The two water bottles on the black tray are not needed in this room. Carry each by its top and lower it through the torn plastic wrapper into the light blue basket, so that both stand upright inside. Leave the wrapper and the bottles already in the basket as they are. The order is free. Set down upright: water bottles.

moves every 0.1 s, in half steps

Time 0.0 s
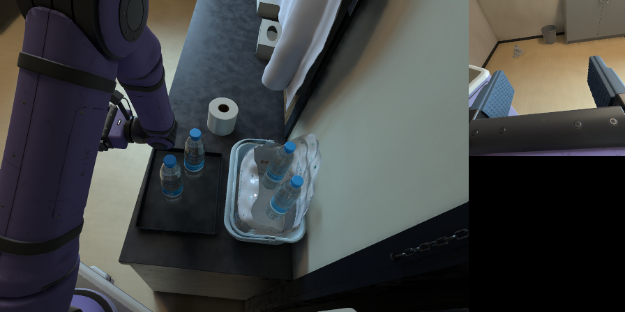C556 R423648362400507505505496600094e464545328

R500498498
R500498498502496498500
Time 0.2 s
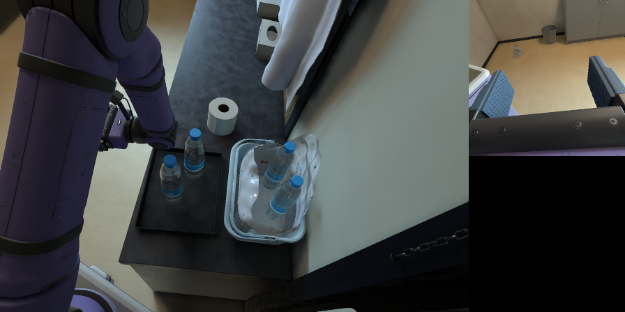C556 R423648362400507505505496600094e464545328

R502498496506490498500
R504498494510482495500
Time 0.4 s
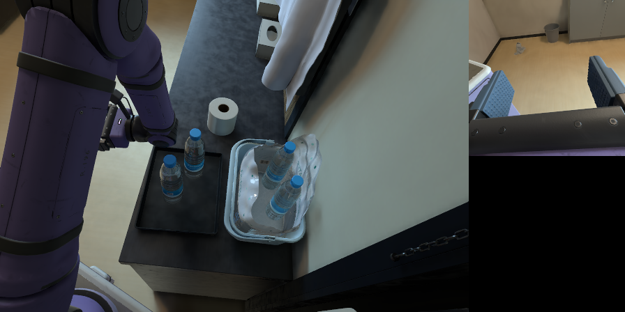C556 R424648362400508500500493600094e464545328

R508498495513474491500
R508498493515470489500
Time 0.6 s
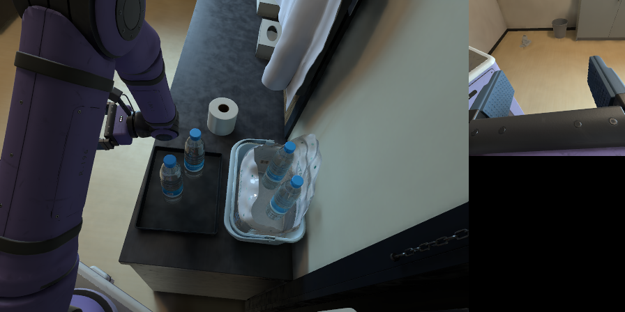C556 R424648361401512490488488599094e463545328

R510498493515468489500
R512498493515468487500
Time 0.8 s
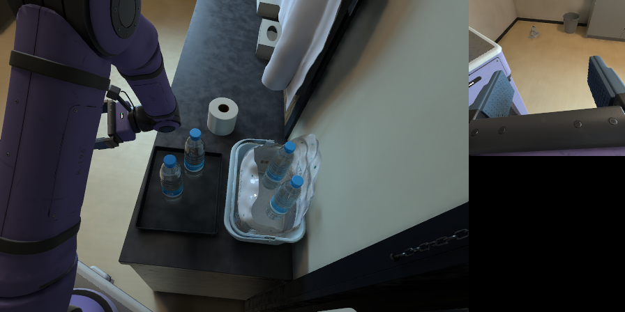C556 R426648361404518479476484596094e462545328

R512498495517468487500
R512498495517468489500
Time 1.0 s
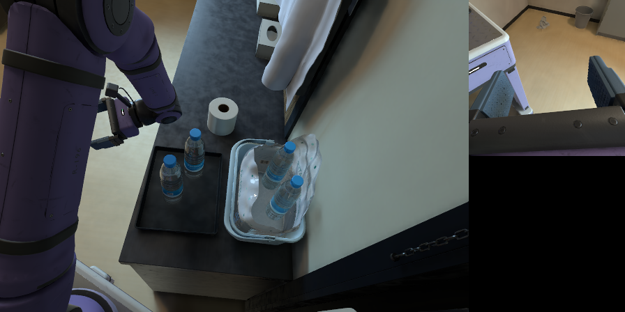C556 R427648360408524468463479591094e460544328

R512500495515468489500
R512500493515470489500
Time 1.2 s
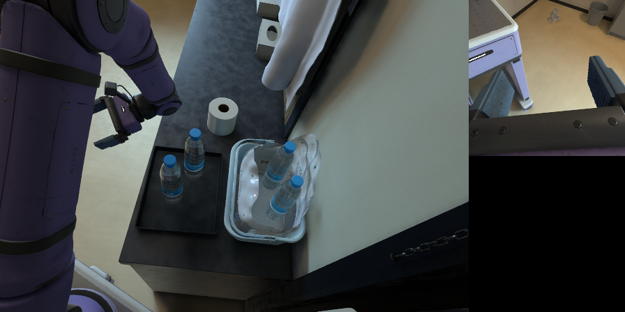C556 R429648360414530459452476584094e459544328

R514498493517470489500
R516498495517468489500
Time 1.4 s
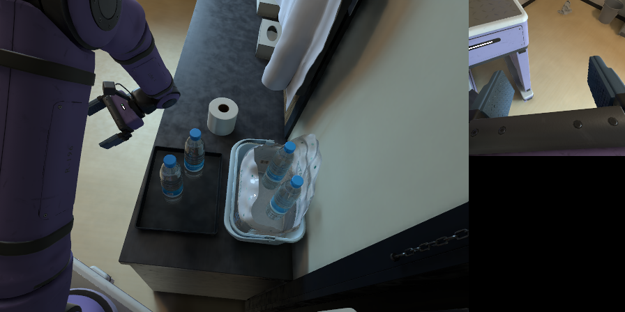C556 R430648359420537452441473576094e457543327

R516498497515468489500
R516498497515468489500
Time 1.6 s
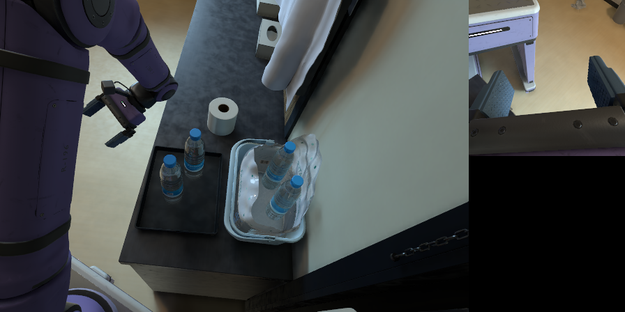C556 R432648359428543445431471567094e456543327

R518498497515468489500
R520498497513466489500e476494498
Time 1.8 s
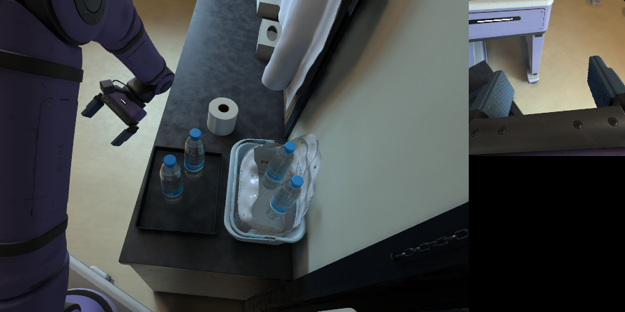C556 R435648359438549439422471556094e454542326

R522498497513466489500
R522496499513466489500
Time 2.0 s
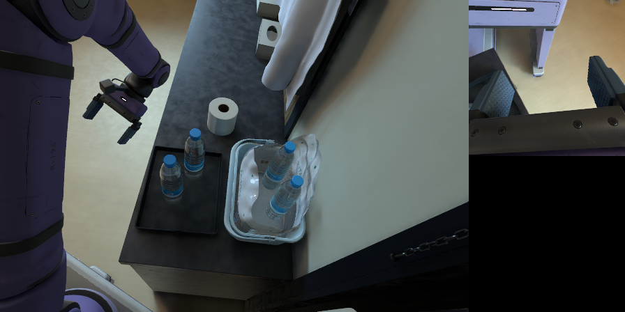C556 R437647359448555434414472543094e451541326

R524496498511468491500
R524496498511466491500
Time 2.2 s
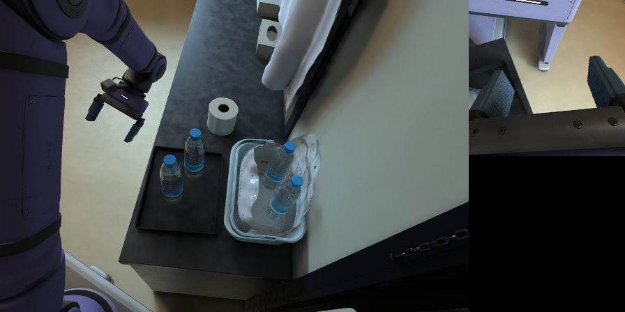C556 R440647359459559431409473531094e450540325

R526496498509464491500
R528494500509464491500
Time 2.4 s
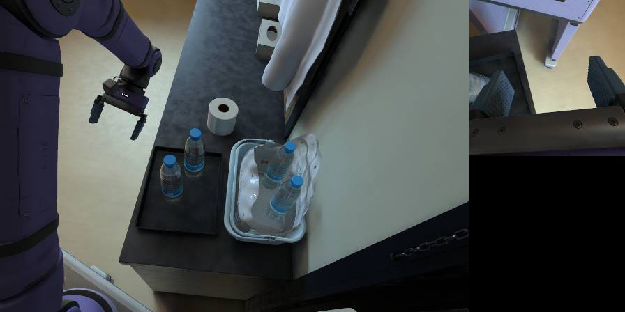C556 R443647359471563428405475517094e448540325

R530494500507464491497
R530494500507464491500
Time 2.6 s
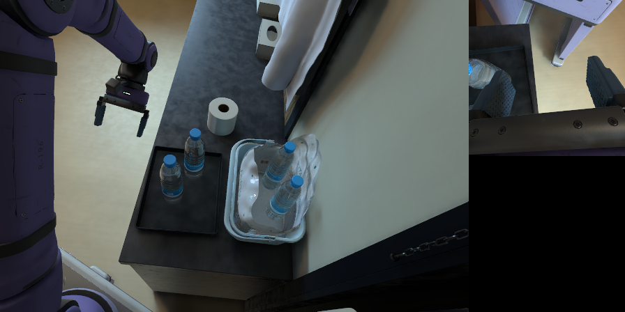C556 R446646359483565426402478504091e447539324

R530494502505464492497
R532494502503464490500
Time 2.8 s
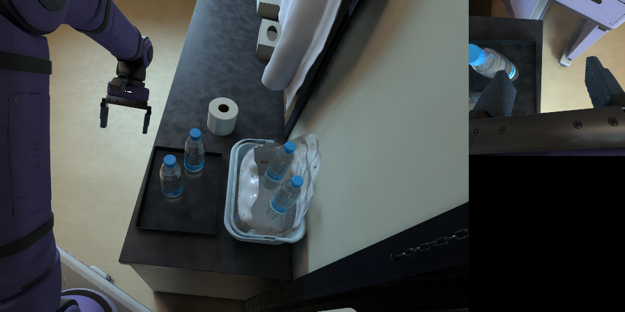C556 R450646360495567426402481489088e446539324

R532494502503464492500
R532492502503464492500
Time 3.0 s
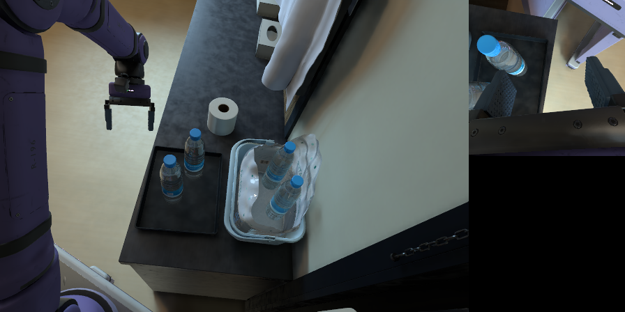C556 R454645360508568427404485476088e444538323

R534492502503464492495
R534492504501464492500
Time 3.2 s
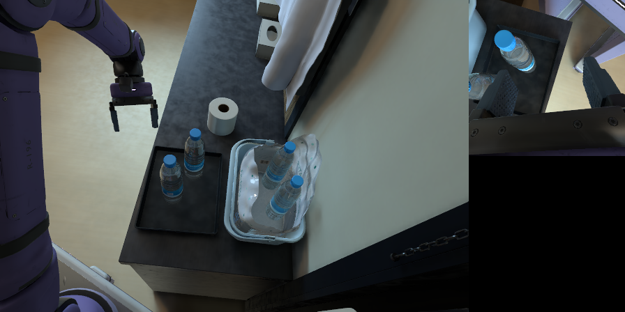C556 R458645361519568430408488463083e443537322

R534492504501462492497
R532492504502462494500
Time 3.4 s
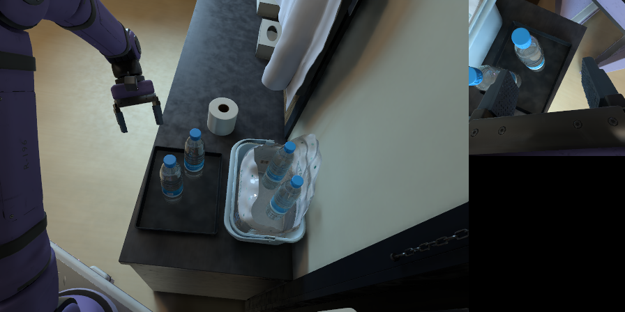C556 R461644361531568434414491450080e442537321

R532492506502464494500
R532492506499464492500
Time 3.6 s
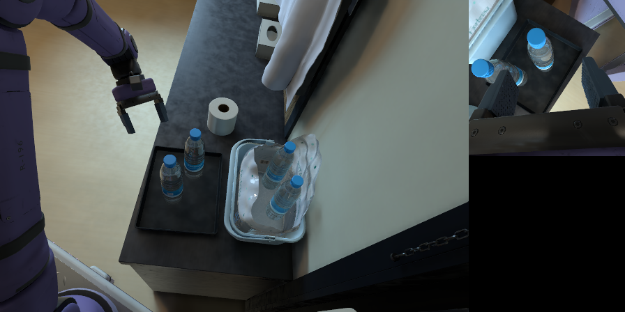C556 R465643362542567439422492438080e441536320

R532492506499464492495
R532492506502462494500
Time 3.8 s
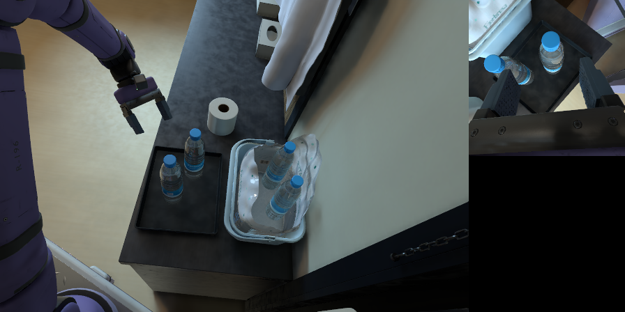C556 R469643363552566445431494428075e441535319

R530492506502462494500
R528492506502464494500
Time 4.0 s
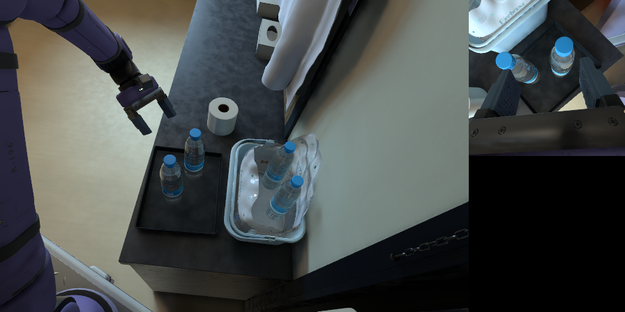C556 R472642364561564453442496419075e440533317

R528494506502464494495
R528492506502462496500
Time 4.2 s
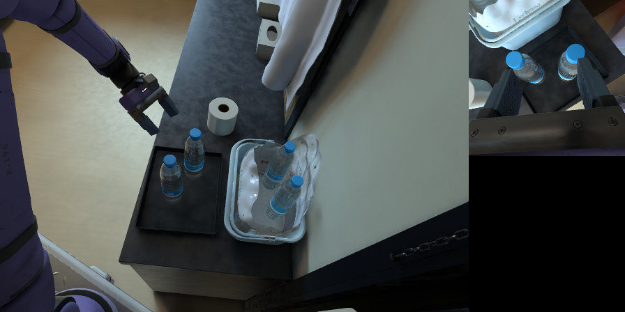C556 R476641365568563463454497411070e440532316

R527492508502462496497
R525494508502464496500
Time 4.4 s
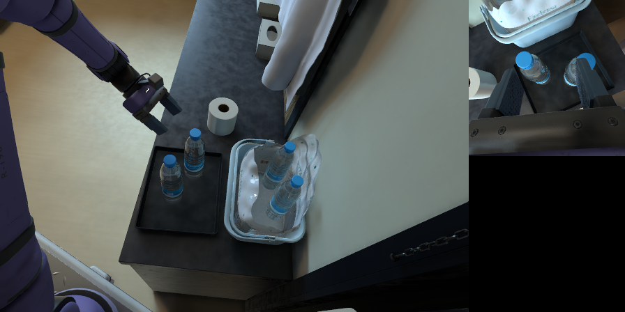C556 R479641366573562473467498406067e440530313

R524494506502464496500
R522494507502464496500
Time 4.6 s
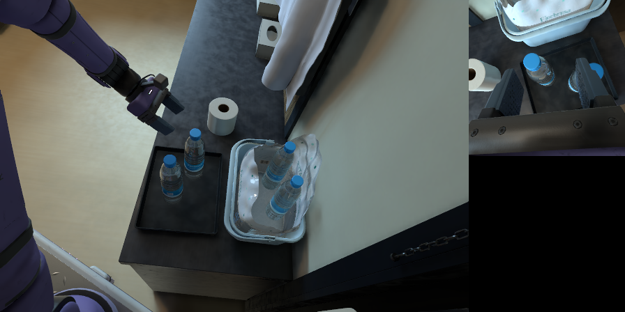C556 R482640367577561484480499402067e440529311

R520492507502466496497
R516494505500472496500
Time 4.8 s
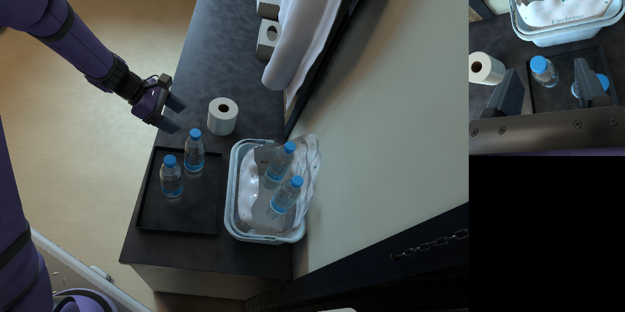C556 R484640368580560494492500400064e440527309

R512496503500480496500
R506496502502490498500
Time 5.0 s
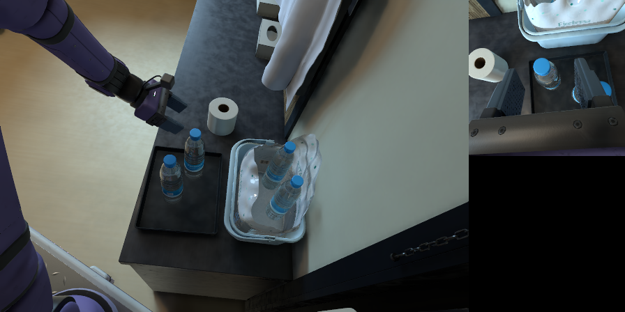C556 R485640369581559499499500400064e440526308

hold
hold
R498498498500500500500
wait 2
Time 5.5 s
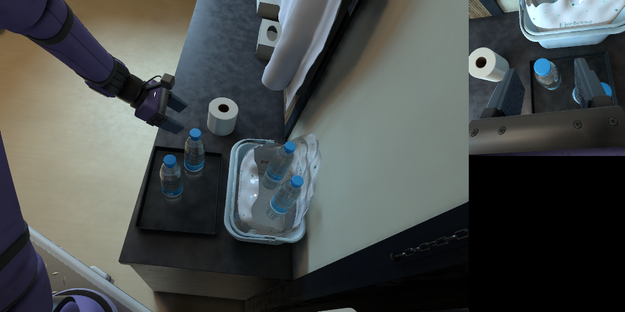C556 R485639369581559499499500400064e440526307

R498496496
hold
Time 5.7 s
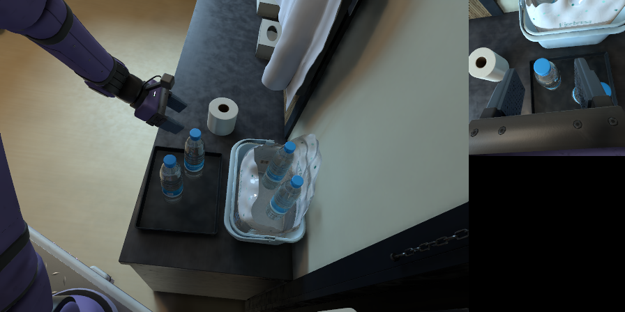C556 R485639368581559499499500400064e440526307

hold
R502500500
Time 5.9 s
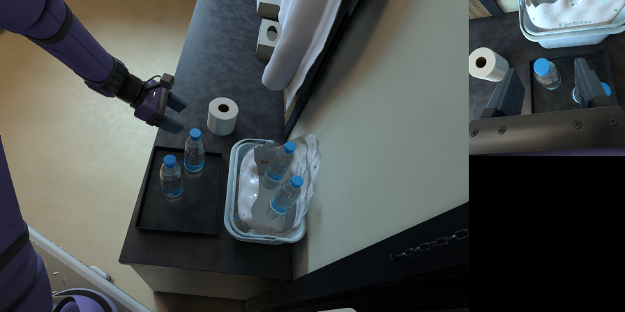C556 R485639368581559499499500400064e440526307

R512514503
R525530508
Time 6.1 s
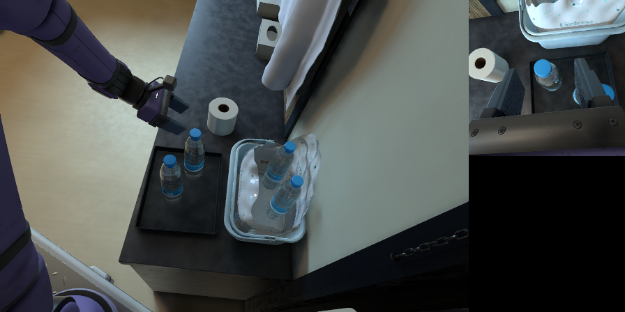C556 R487642369581559499499500400064e440527308

R539550515e505532548
R547564517500500500491
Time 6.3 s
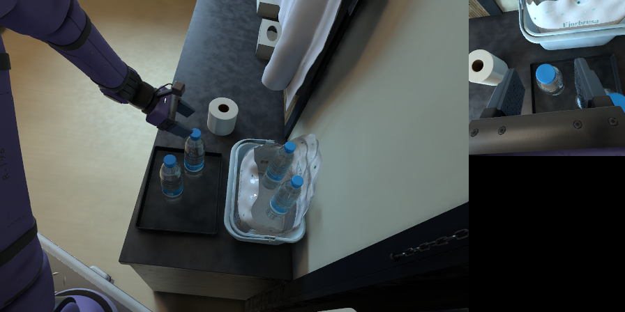C556 R492648371581559499499500400064e441530313

R541562511
R528550504500500500489
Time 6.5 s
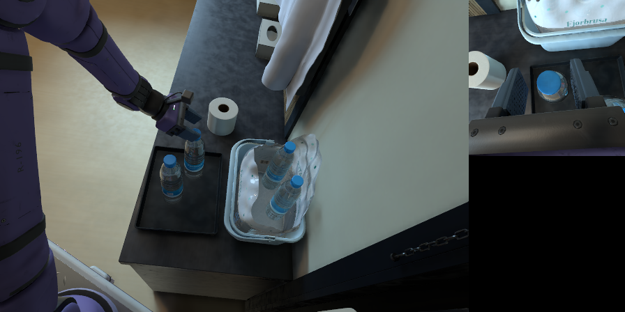C556 R496655373581559499499500400053e442535320

R516534499
R508522497
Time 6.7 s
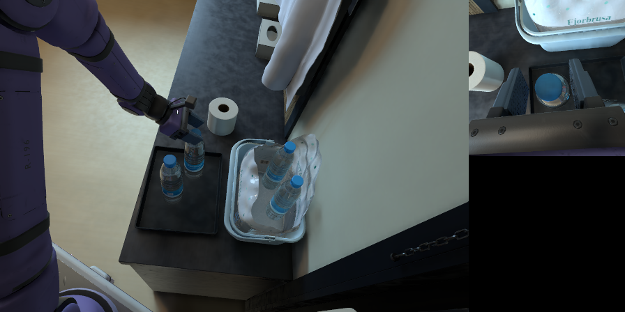C556 R498658373581559499499500400053e443538323

hold
R500500498
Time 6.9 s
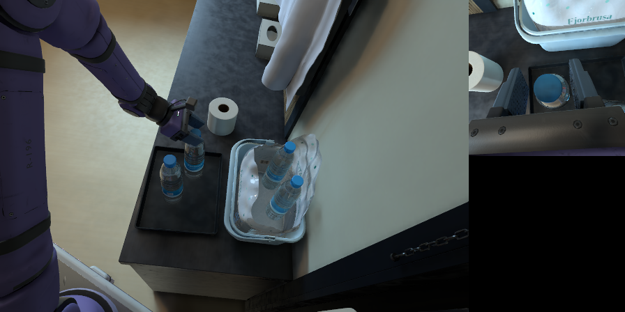C556 R498659373581559499499500400053e443539324

R500498498500500500471
hold
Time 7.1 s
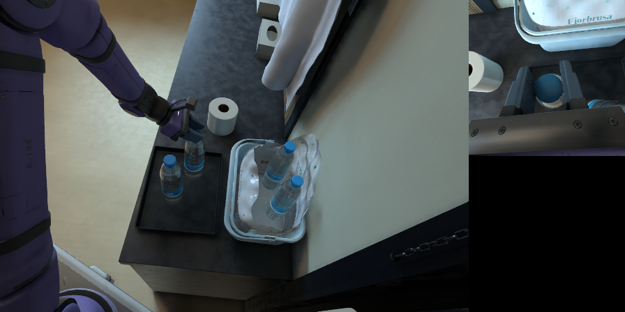C556 R498659373581559499499499400033e443539324

hold
hold
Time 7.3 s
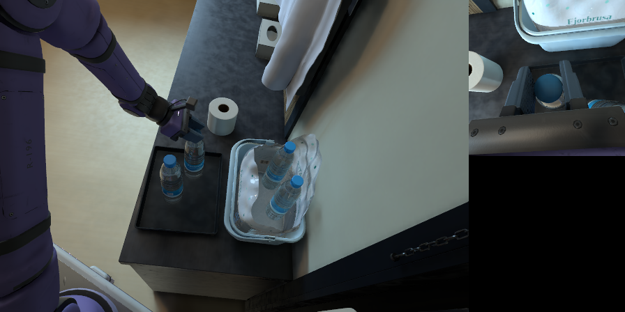C556 R498659373581559499499499400033e443539324

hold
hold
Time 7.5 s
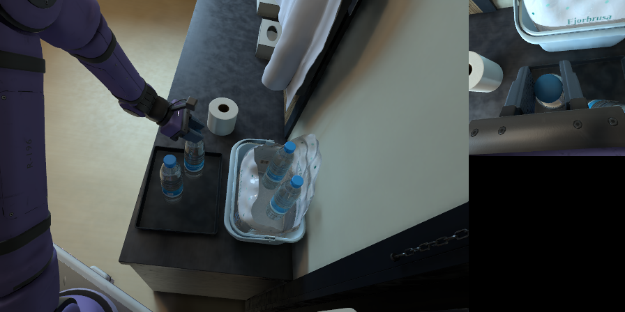C556 R498659373581559499499499400033e443539324

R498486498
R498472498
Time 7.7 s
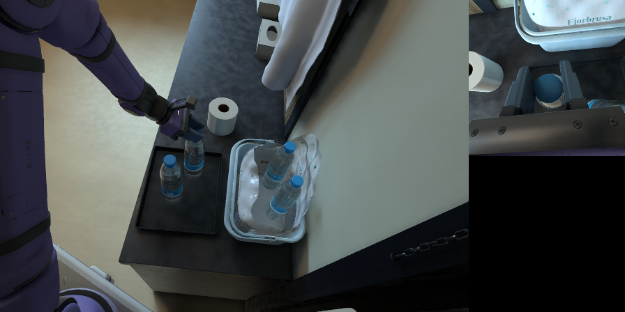C556 R498658373581559499499499400033e443538324

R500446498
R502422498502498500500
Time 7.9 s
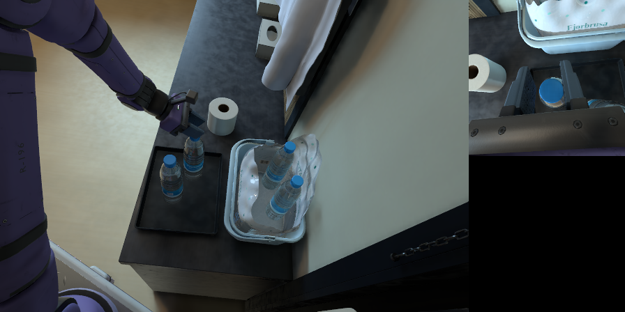C556 R498651373581559499499500400034e443535320

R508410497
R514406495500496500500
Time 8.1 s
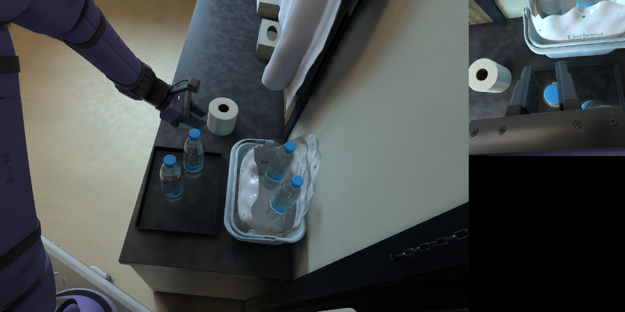C556 R499641372581559500500500400024e444530313

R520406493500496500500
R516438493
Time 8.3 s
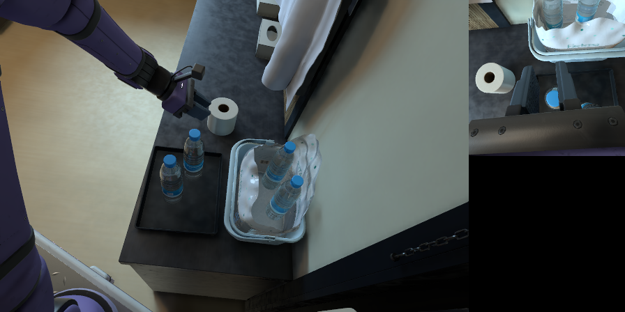C556 R501631371580560501502500400024e445525305

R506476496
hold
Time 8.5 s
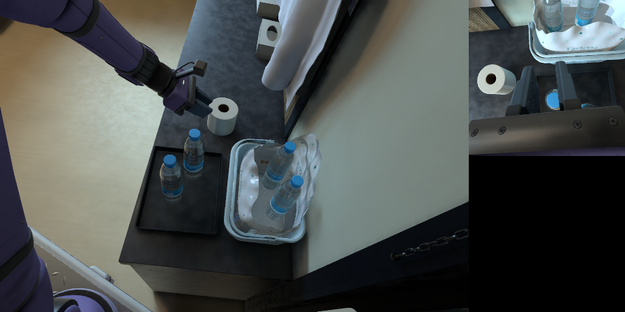C556 R502630371580560501502500400024e445523302

R498498498500500500540
R494504498
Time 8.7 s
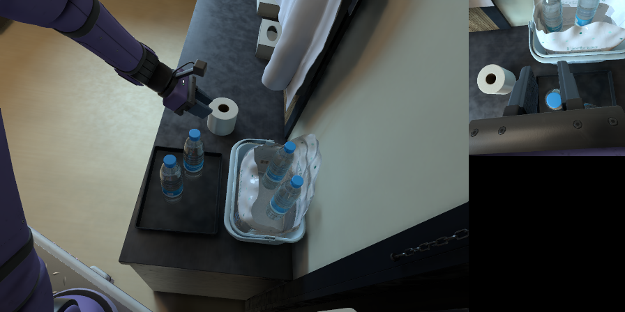C556 R501630371580560501502500400039e445523302

R486514499500502500500
R472532500500504500500
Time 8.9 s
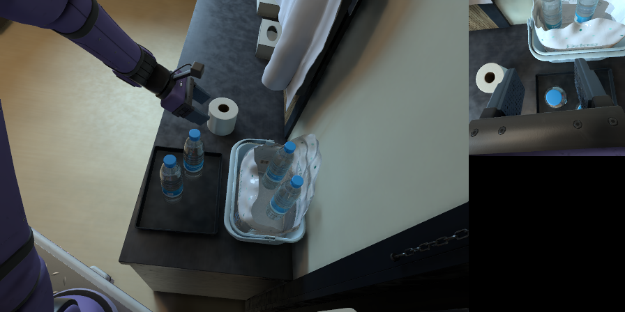C556 R499633371580560500501500400064e445524304

R458550503500506498500
R450558503500508498500
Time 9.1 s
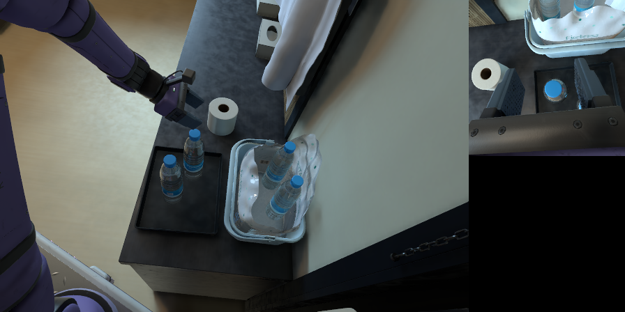C556 R494639372581559498498500400064e443527308

R450556503500508500500
R462542500502506500500
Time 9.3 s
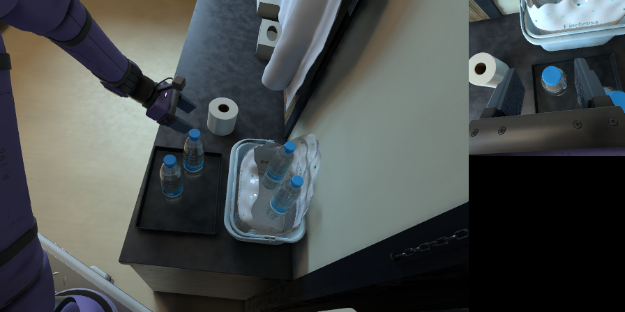C556 R489645373581559496496500400064e441530313

R476526500
R488512499
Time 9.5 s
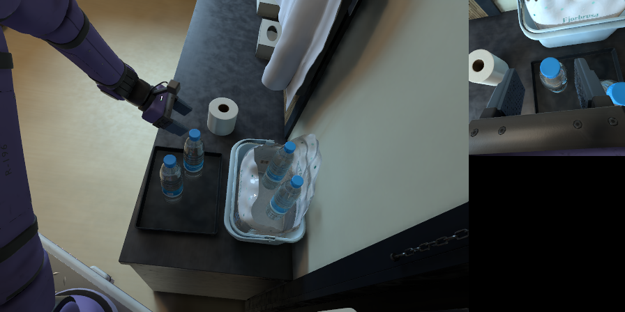C556 R487647373581559496495500400064e440532316

hold
hold
R502498498
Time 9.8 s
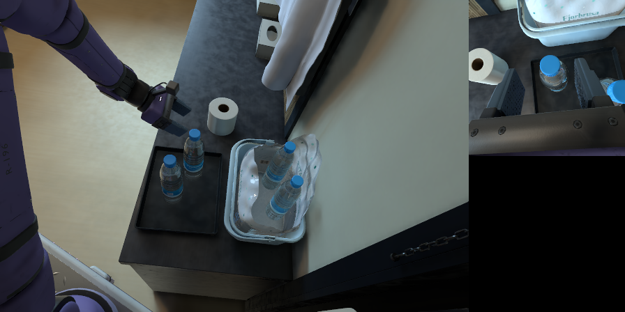C556 R487648373581559496495500400064e439533316

R508508497
R518518497500500500495
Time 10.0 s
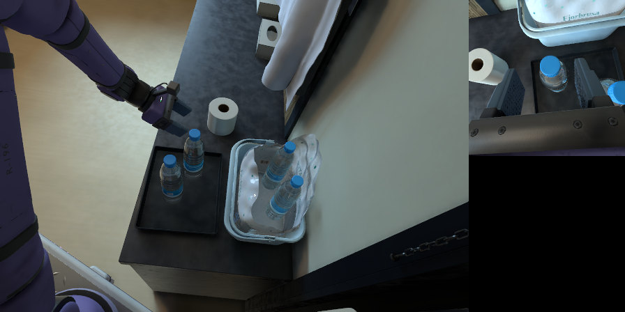C556 R488649373581559496495500400064e440533317

R528530496
R536538496500500500495
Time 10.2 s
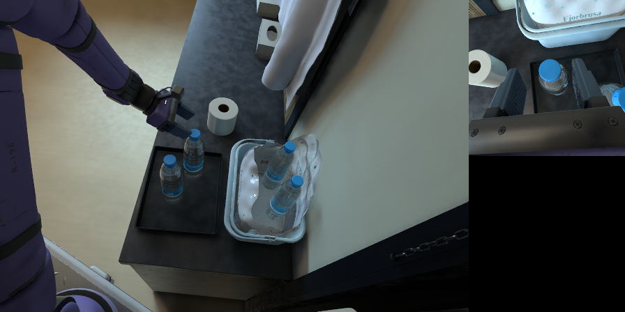C556 R491652373581559496495500400059e441535320

R532536496
R526528496
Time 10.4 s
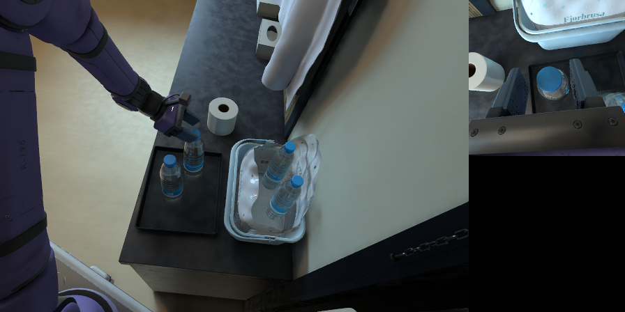C556 R495657372581559496495500400054e442538323

R516516497500500500500
R510508497
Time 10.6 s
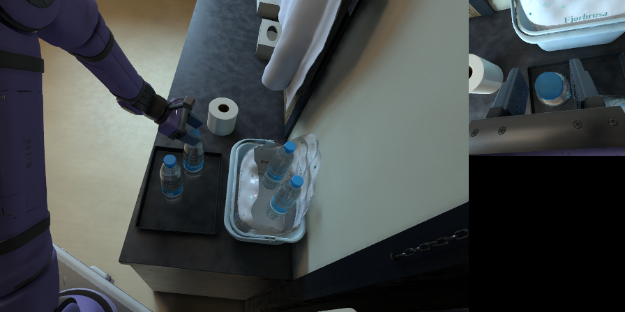C556 R497659372581559496495500400054e443539324

R504504498
hold
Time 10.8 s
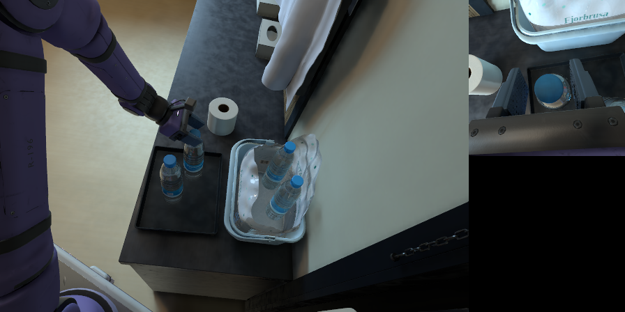C556 R498659372581559496495500400054e443540325

hold
R500496498500500500470
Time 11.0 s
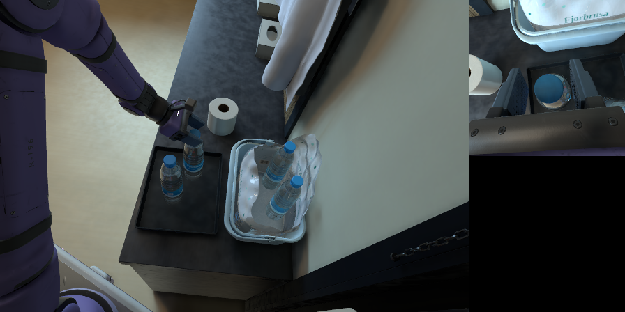C556 R498660372581559496495500400054e443540325

hold
R498498498
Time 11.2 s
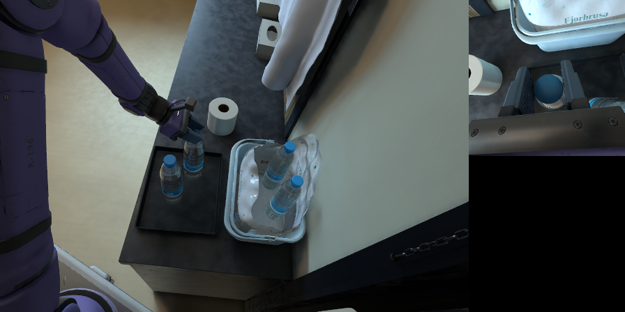C556 R498659372581559496495500400033e443540325

hold
hold
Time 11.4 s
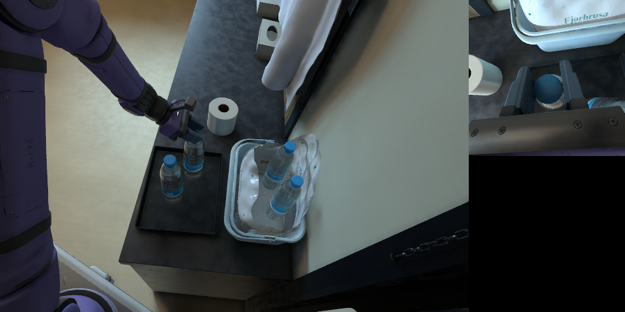C556 R497659372581559496495500400033e443540325

hold
R500488498
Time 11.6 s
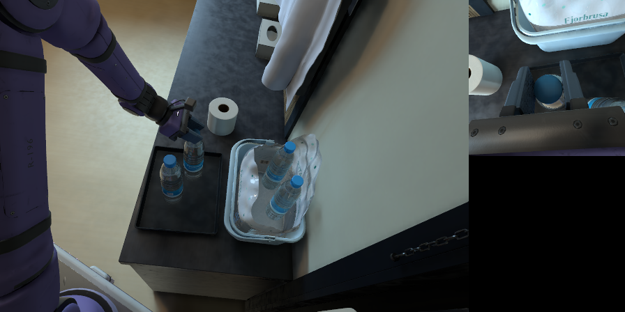C556 R497659372581559496495500400033e443540325

R500472498
R500446498
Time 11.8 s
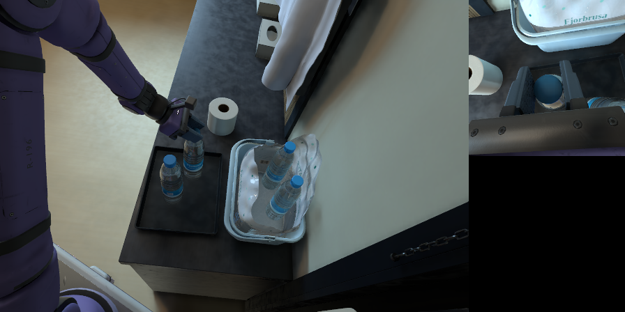C556 R498657372581559496495499400033e443538323

R500422498
R508404497502496498500
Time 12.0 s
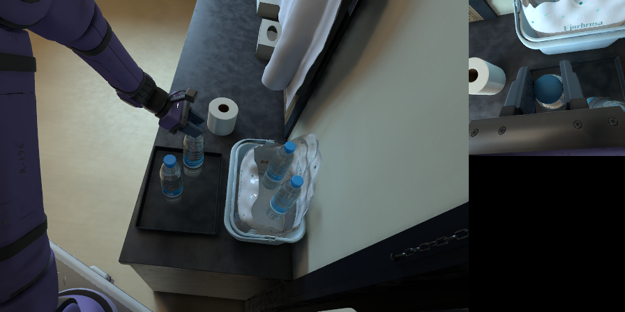C556 R498649372580559495495499400033e444533318

R514398497502494498500
R520400493502492500500
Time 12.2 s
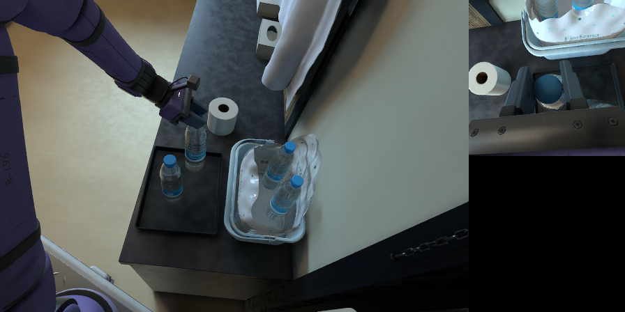C556 R499639372581559497497499400033e444528310

R525398490502492500500
R529402490502492498500
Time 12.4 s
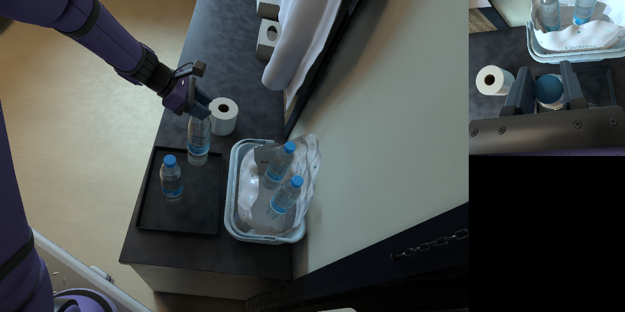C556 R502628371580560500500499400033e446523301

R532402492502492498500
R531402490502492498500
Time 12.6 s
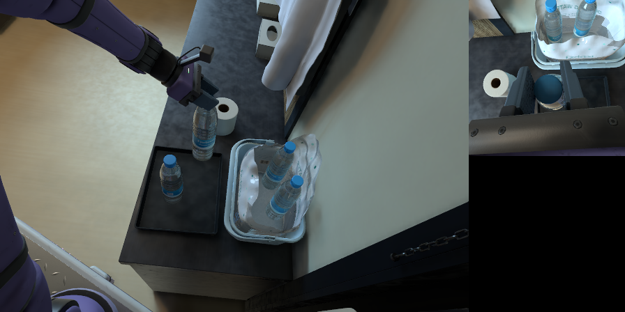C556 R506618370581559502503499400033e447519293

R531402488502492498500
R527412490502494500500
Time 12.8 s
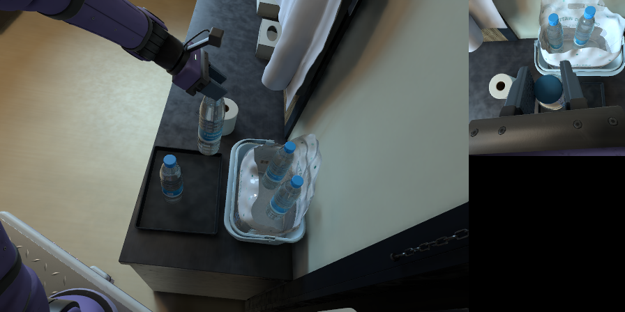C556 R509607369581559505506499400033e447516285

R525420490502496500500
R516444493502496498500
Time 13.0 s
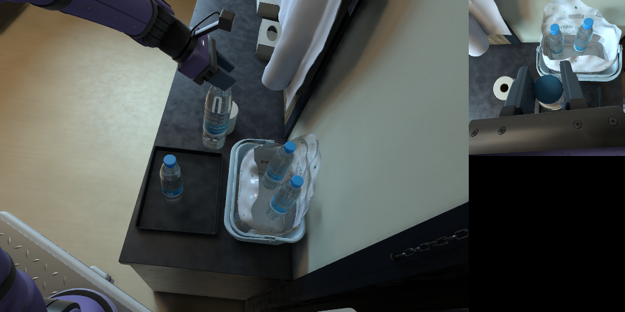C556 R512599368580560506508500400033e447514280

R508464495
R502482498
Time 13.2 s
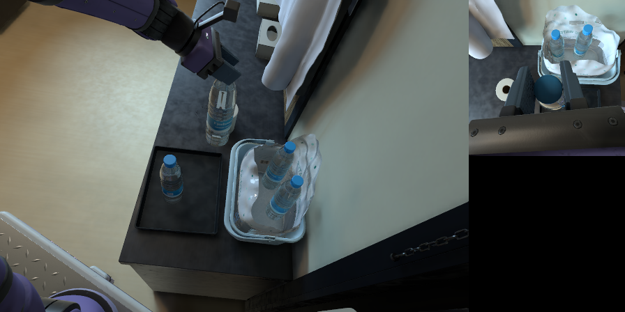C556 R513595367581559507509500400033e447513277

hold
hold
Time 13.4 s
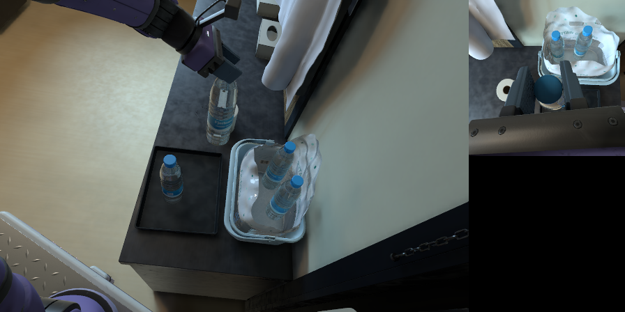C556 R514594367581559507509500400033e447513277

R510496493
R527494488
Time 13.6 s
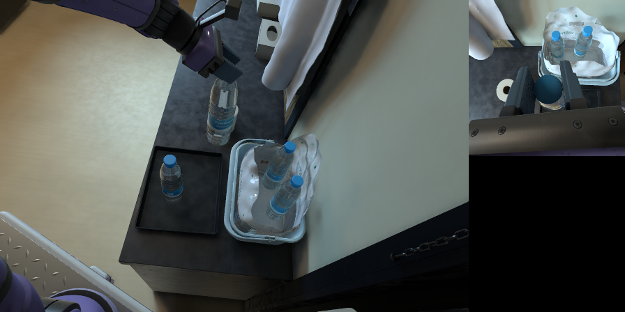C556 R515595367581559507509500400033e448513277

R553492481
R575490475
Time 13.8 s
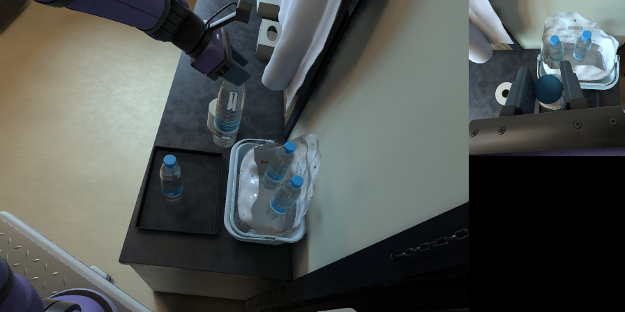C556 R520594365580559507509500400033e449513276

R590488468
R598488466
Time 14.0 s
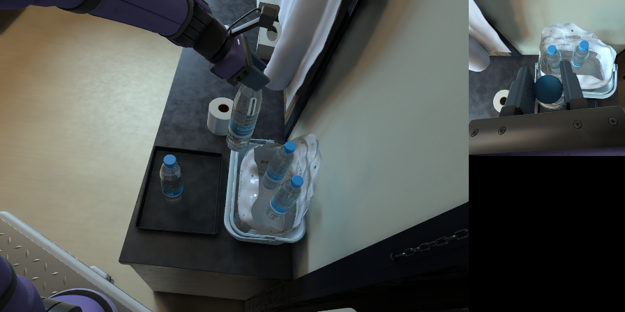C556 R530593362581559507509500400033e451513276

R598490466
R596494466
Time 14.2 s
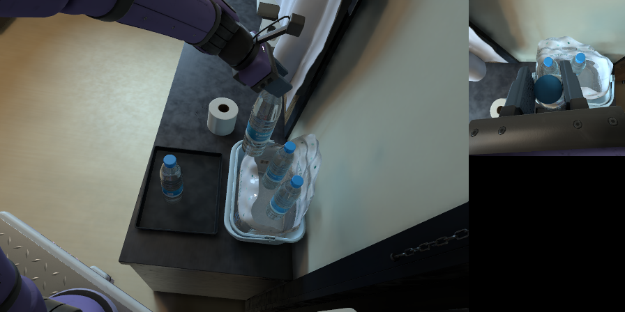C556 R542593358581559507509500400033e454513277

R580510471
R563530476
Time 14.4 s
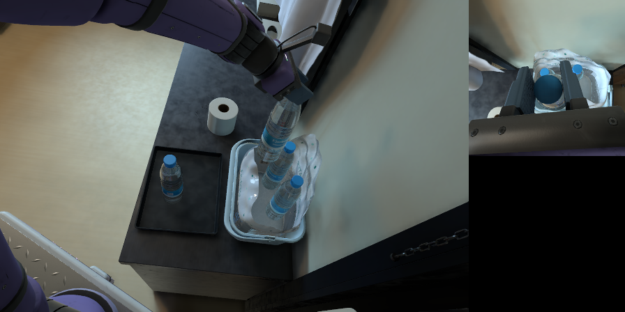C556 R551594355581559507509500400033e456514278

R537556486
R515578491
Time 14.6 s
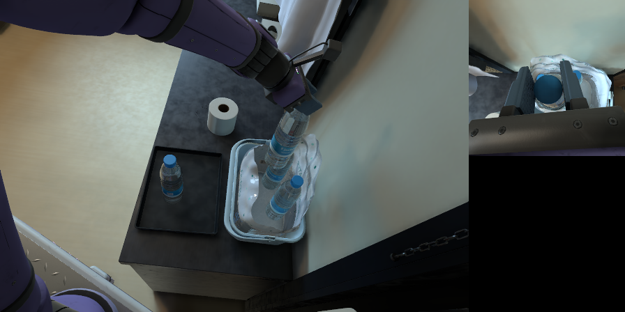C556 R556600353581558508509500400033e459516282

R504594496
R498602496
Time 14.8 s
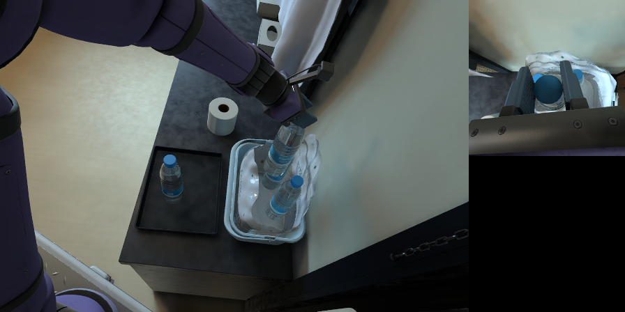C556 R558611353581558508509501400033e461518288

R494604496498502502500
R494604496
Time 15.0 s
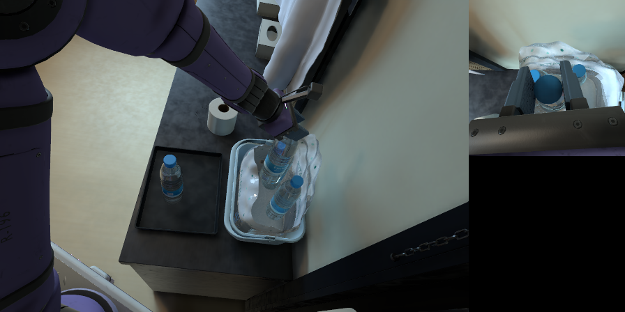C556 R557623353581558507509501400033e463522296

R496602496
R496602494
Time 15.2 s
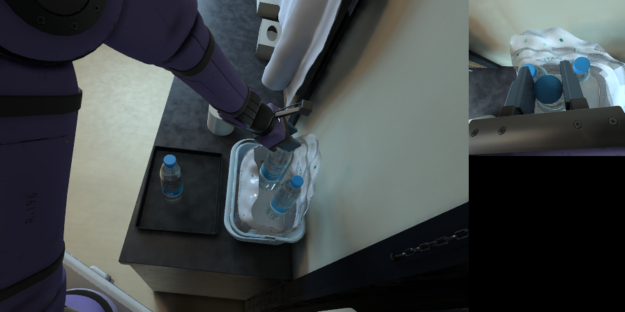C556 R557635353581558507509501400033e466527304

R496594496e524550567
R496582496e522546557
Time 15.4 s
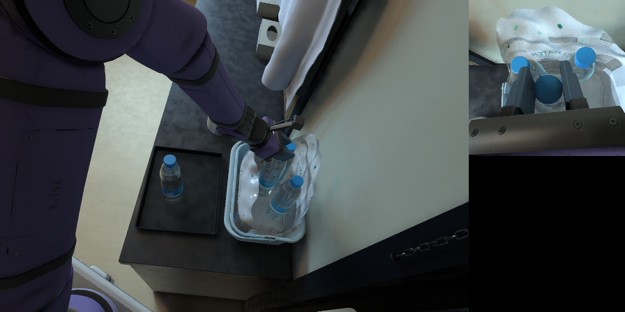C556 R557646353581558507509501400033e469532311

R496566496
R496548496
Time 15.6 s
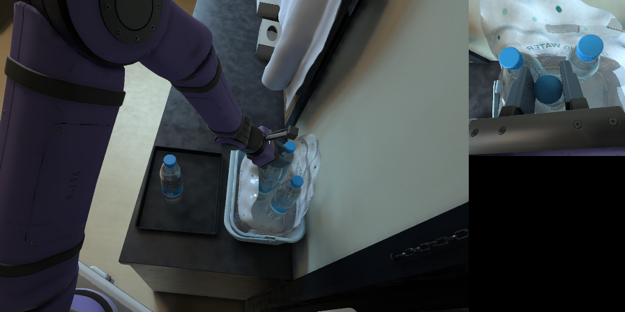C556 R557654353581558507509500400033e472537316

R496530496
R498516496
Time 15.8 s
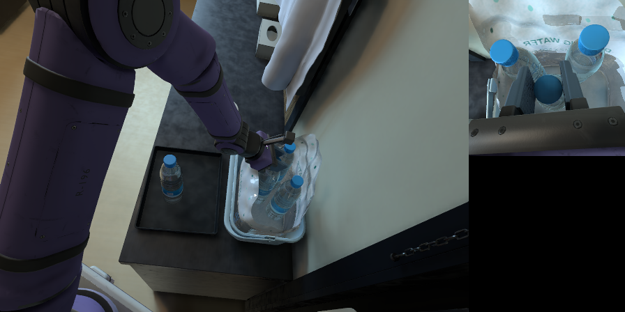C556 R557658353581558507509500400033e474540318

R498504498
hold
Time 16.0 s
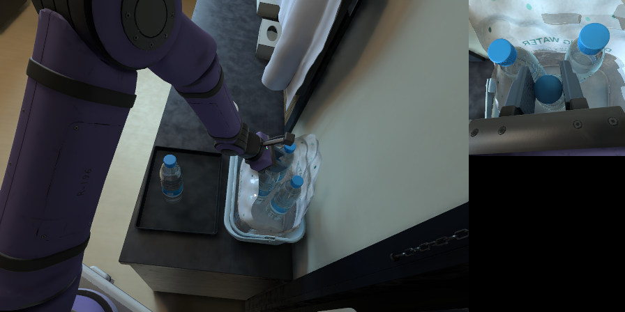C556 R557659353581558507509500400033e474540318

hold
hold
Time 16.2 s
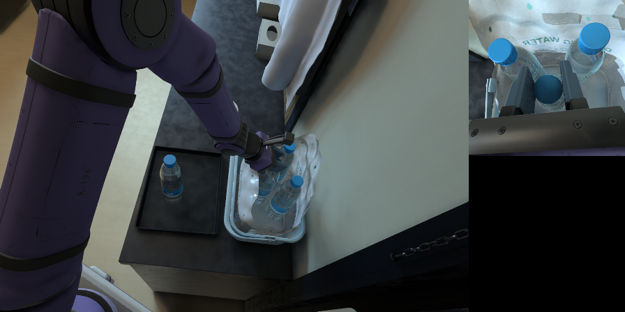C556 R557659353581558507509500400033e474540319

hold
R498506498500500502526
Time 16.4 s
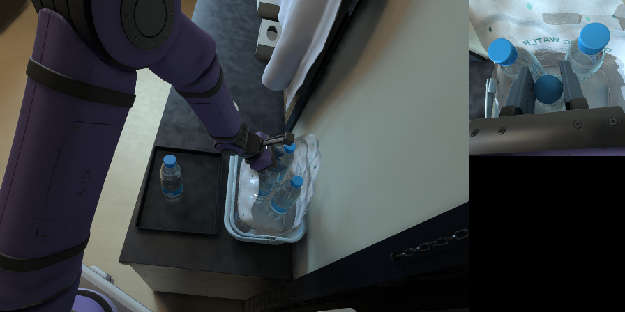C556 R557659353581558507509500400033e474540319

hold
hold
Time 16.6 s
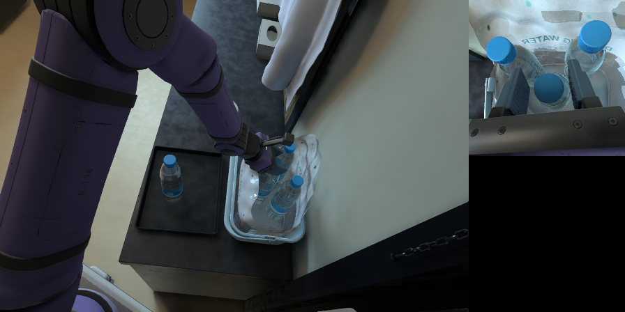C556 R557660353581559507509500400059e474540319

hold
hold
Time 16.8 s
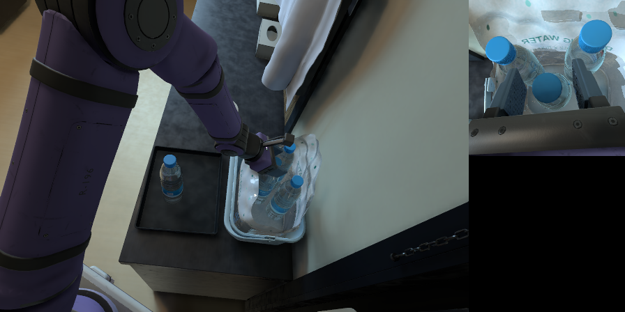C556 R557660353580559507509500400059e474540319

hold
R492478497
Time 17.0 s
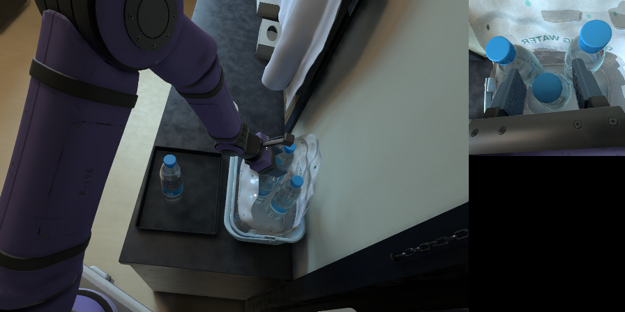C556 R557660353580559507509500400059e474540319

R480456495
R458438495
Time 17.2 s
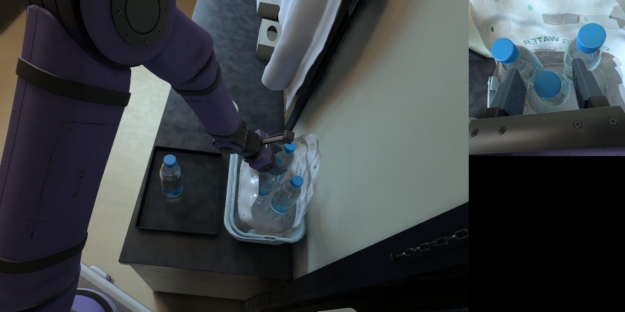C556 R555655353580559507509500400059e471537316

R434434496
R411454494500504498500
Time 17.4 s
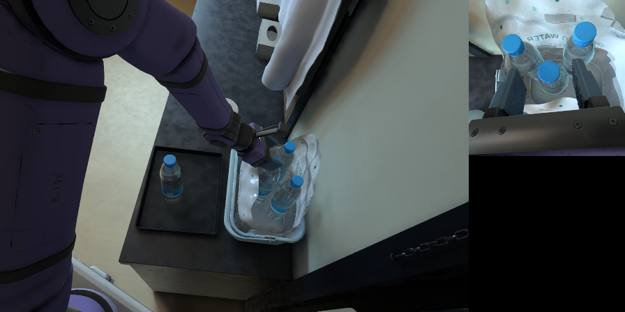C556 R548648352580559507509500400059e465531311

R397480493500506498503
R393496493500506500500
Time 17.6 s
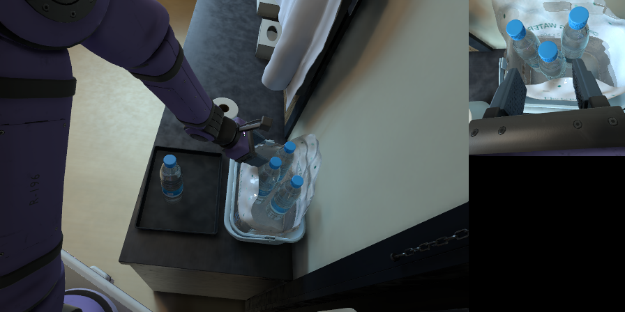C556 R537646352581558505506500400062e460528308

R391500493500506500500
R393502493498506500500
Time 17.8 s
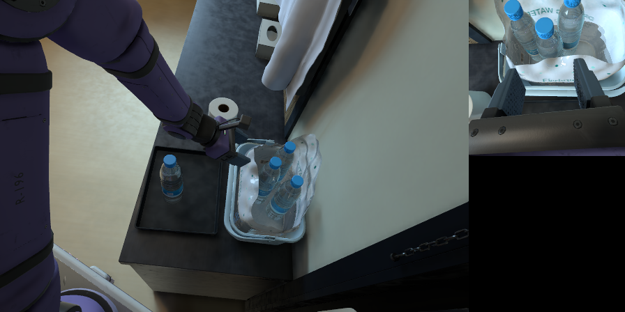C556 R525646351581559504504501400062e455527307

R391504493498506500500
R391504493500506500500
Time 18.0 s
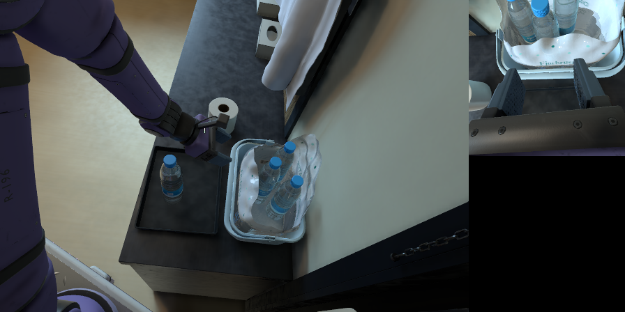C556 R513646351581559502502500400062e450526306

R391504493500508500503
R393504493500508500500
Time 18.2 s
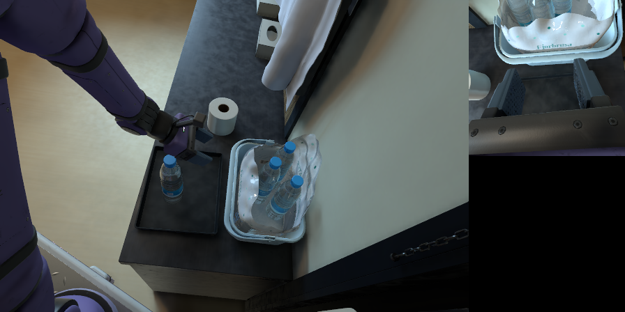C556 R501647350581559500499500400065e445525305

R391502493500506500500
R397502493500504500500
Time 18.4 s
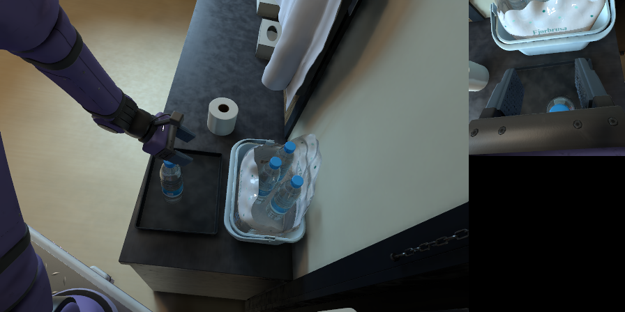C556 R489647350581559498497500400065e440525305

R403502494500504500500
R428502495
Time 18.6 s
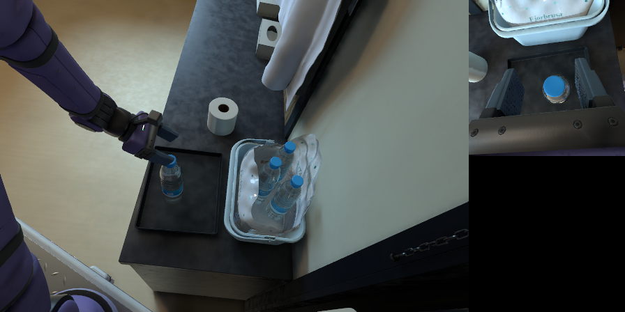C556 R478648349581559497496500400065e436525305

R456502497500502500500
R482500497
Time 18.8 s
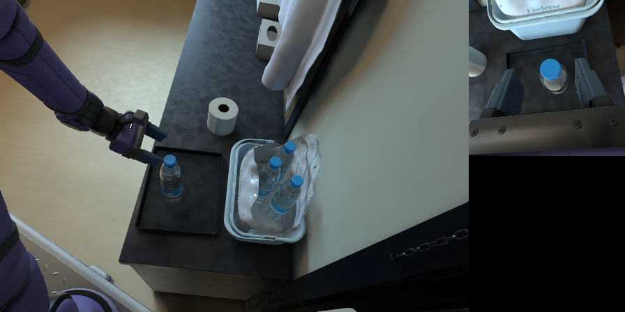C556 R473648349581558496495500400065e434525305

R494498498
hold
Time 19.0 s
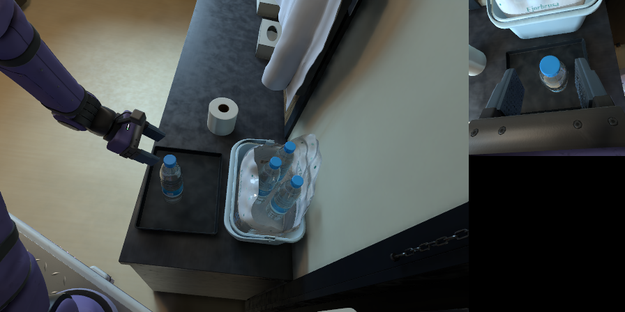C556 R472648349581559496495500400065e434525305

hold
hold
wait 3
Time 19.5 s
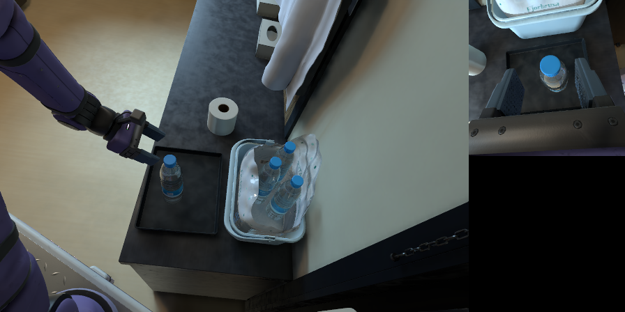C556 R472648349581559496495500400065e434525305

R502500498
hold
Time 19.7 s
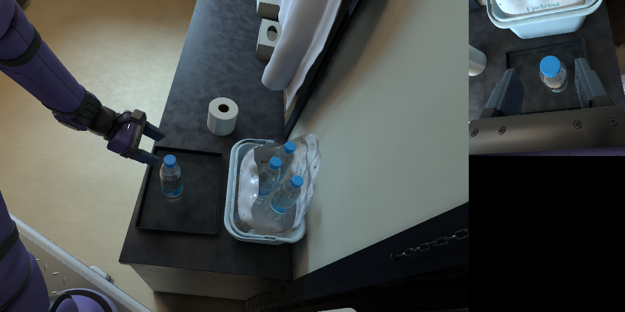C556 R473648349581559496495500400065e434525306

R500498498
hold
R504502498
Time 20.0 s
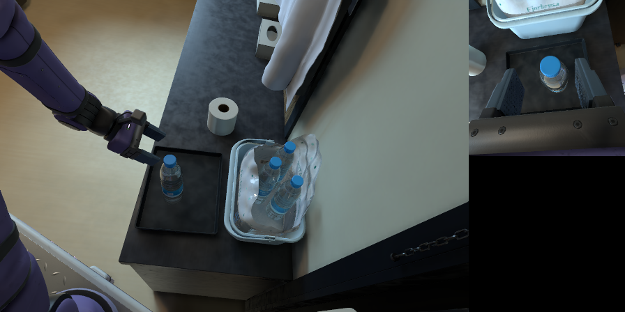C556 R473648349581559496495500400065e434525306

R512512497
R522526497500500500494
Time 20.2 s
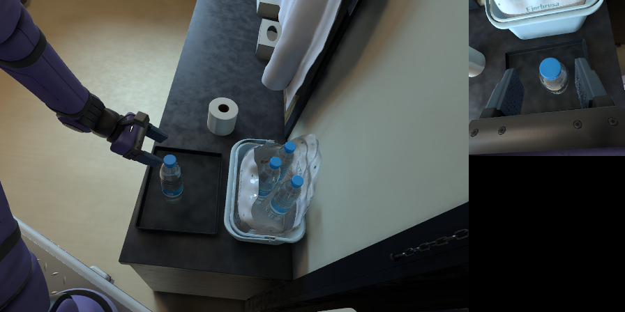C556 R475651349581559496495500400065e434526307

R532536496
R536538494500500500495
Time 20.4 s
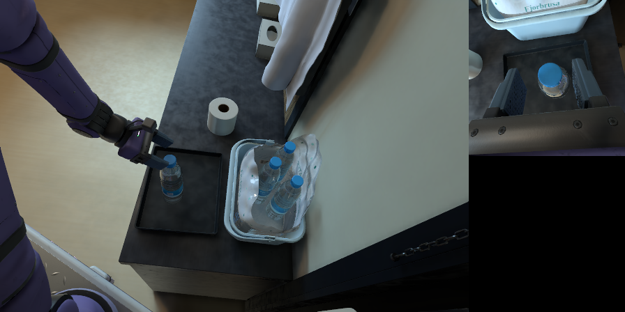C556 R479655349581558496495500400055e435529311

R530532494
R520522497
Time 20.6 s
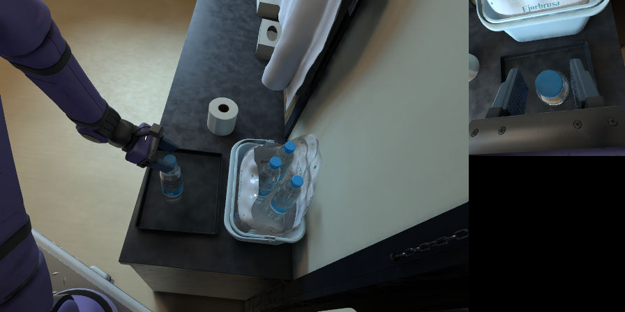C556 R482658348581558496495500400055e436531314

R514514497
R506508498
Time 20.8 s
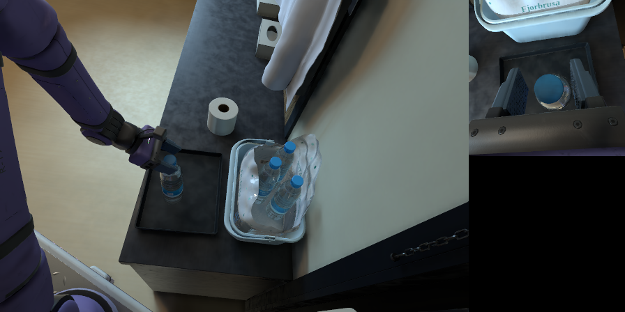C556 R483660348581558496495500400055e437532316

hold
R500498498
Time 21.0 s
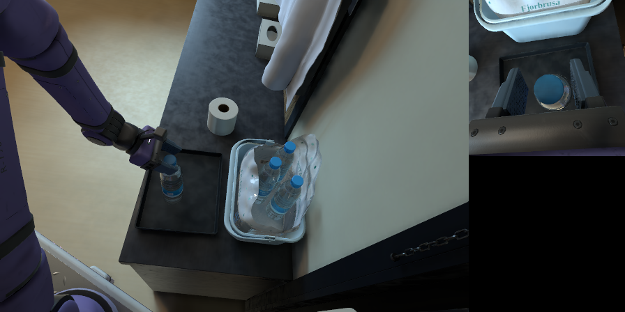C556 R483660348581558496495500400055e437533317

R500496498500500500470
hold
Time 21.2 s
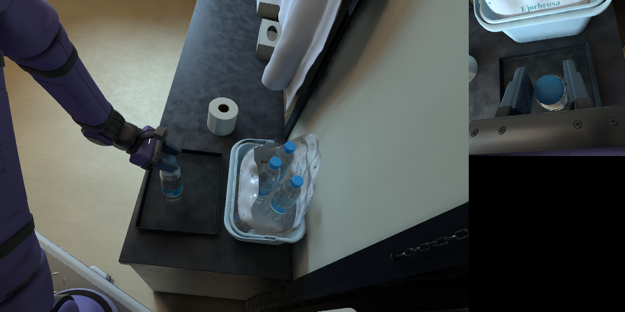C556 R483660348581558496495500400033e437533316

hold
hold
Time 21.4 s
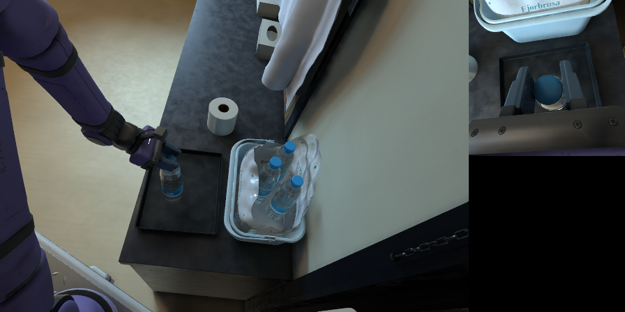C556 R483660348581558496495500400034e437533316

hold
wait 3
R498498498
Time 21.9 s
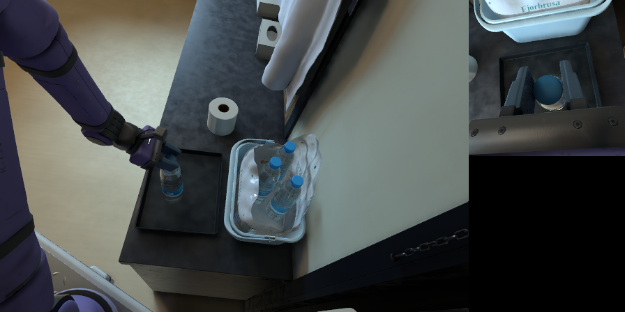C556 R483660348581558496495500400034e437533316

hold
hold
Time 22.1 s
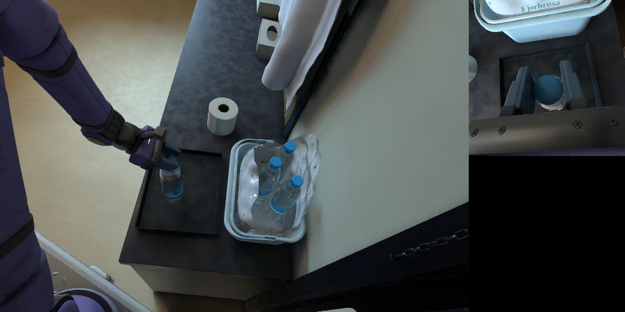C556 R483660348581558496495500400034e437533316

hold
R498486498
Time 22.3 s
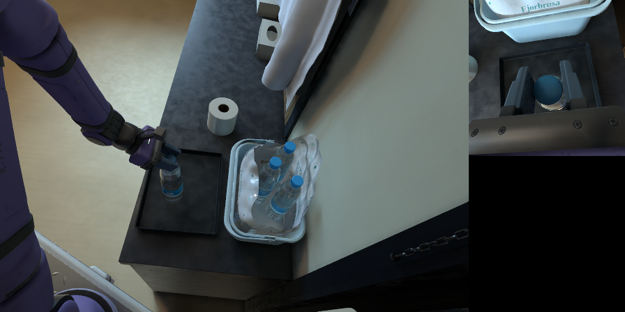C556 R483660348581558496495500400034e437533316

R498468498
R502442498
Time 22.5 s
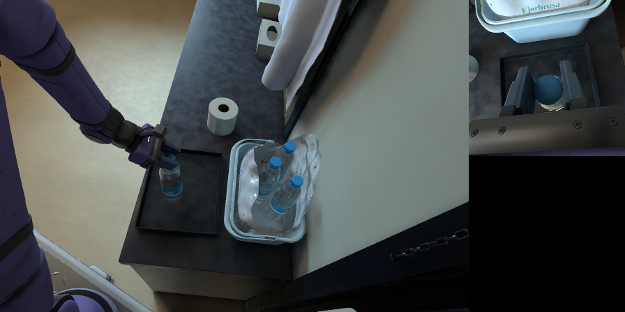C556 R483657348581559496495499400034e437531314

R504416498502502500500
R514400495502504500500
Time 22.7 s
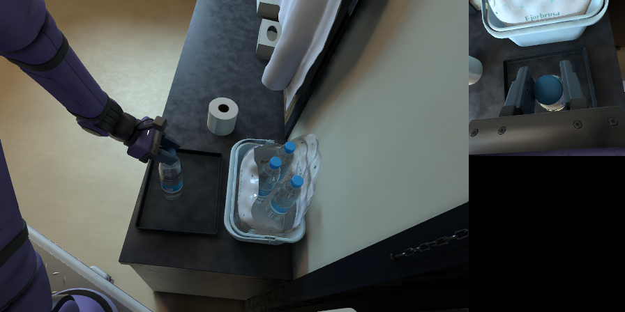C556 R483649348581559495494499400034e438525306

R525396490502506498500
R537398488502508498500
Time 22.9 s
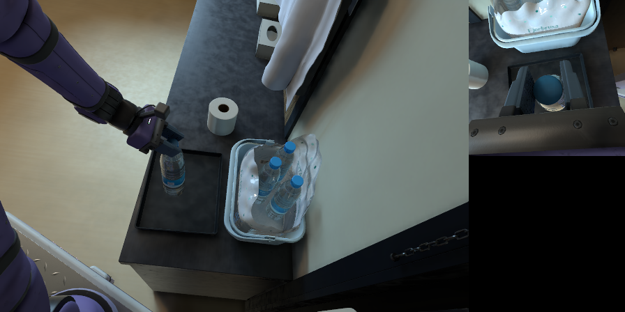C556 R486638347580559493492499400034e440520296

R543402485504508498500
R549404483504508498500
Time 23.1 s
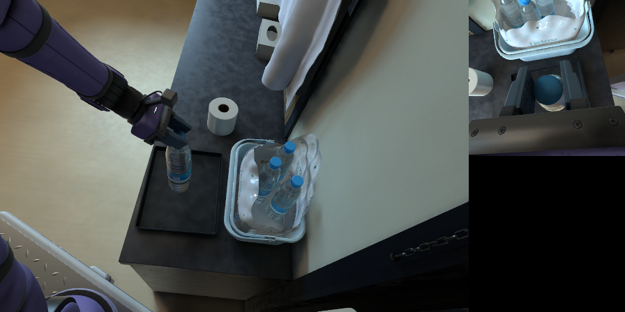C556 R491627345580559491489499401034e442516286

R549404483502508498500
R551404483502508498500
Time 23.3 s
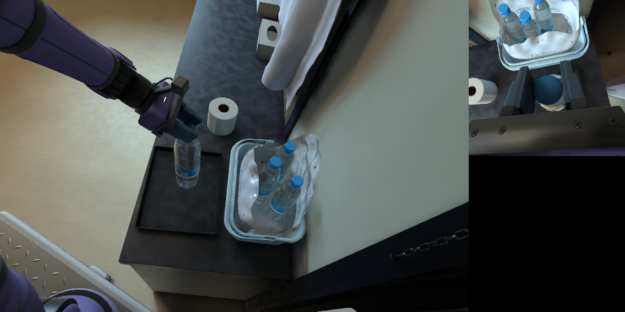C556 R496617343580559488486499401034e444513278

R549408483502508498500
R547414485502506500500
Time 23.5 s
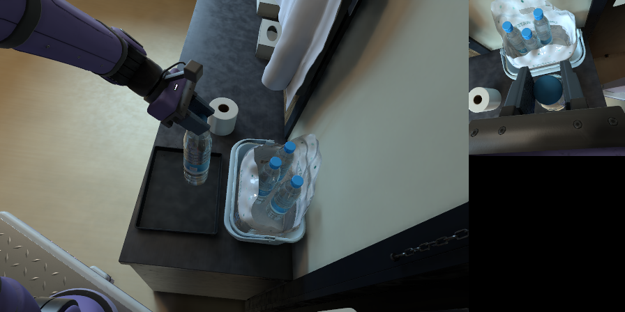C556 R502607341580559486483499402034e445511270

R539422487502504500500
R529442488502504498500
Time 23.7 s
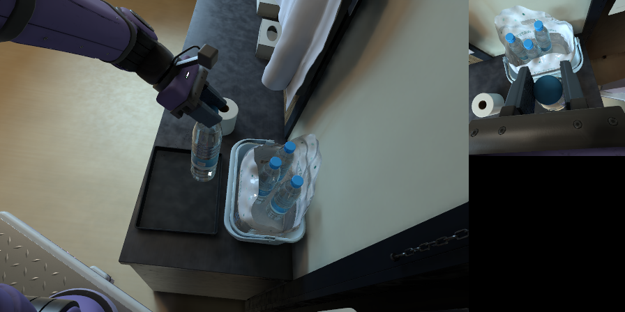C556 R507599340579559484481500402034e445510265

R516464493
R506482498
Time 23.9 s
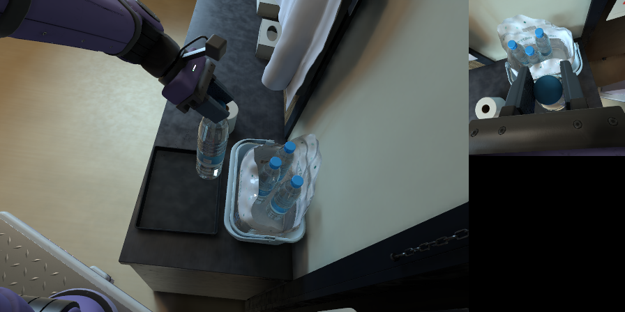C556 R509595339579559484480500402034e445510263

hold
hold
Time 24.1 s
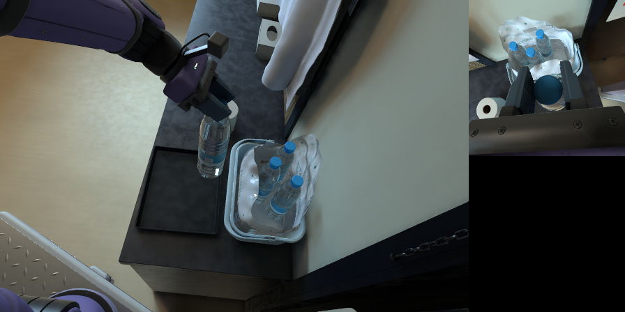C556 R510594339579559484480500402034e445510262

hold
hold
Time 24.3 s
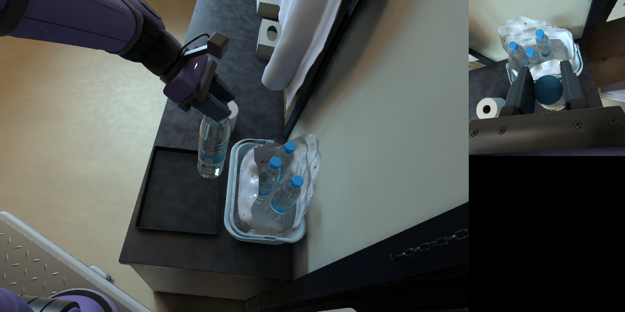C556 R510595339579559484480500402034e445510262

hold
R496496498
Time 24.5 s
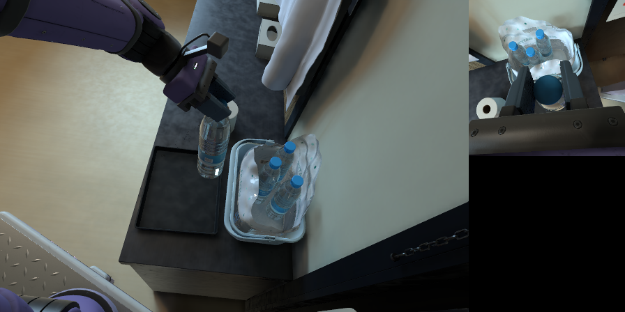C556 R510595339579559484480500402034e445510262

hold
hold
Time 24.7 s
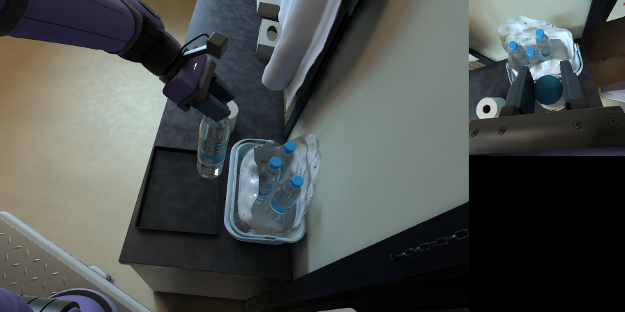C556 R509595339579559484480500402034e445510262

hold
R510494493
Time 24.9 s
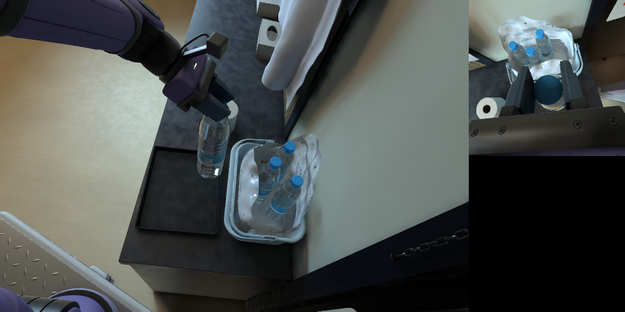C556 R509595339579559484480500402034e445510262

R523494488
R545492483
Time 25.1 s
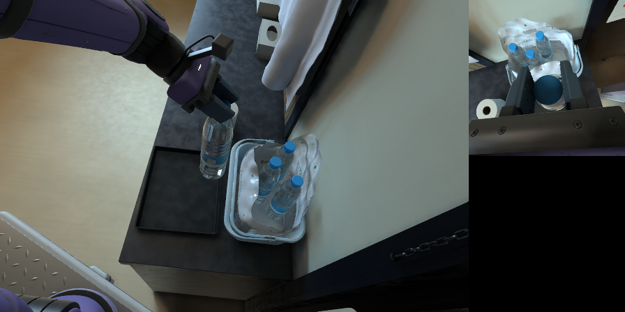C556 R512594338579559484480500402034e446510262

R567490478
R584490472
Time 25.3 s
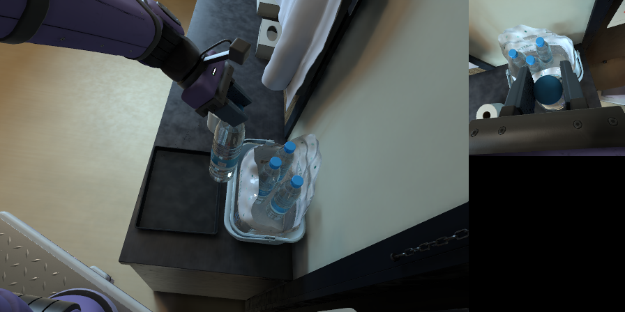C556 R520594336579559484480500402034e447510262

R590490470
R592490468
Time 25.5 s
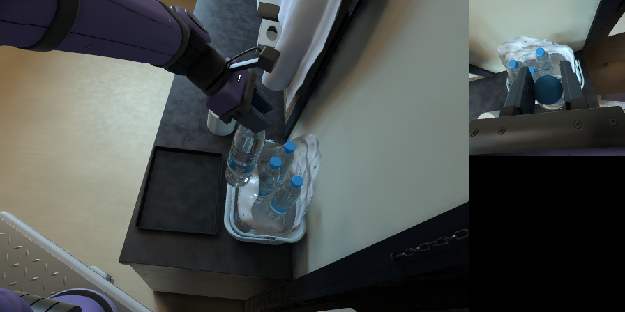C556 R530593333579559484480500402034e448510262

R592490468
R586498470
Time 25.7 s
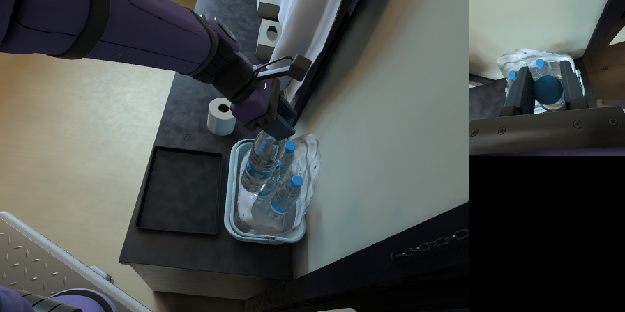C556 R541593329579559484480501402034e450510263

R575510475
R557528480
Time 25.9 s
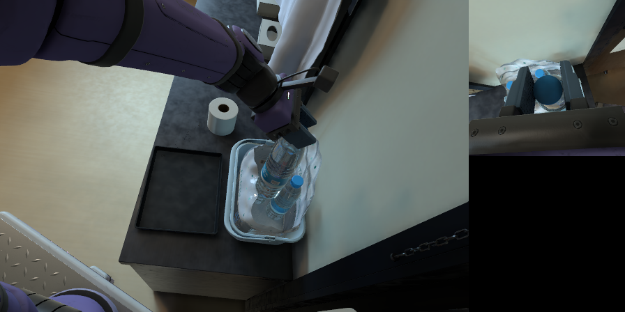C556 R549594327579559484480500402034e452511266

R537550486
R515574491e518516559
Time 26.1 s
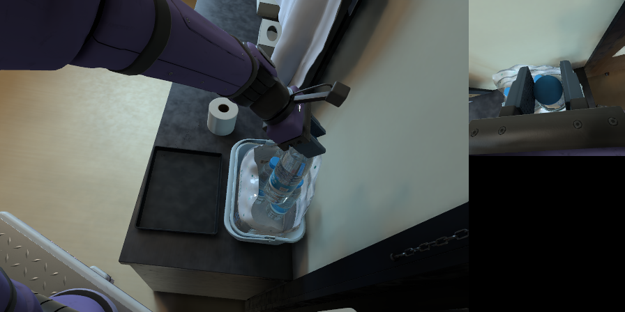C556 R554600325580558484480501402034e455512270

R502590496498502502500
R494598498
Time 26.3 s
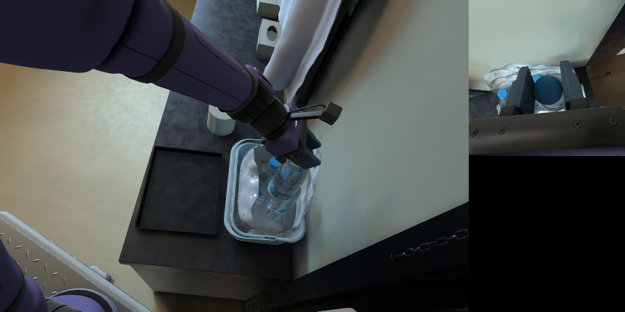C556 R555610325580558484480501402034e457514278

R496598496
R496600496
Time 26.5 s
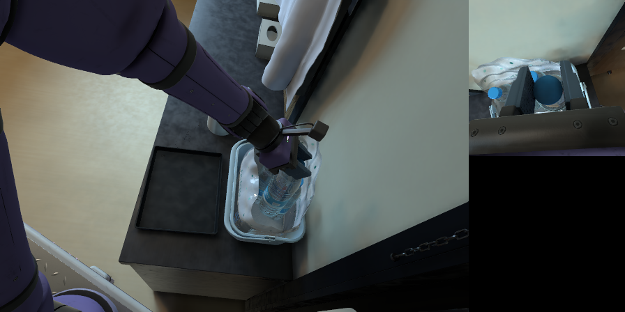C556 R555621325580558484479501402034e460517286

R494598496
R494598496
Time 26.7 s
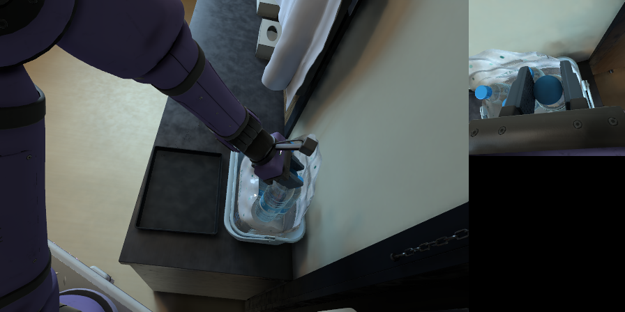C556 R555633325580558484479501402034e463522296

R496592496
R496584496
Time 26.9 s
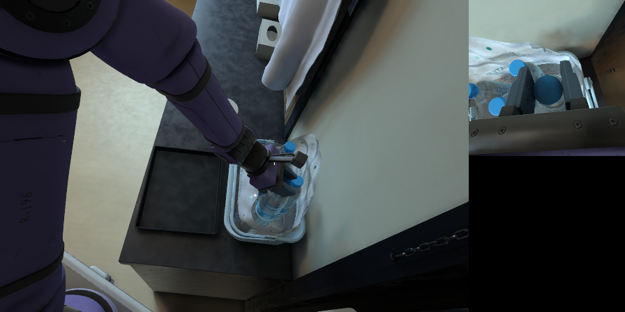C556 R555644325580558484480501402034e466527304

R496572496
R496558496
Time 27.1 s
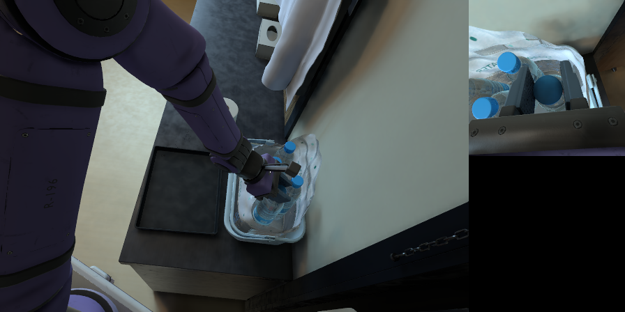C556 R555652325580558484480501402034e469533311

R496542496
R496526496
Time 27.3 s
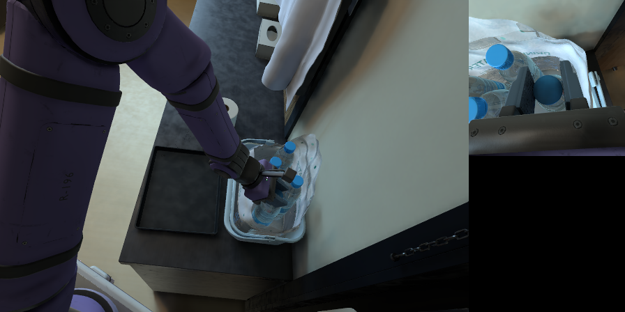C556 R555658325580558484480500402034e471536315

R496514498
R496504498
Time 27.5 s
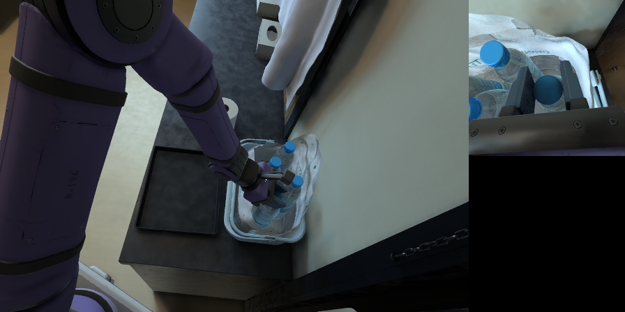C556 R555659325580558483480500402034e472537316

R498504498500500502500
hold
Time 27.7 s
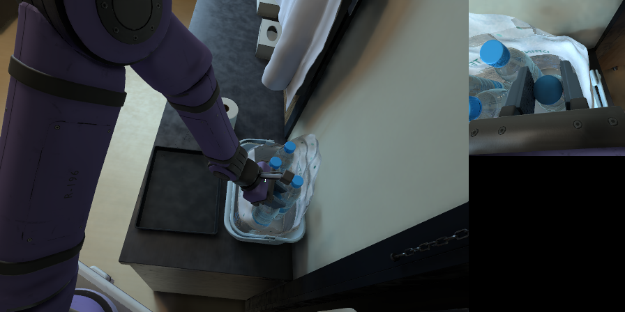C556 R555659325580558483480500402034e472537316

hold
R498506498500500502526
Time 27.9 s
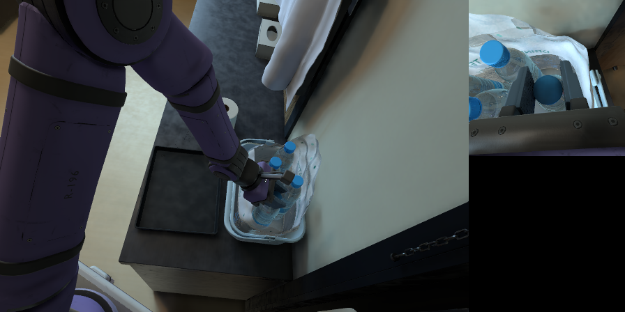C556 R555659325580558483480500402034e472537316

hold
hold
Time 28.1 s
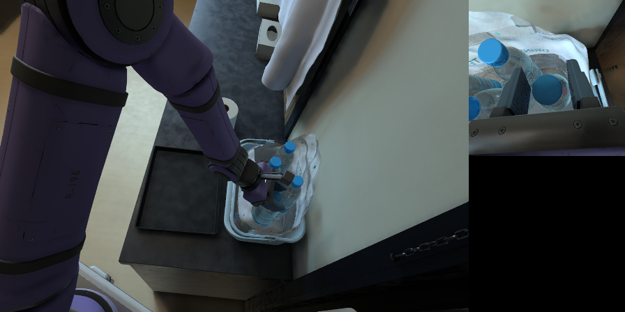C556 R555660325579559483480500402059e472538317

hold
R496494500
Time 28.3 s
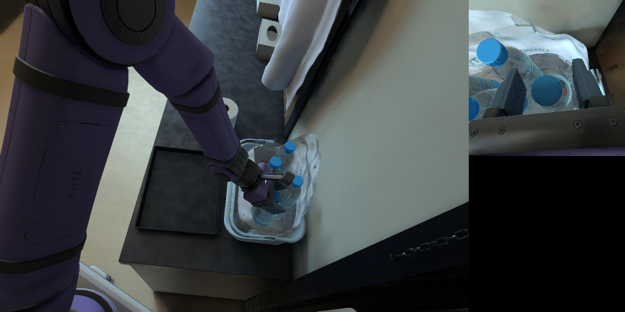C556 R555660325579559483480500402060e472538317

R492482501
R486466501500500500504
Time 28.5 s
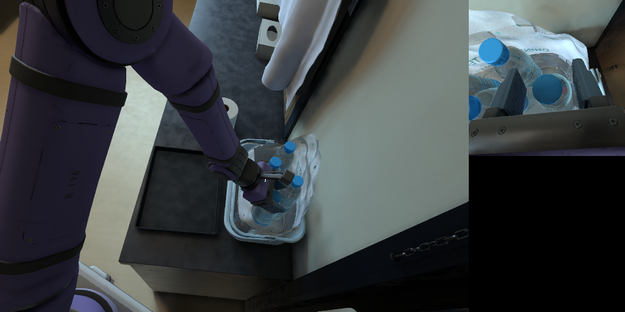C556 R554659325579559483480500402060e471536316

R474444504
R462426506500500498515
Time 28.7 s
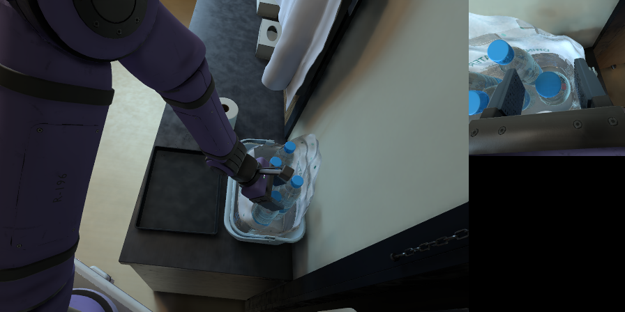C556 R552653325579559483480500402064e468532311

R450420509
R445424510500500500512
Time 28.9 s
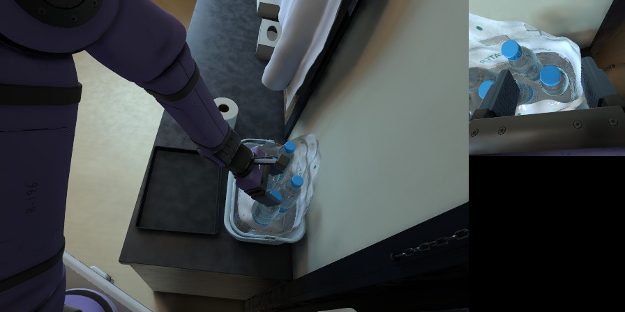C556 R547645326579558484480500402079e462526304

R443434510
R445442510500500500504
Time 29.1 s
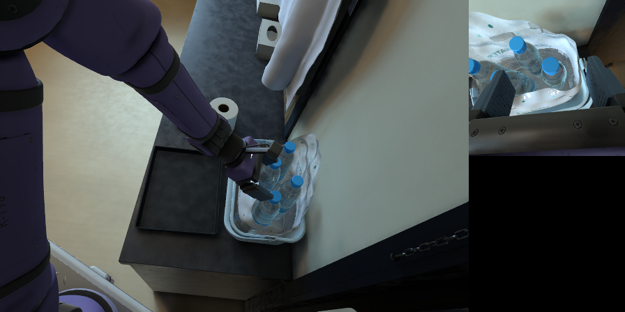C556 R540637328579559484480500402091e458522297

R458460509
R476476504
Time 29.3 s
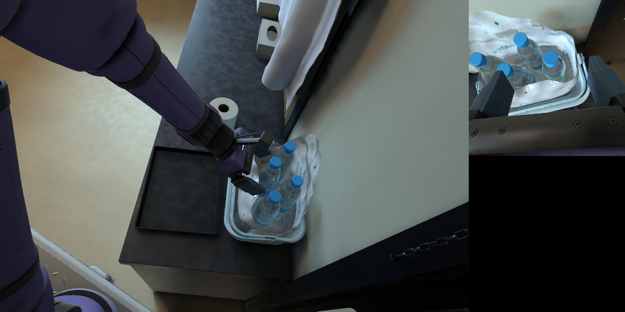C556 R535633329579559484480500402094e455519292

R490488501
R496494498
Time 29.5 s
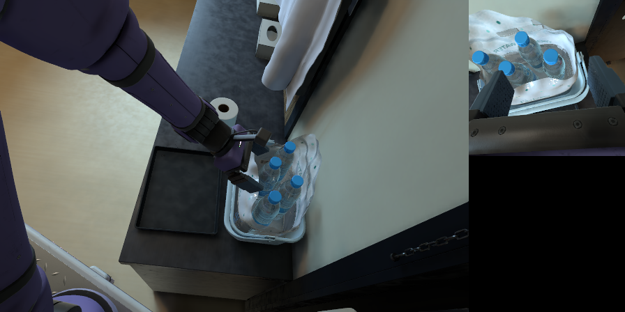C556 R534631329579559483480500402094e454518290

hold
hold
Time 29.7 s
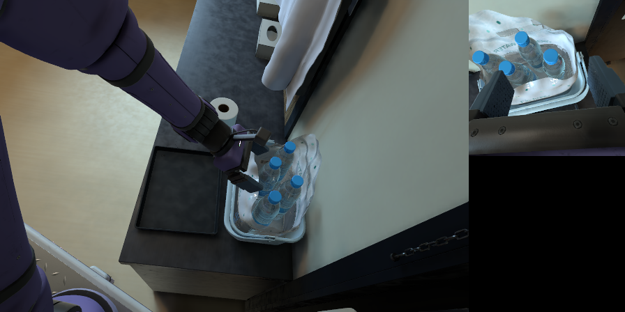C556 R534631329579559483480500402094e454518290

hold
hold
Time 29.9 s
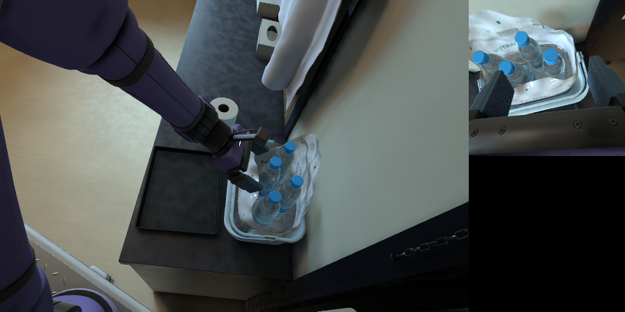C556 R534631329579559483480500402094e454518290

R500498498
hold
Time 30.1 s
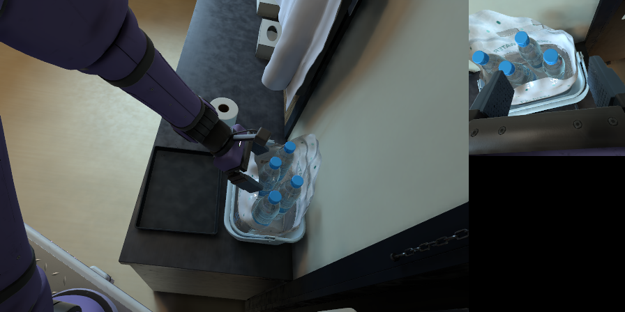C556 R534631329579559483479500402094e454518290

hold
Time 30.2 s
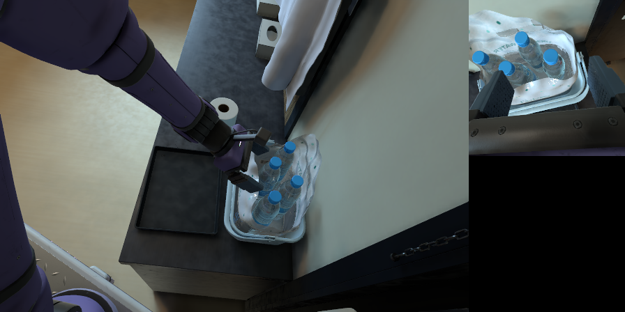C556 R534631329579559483479500402094e454518290

hold
hold
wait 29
done
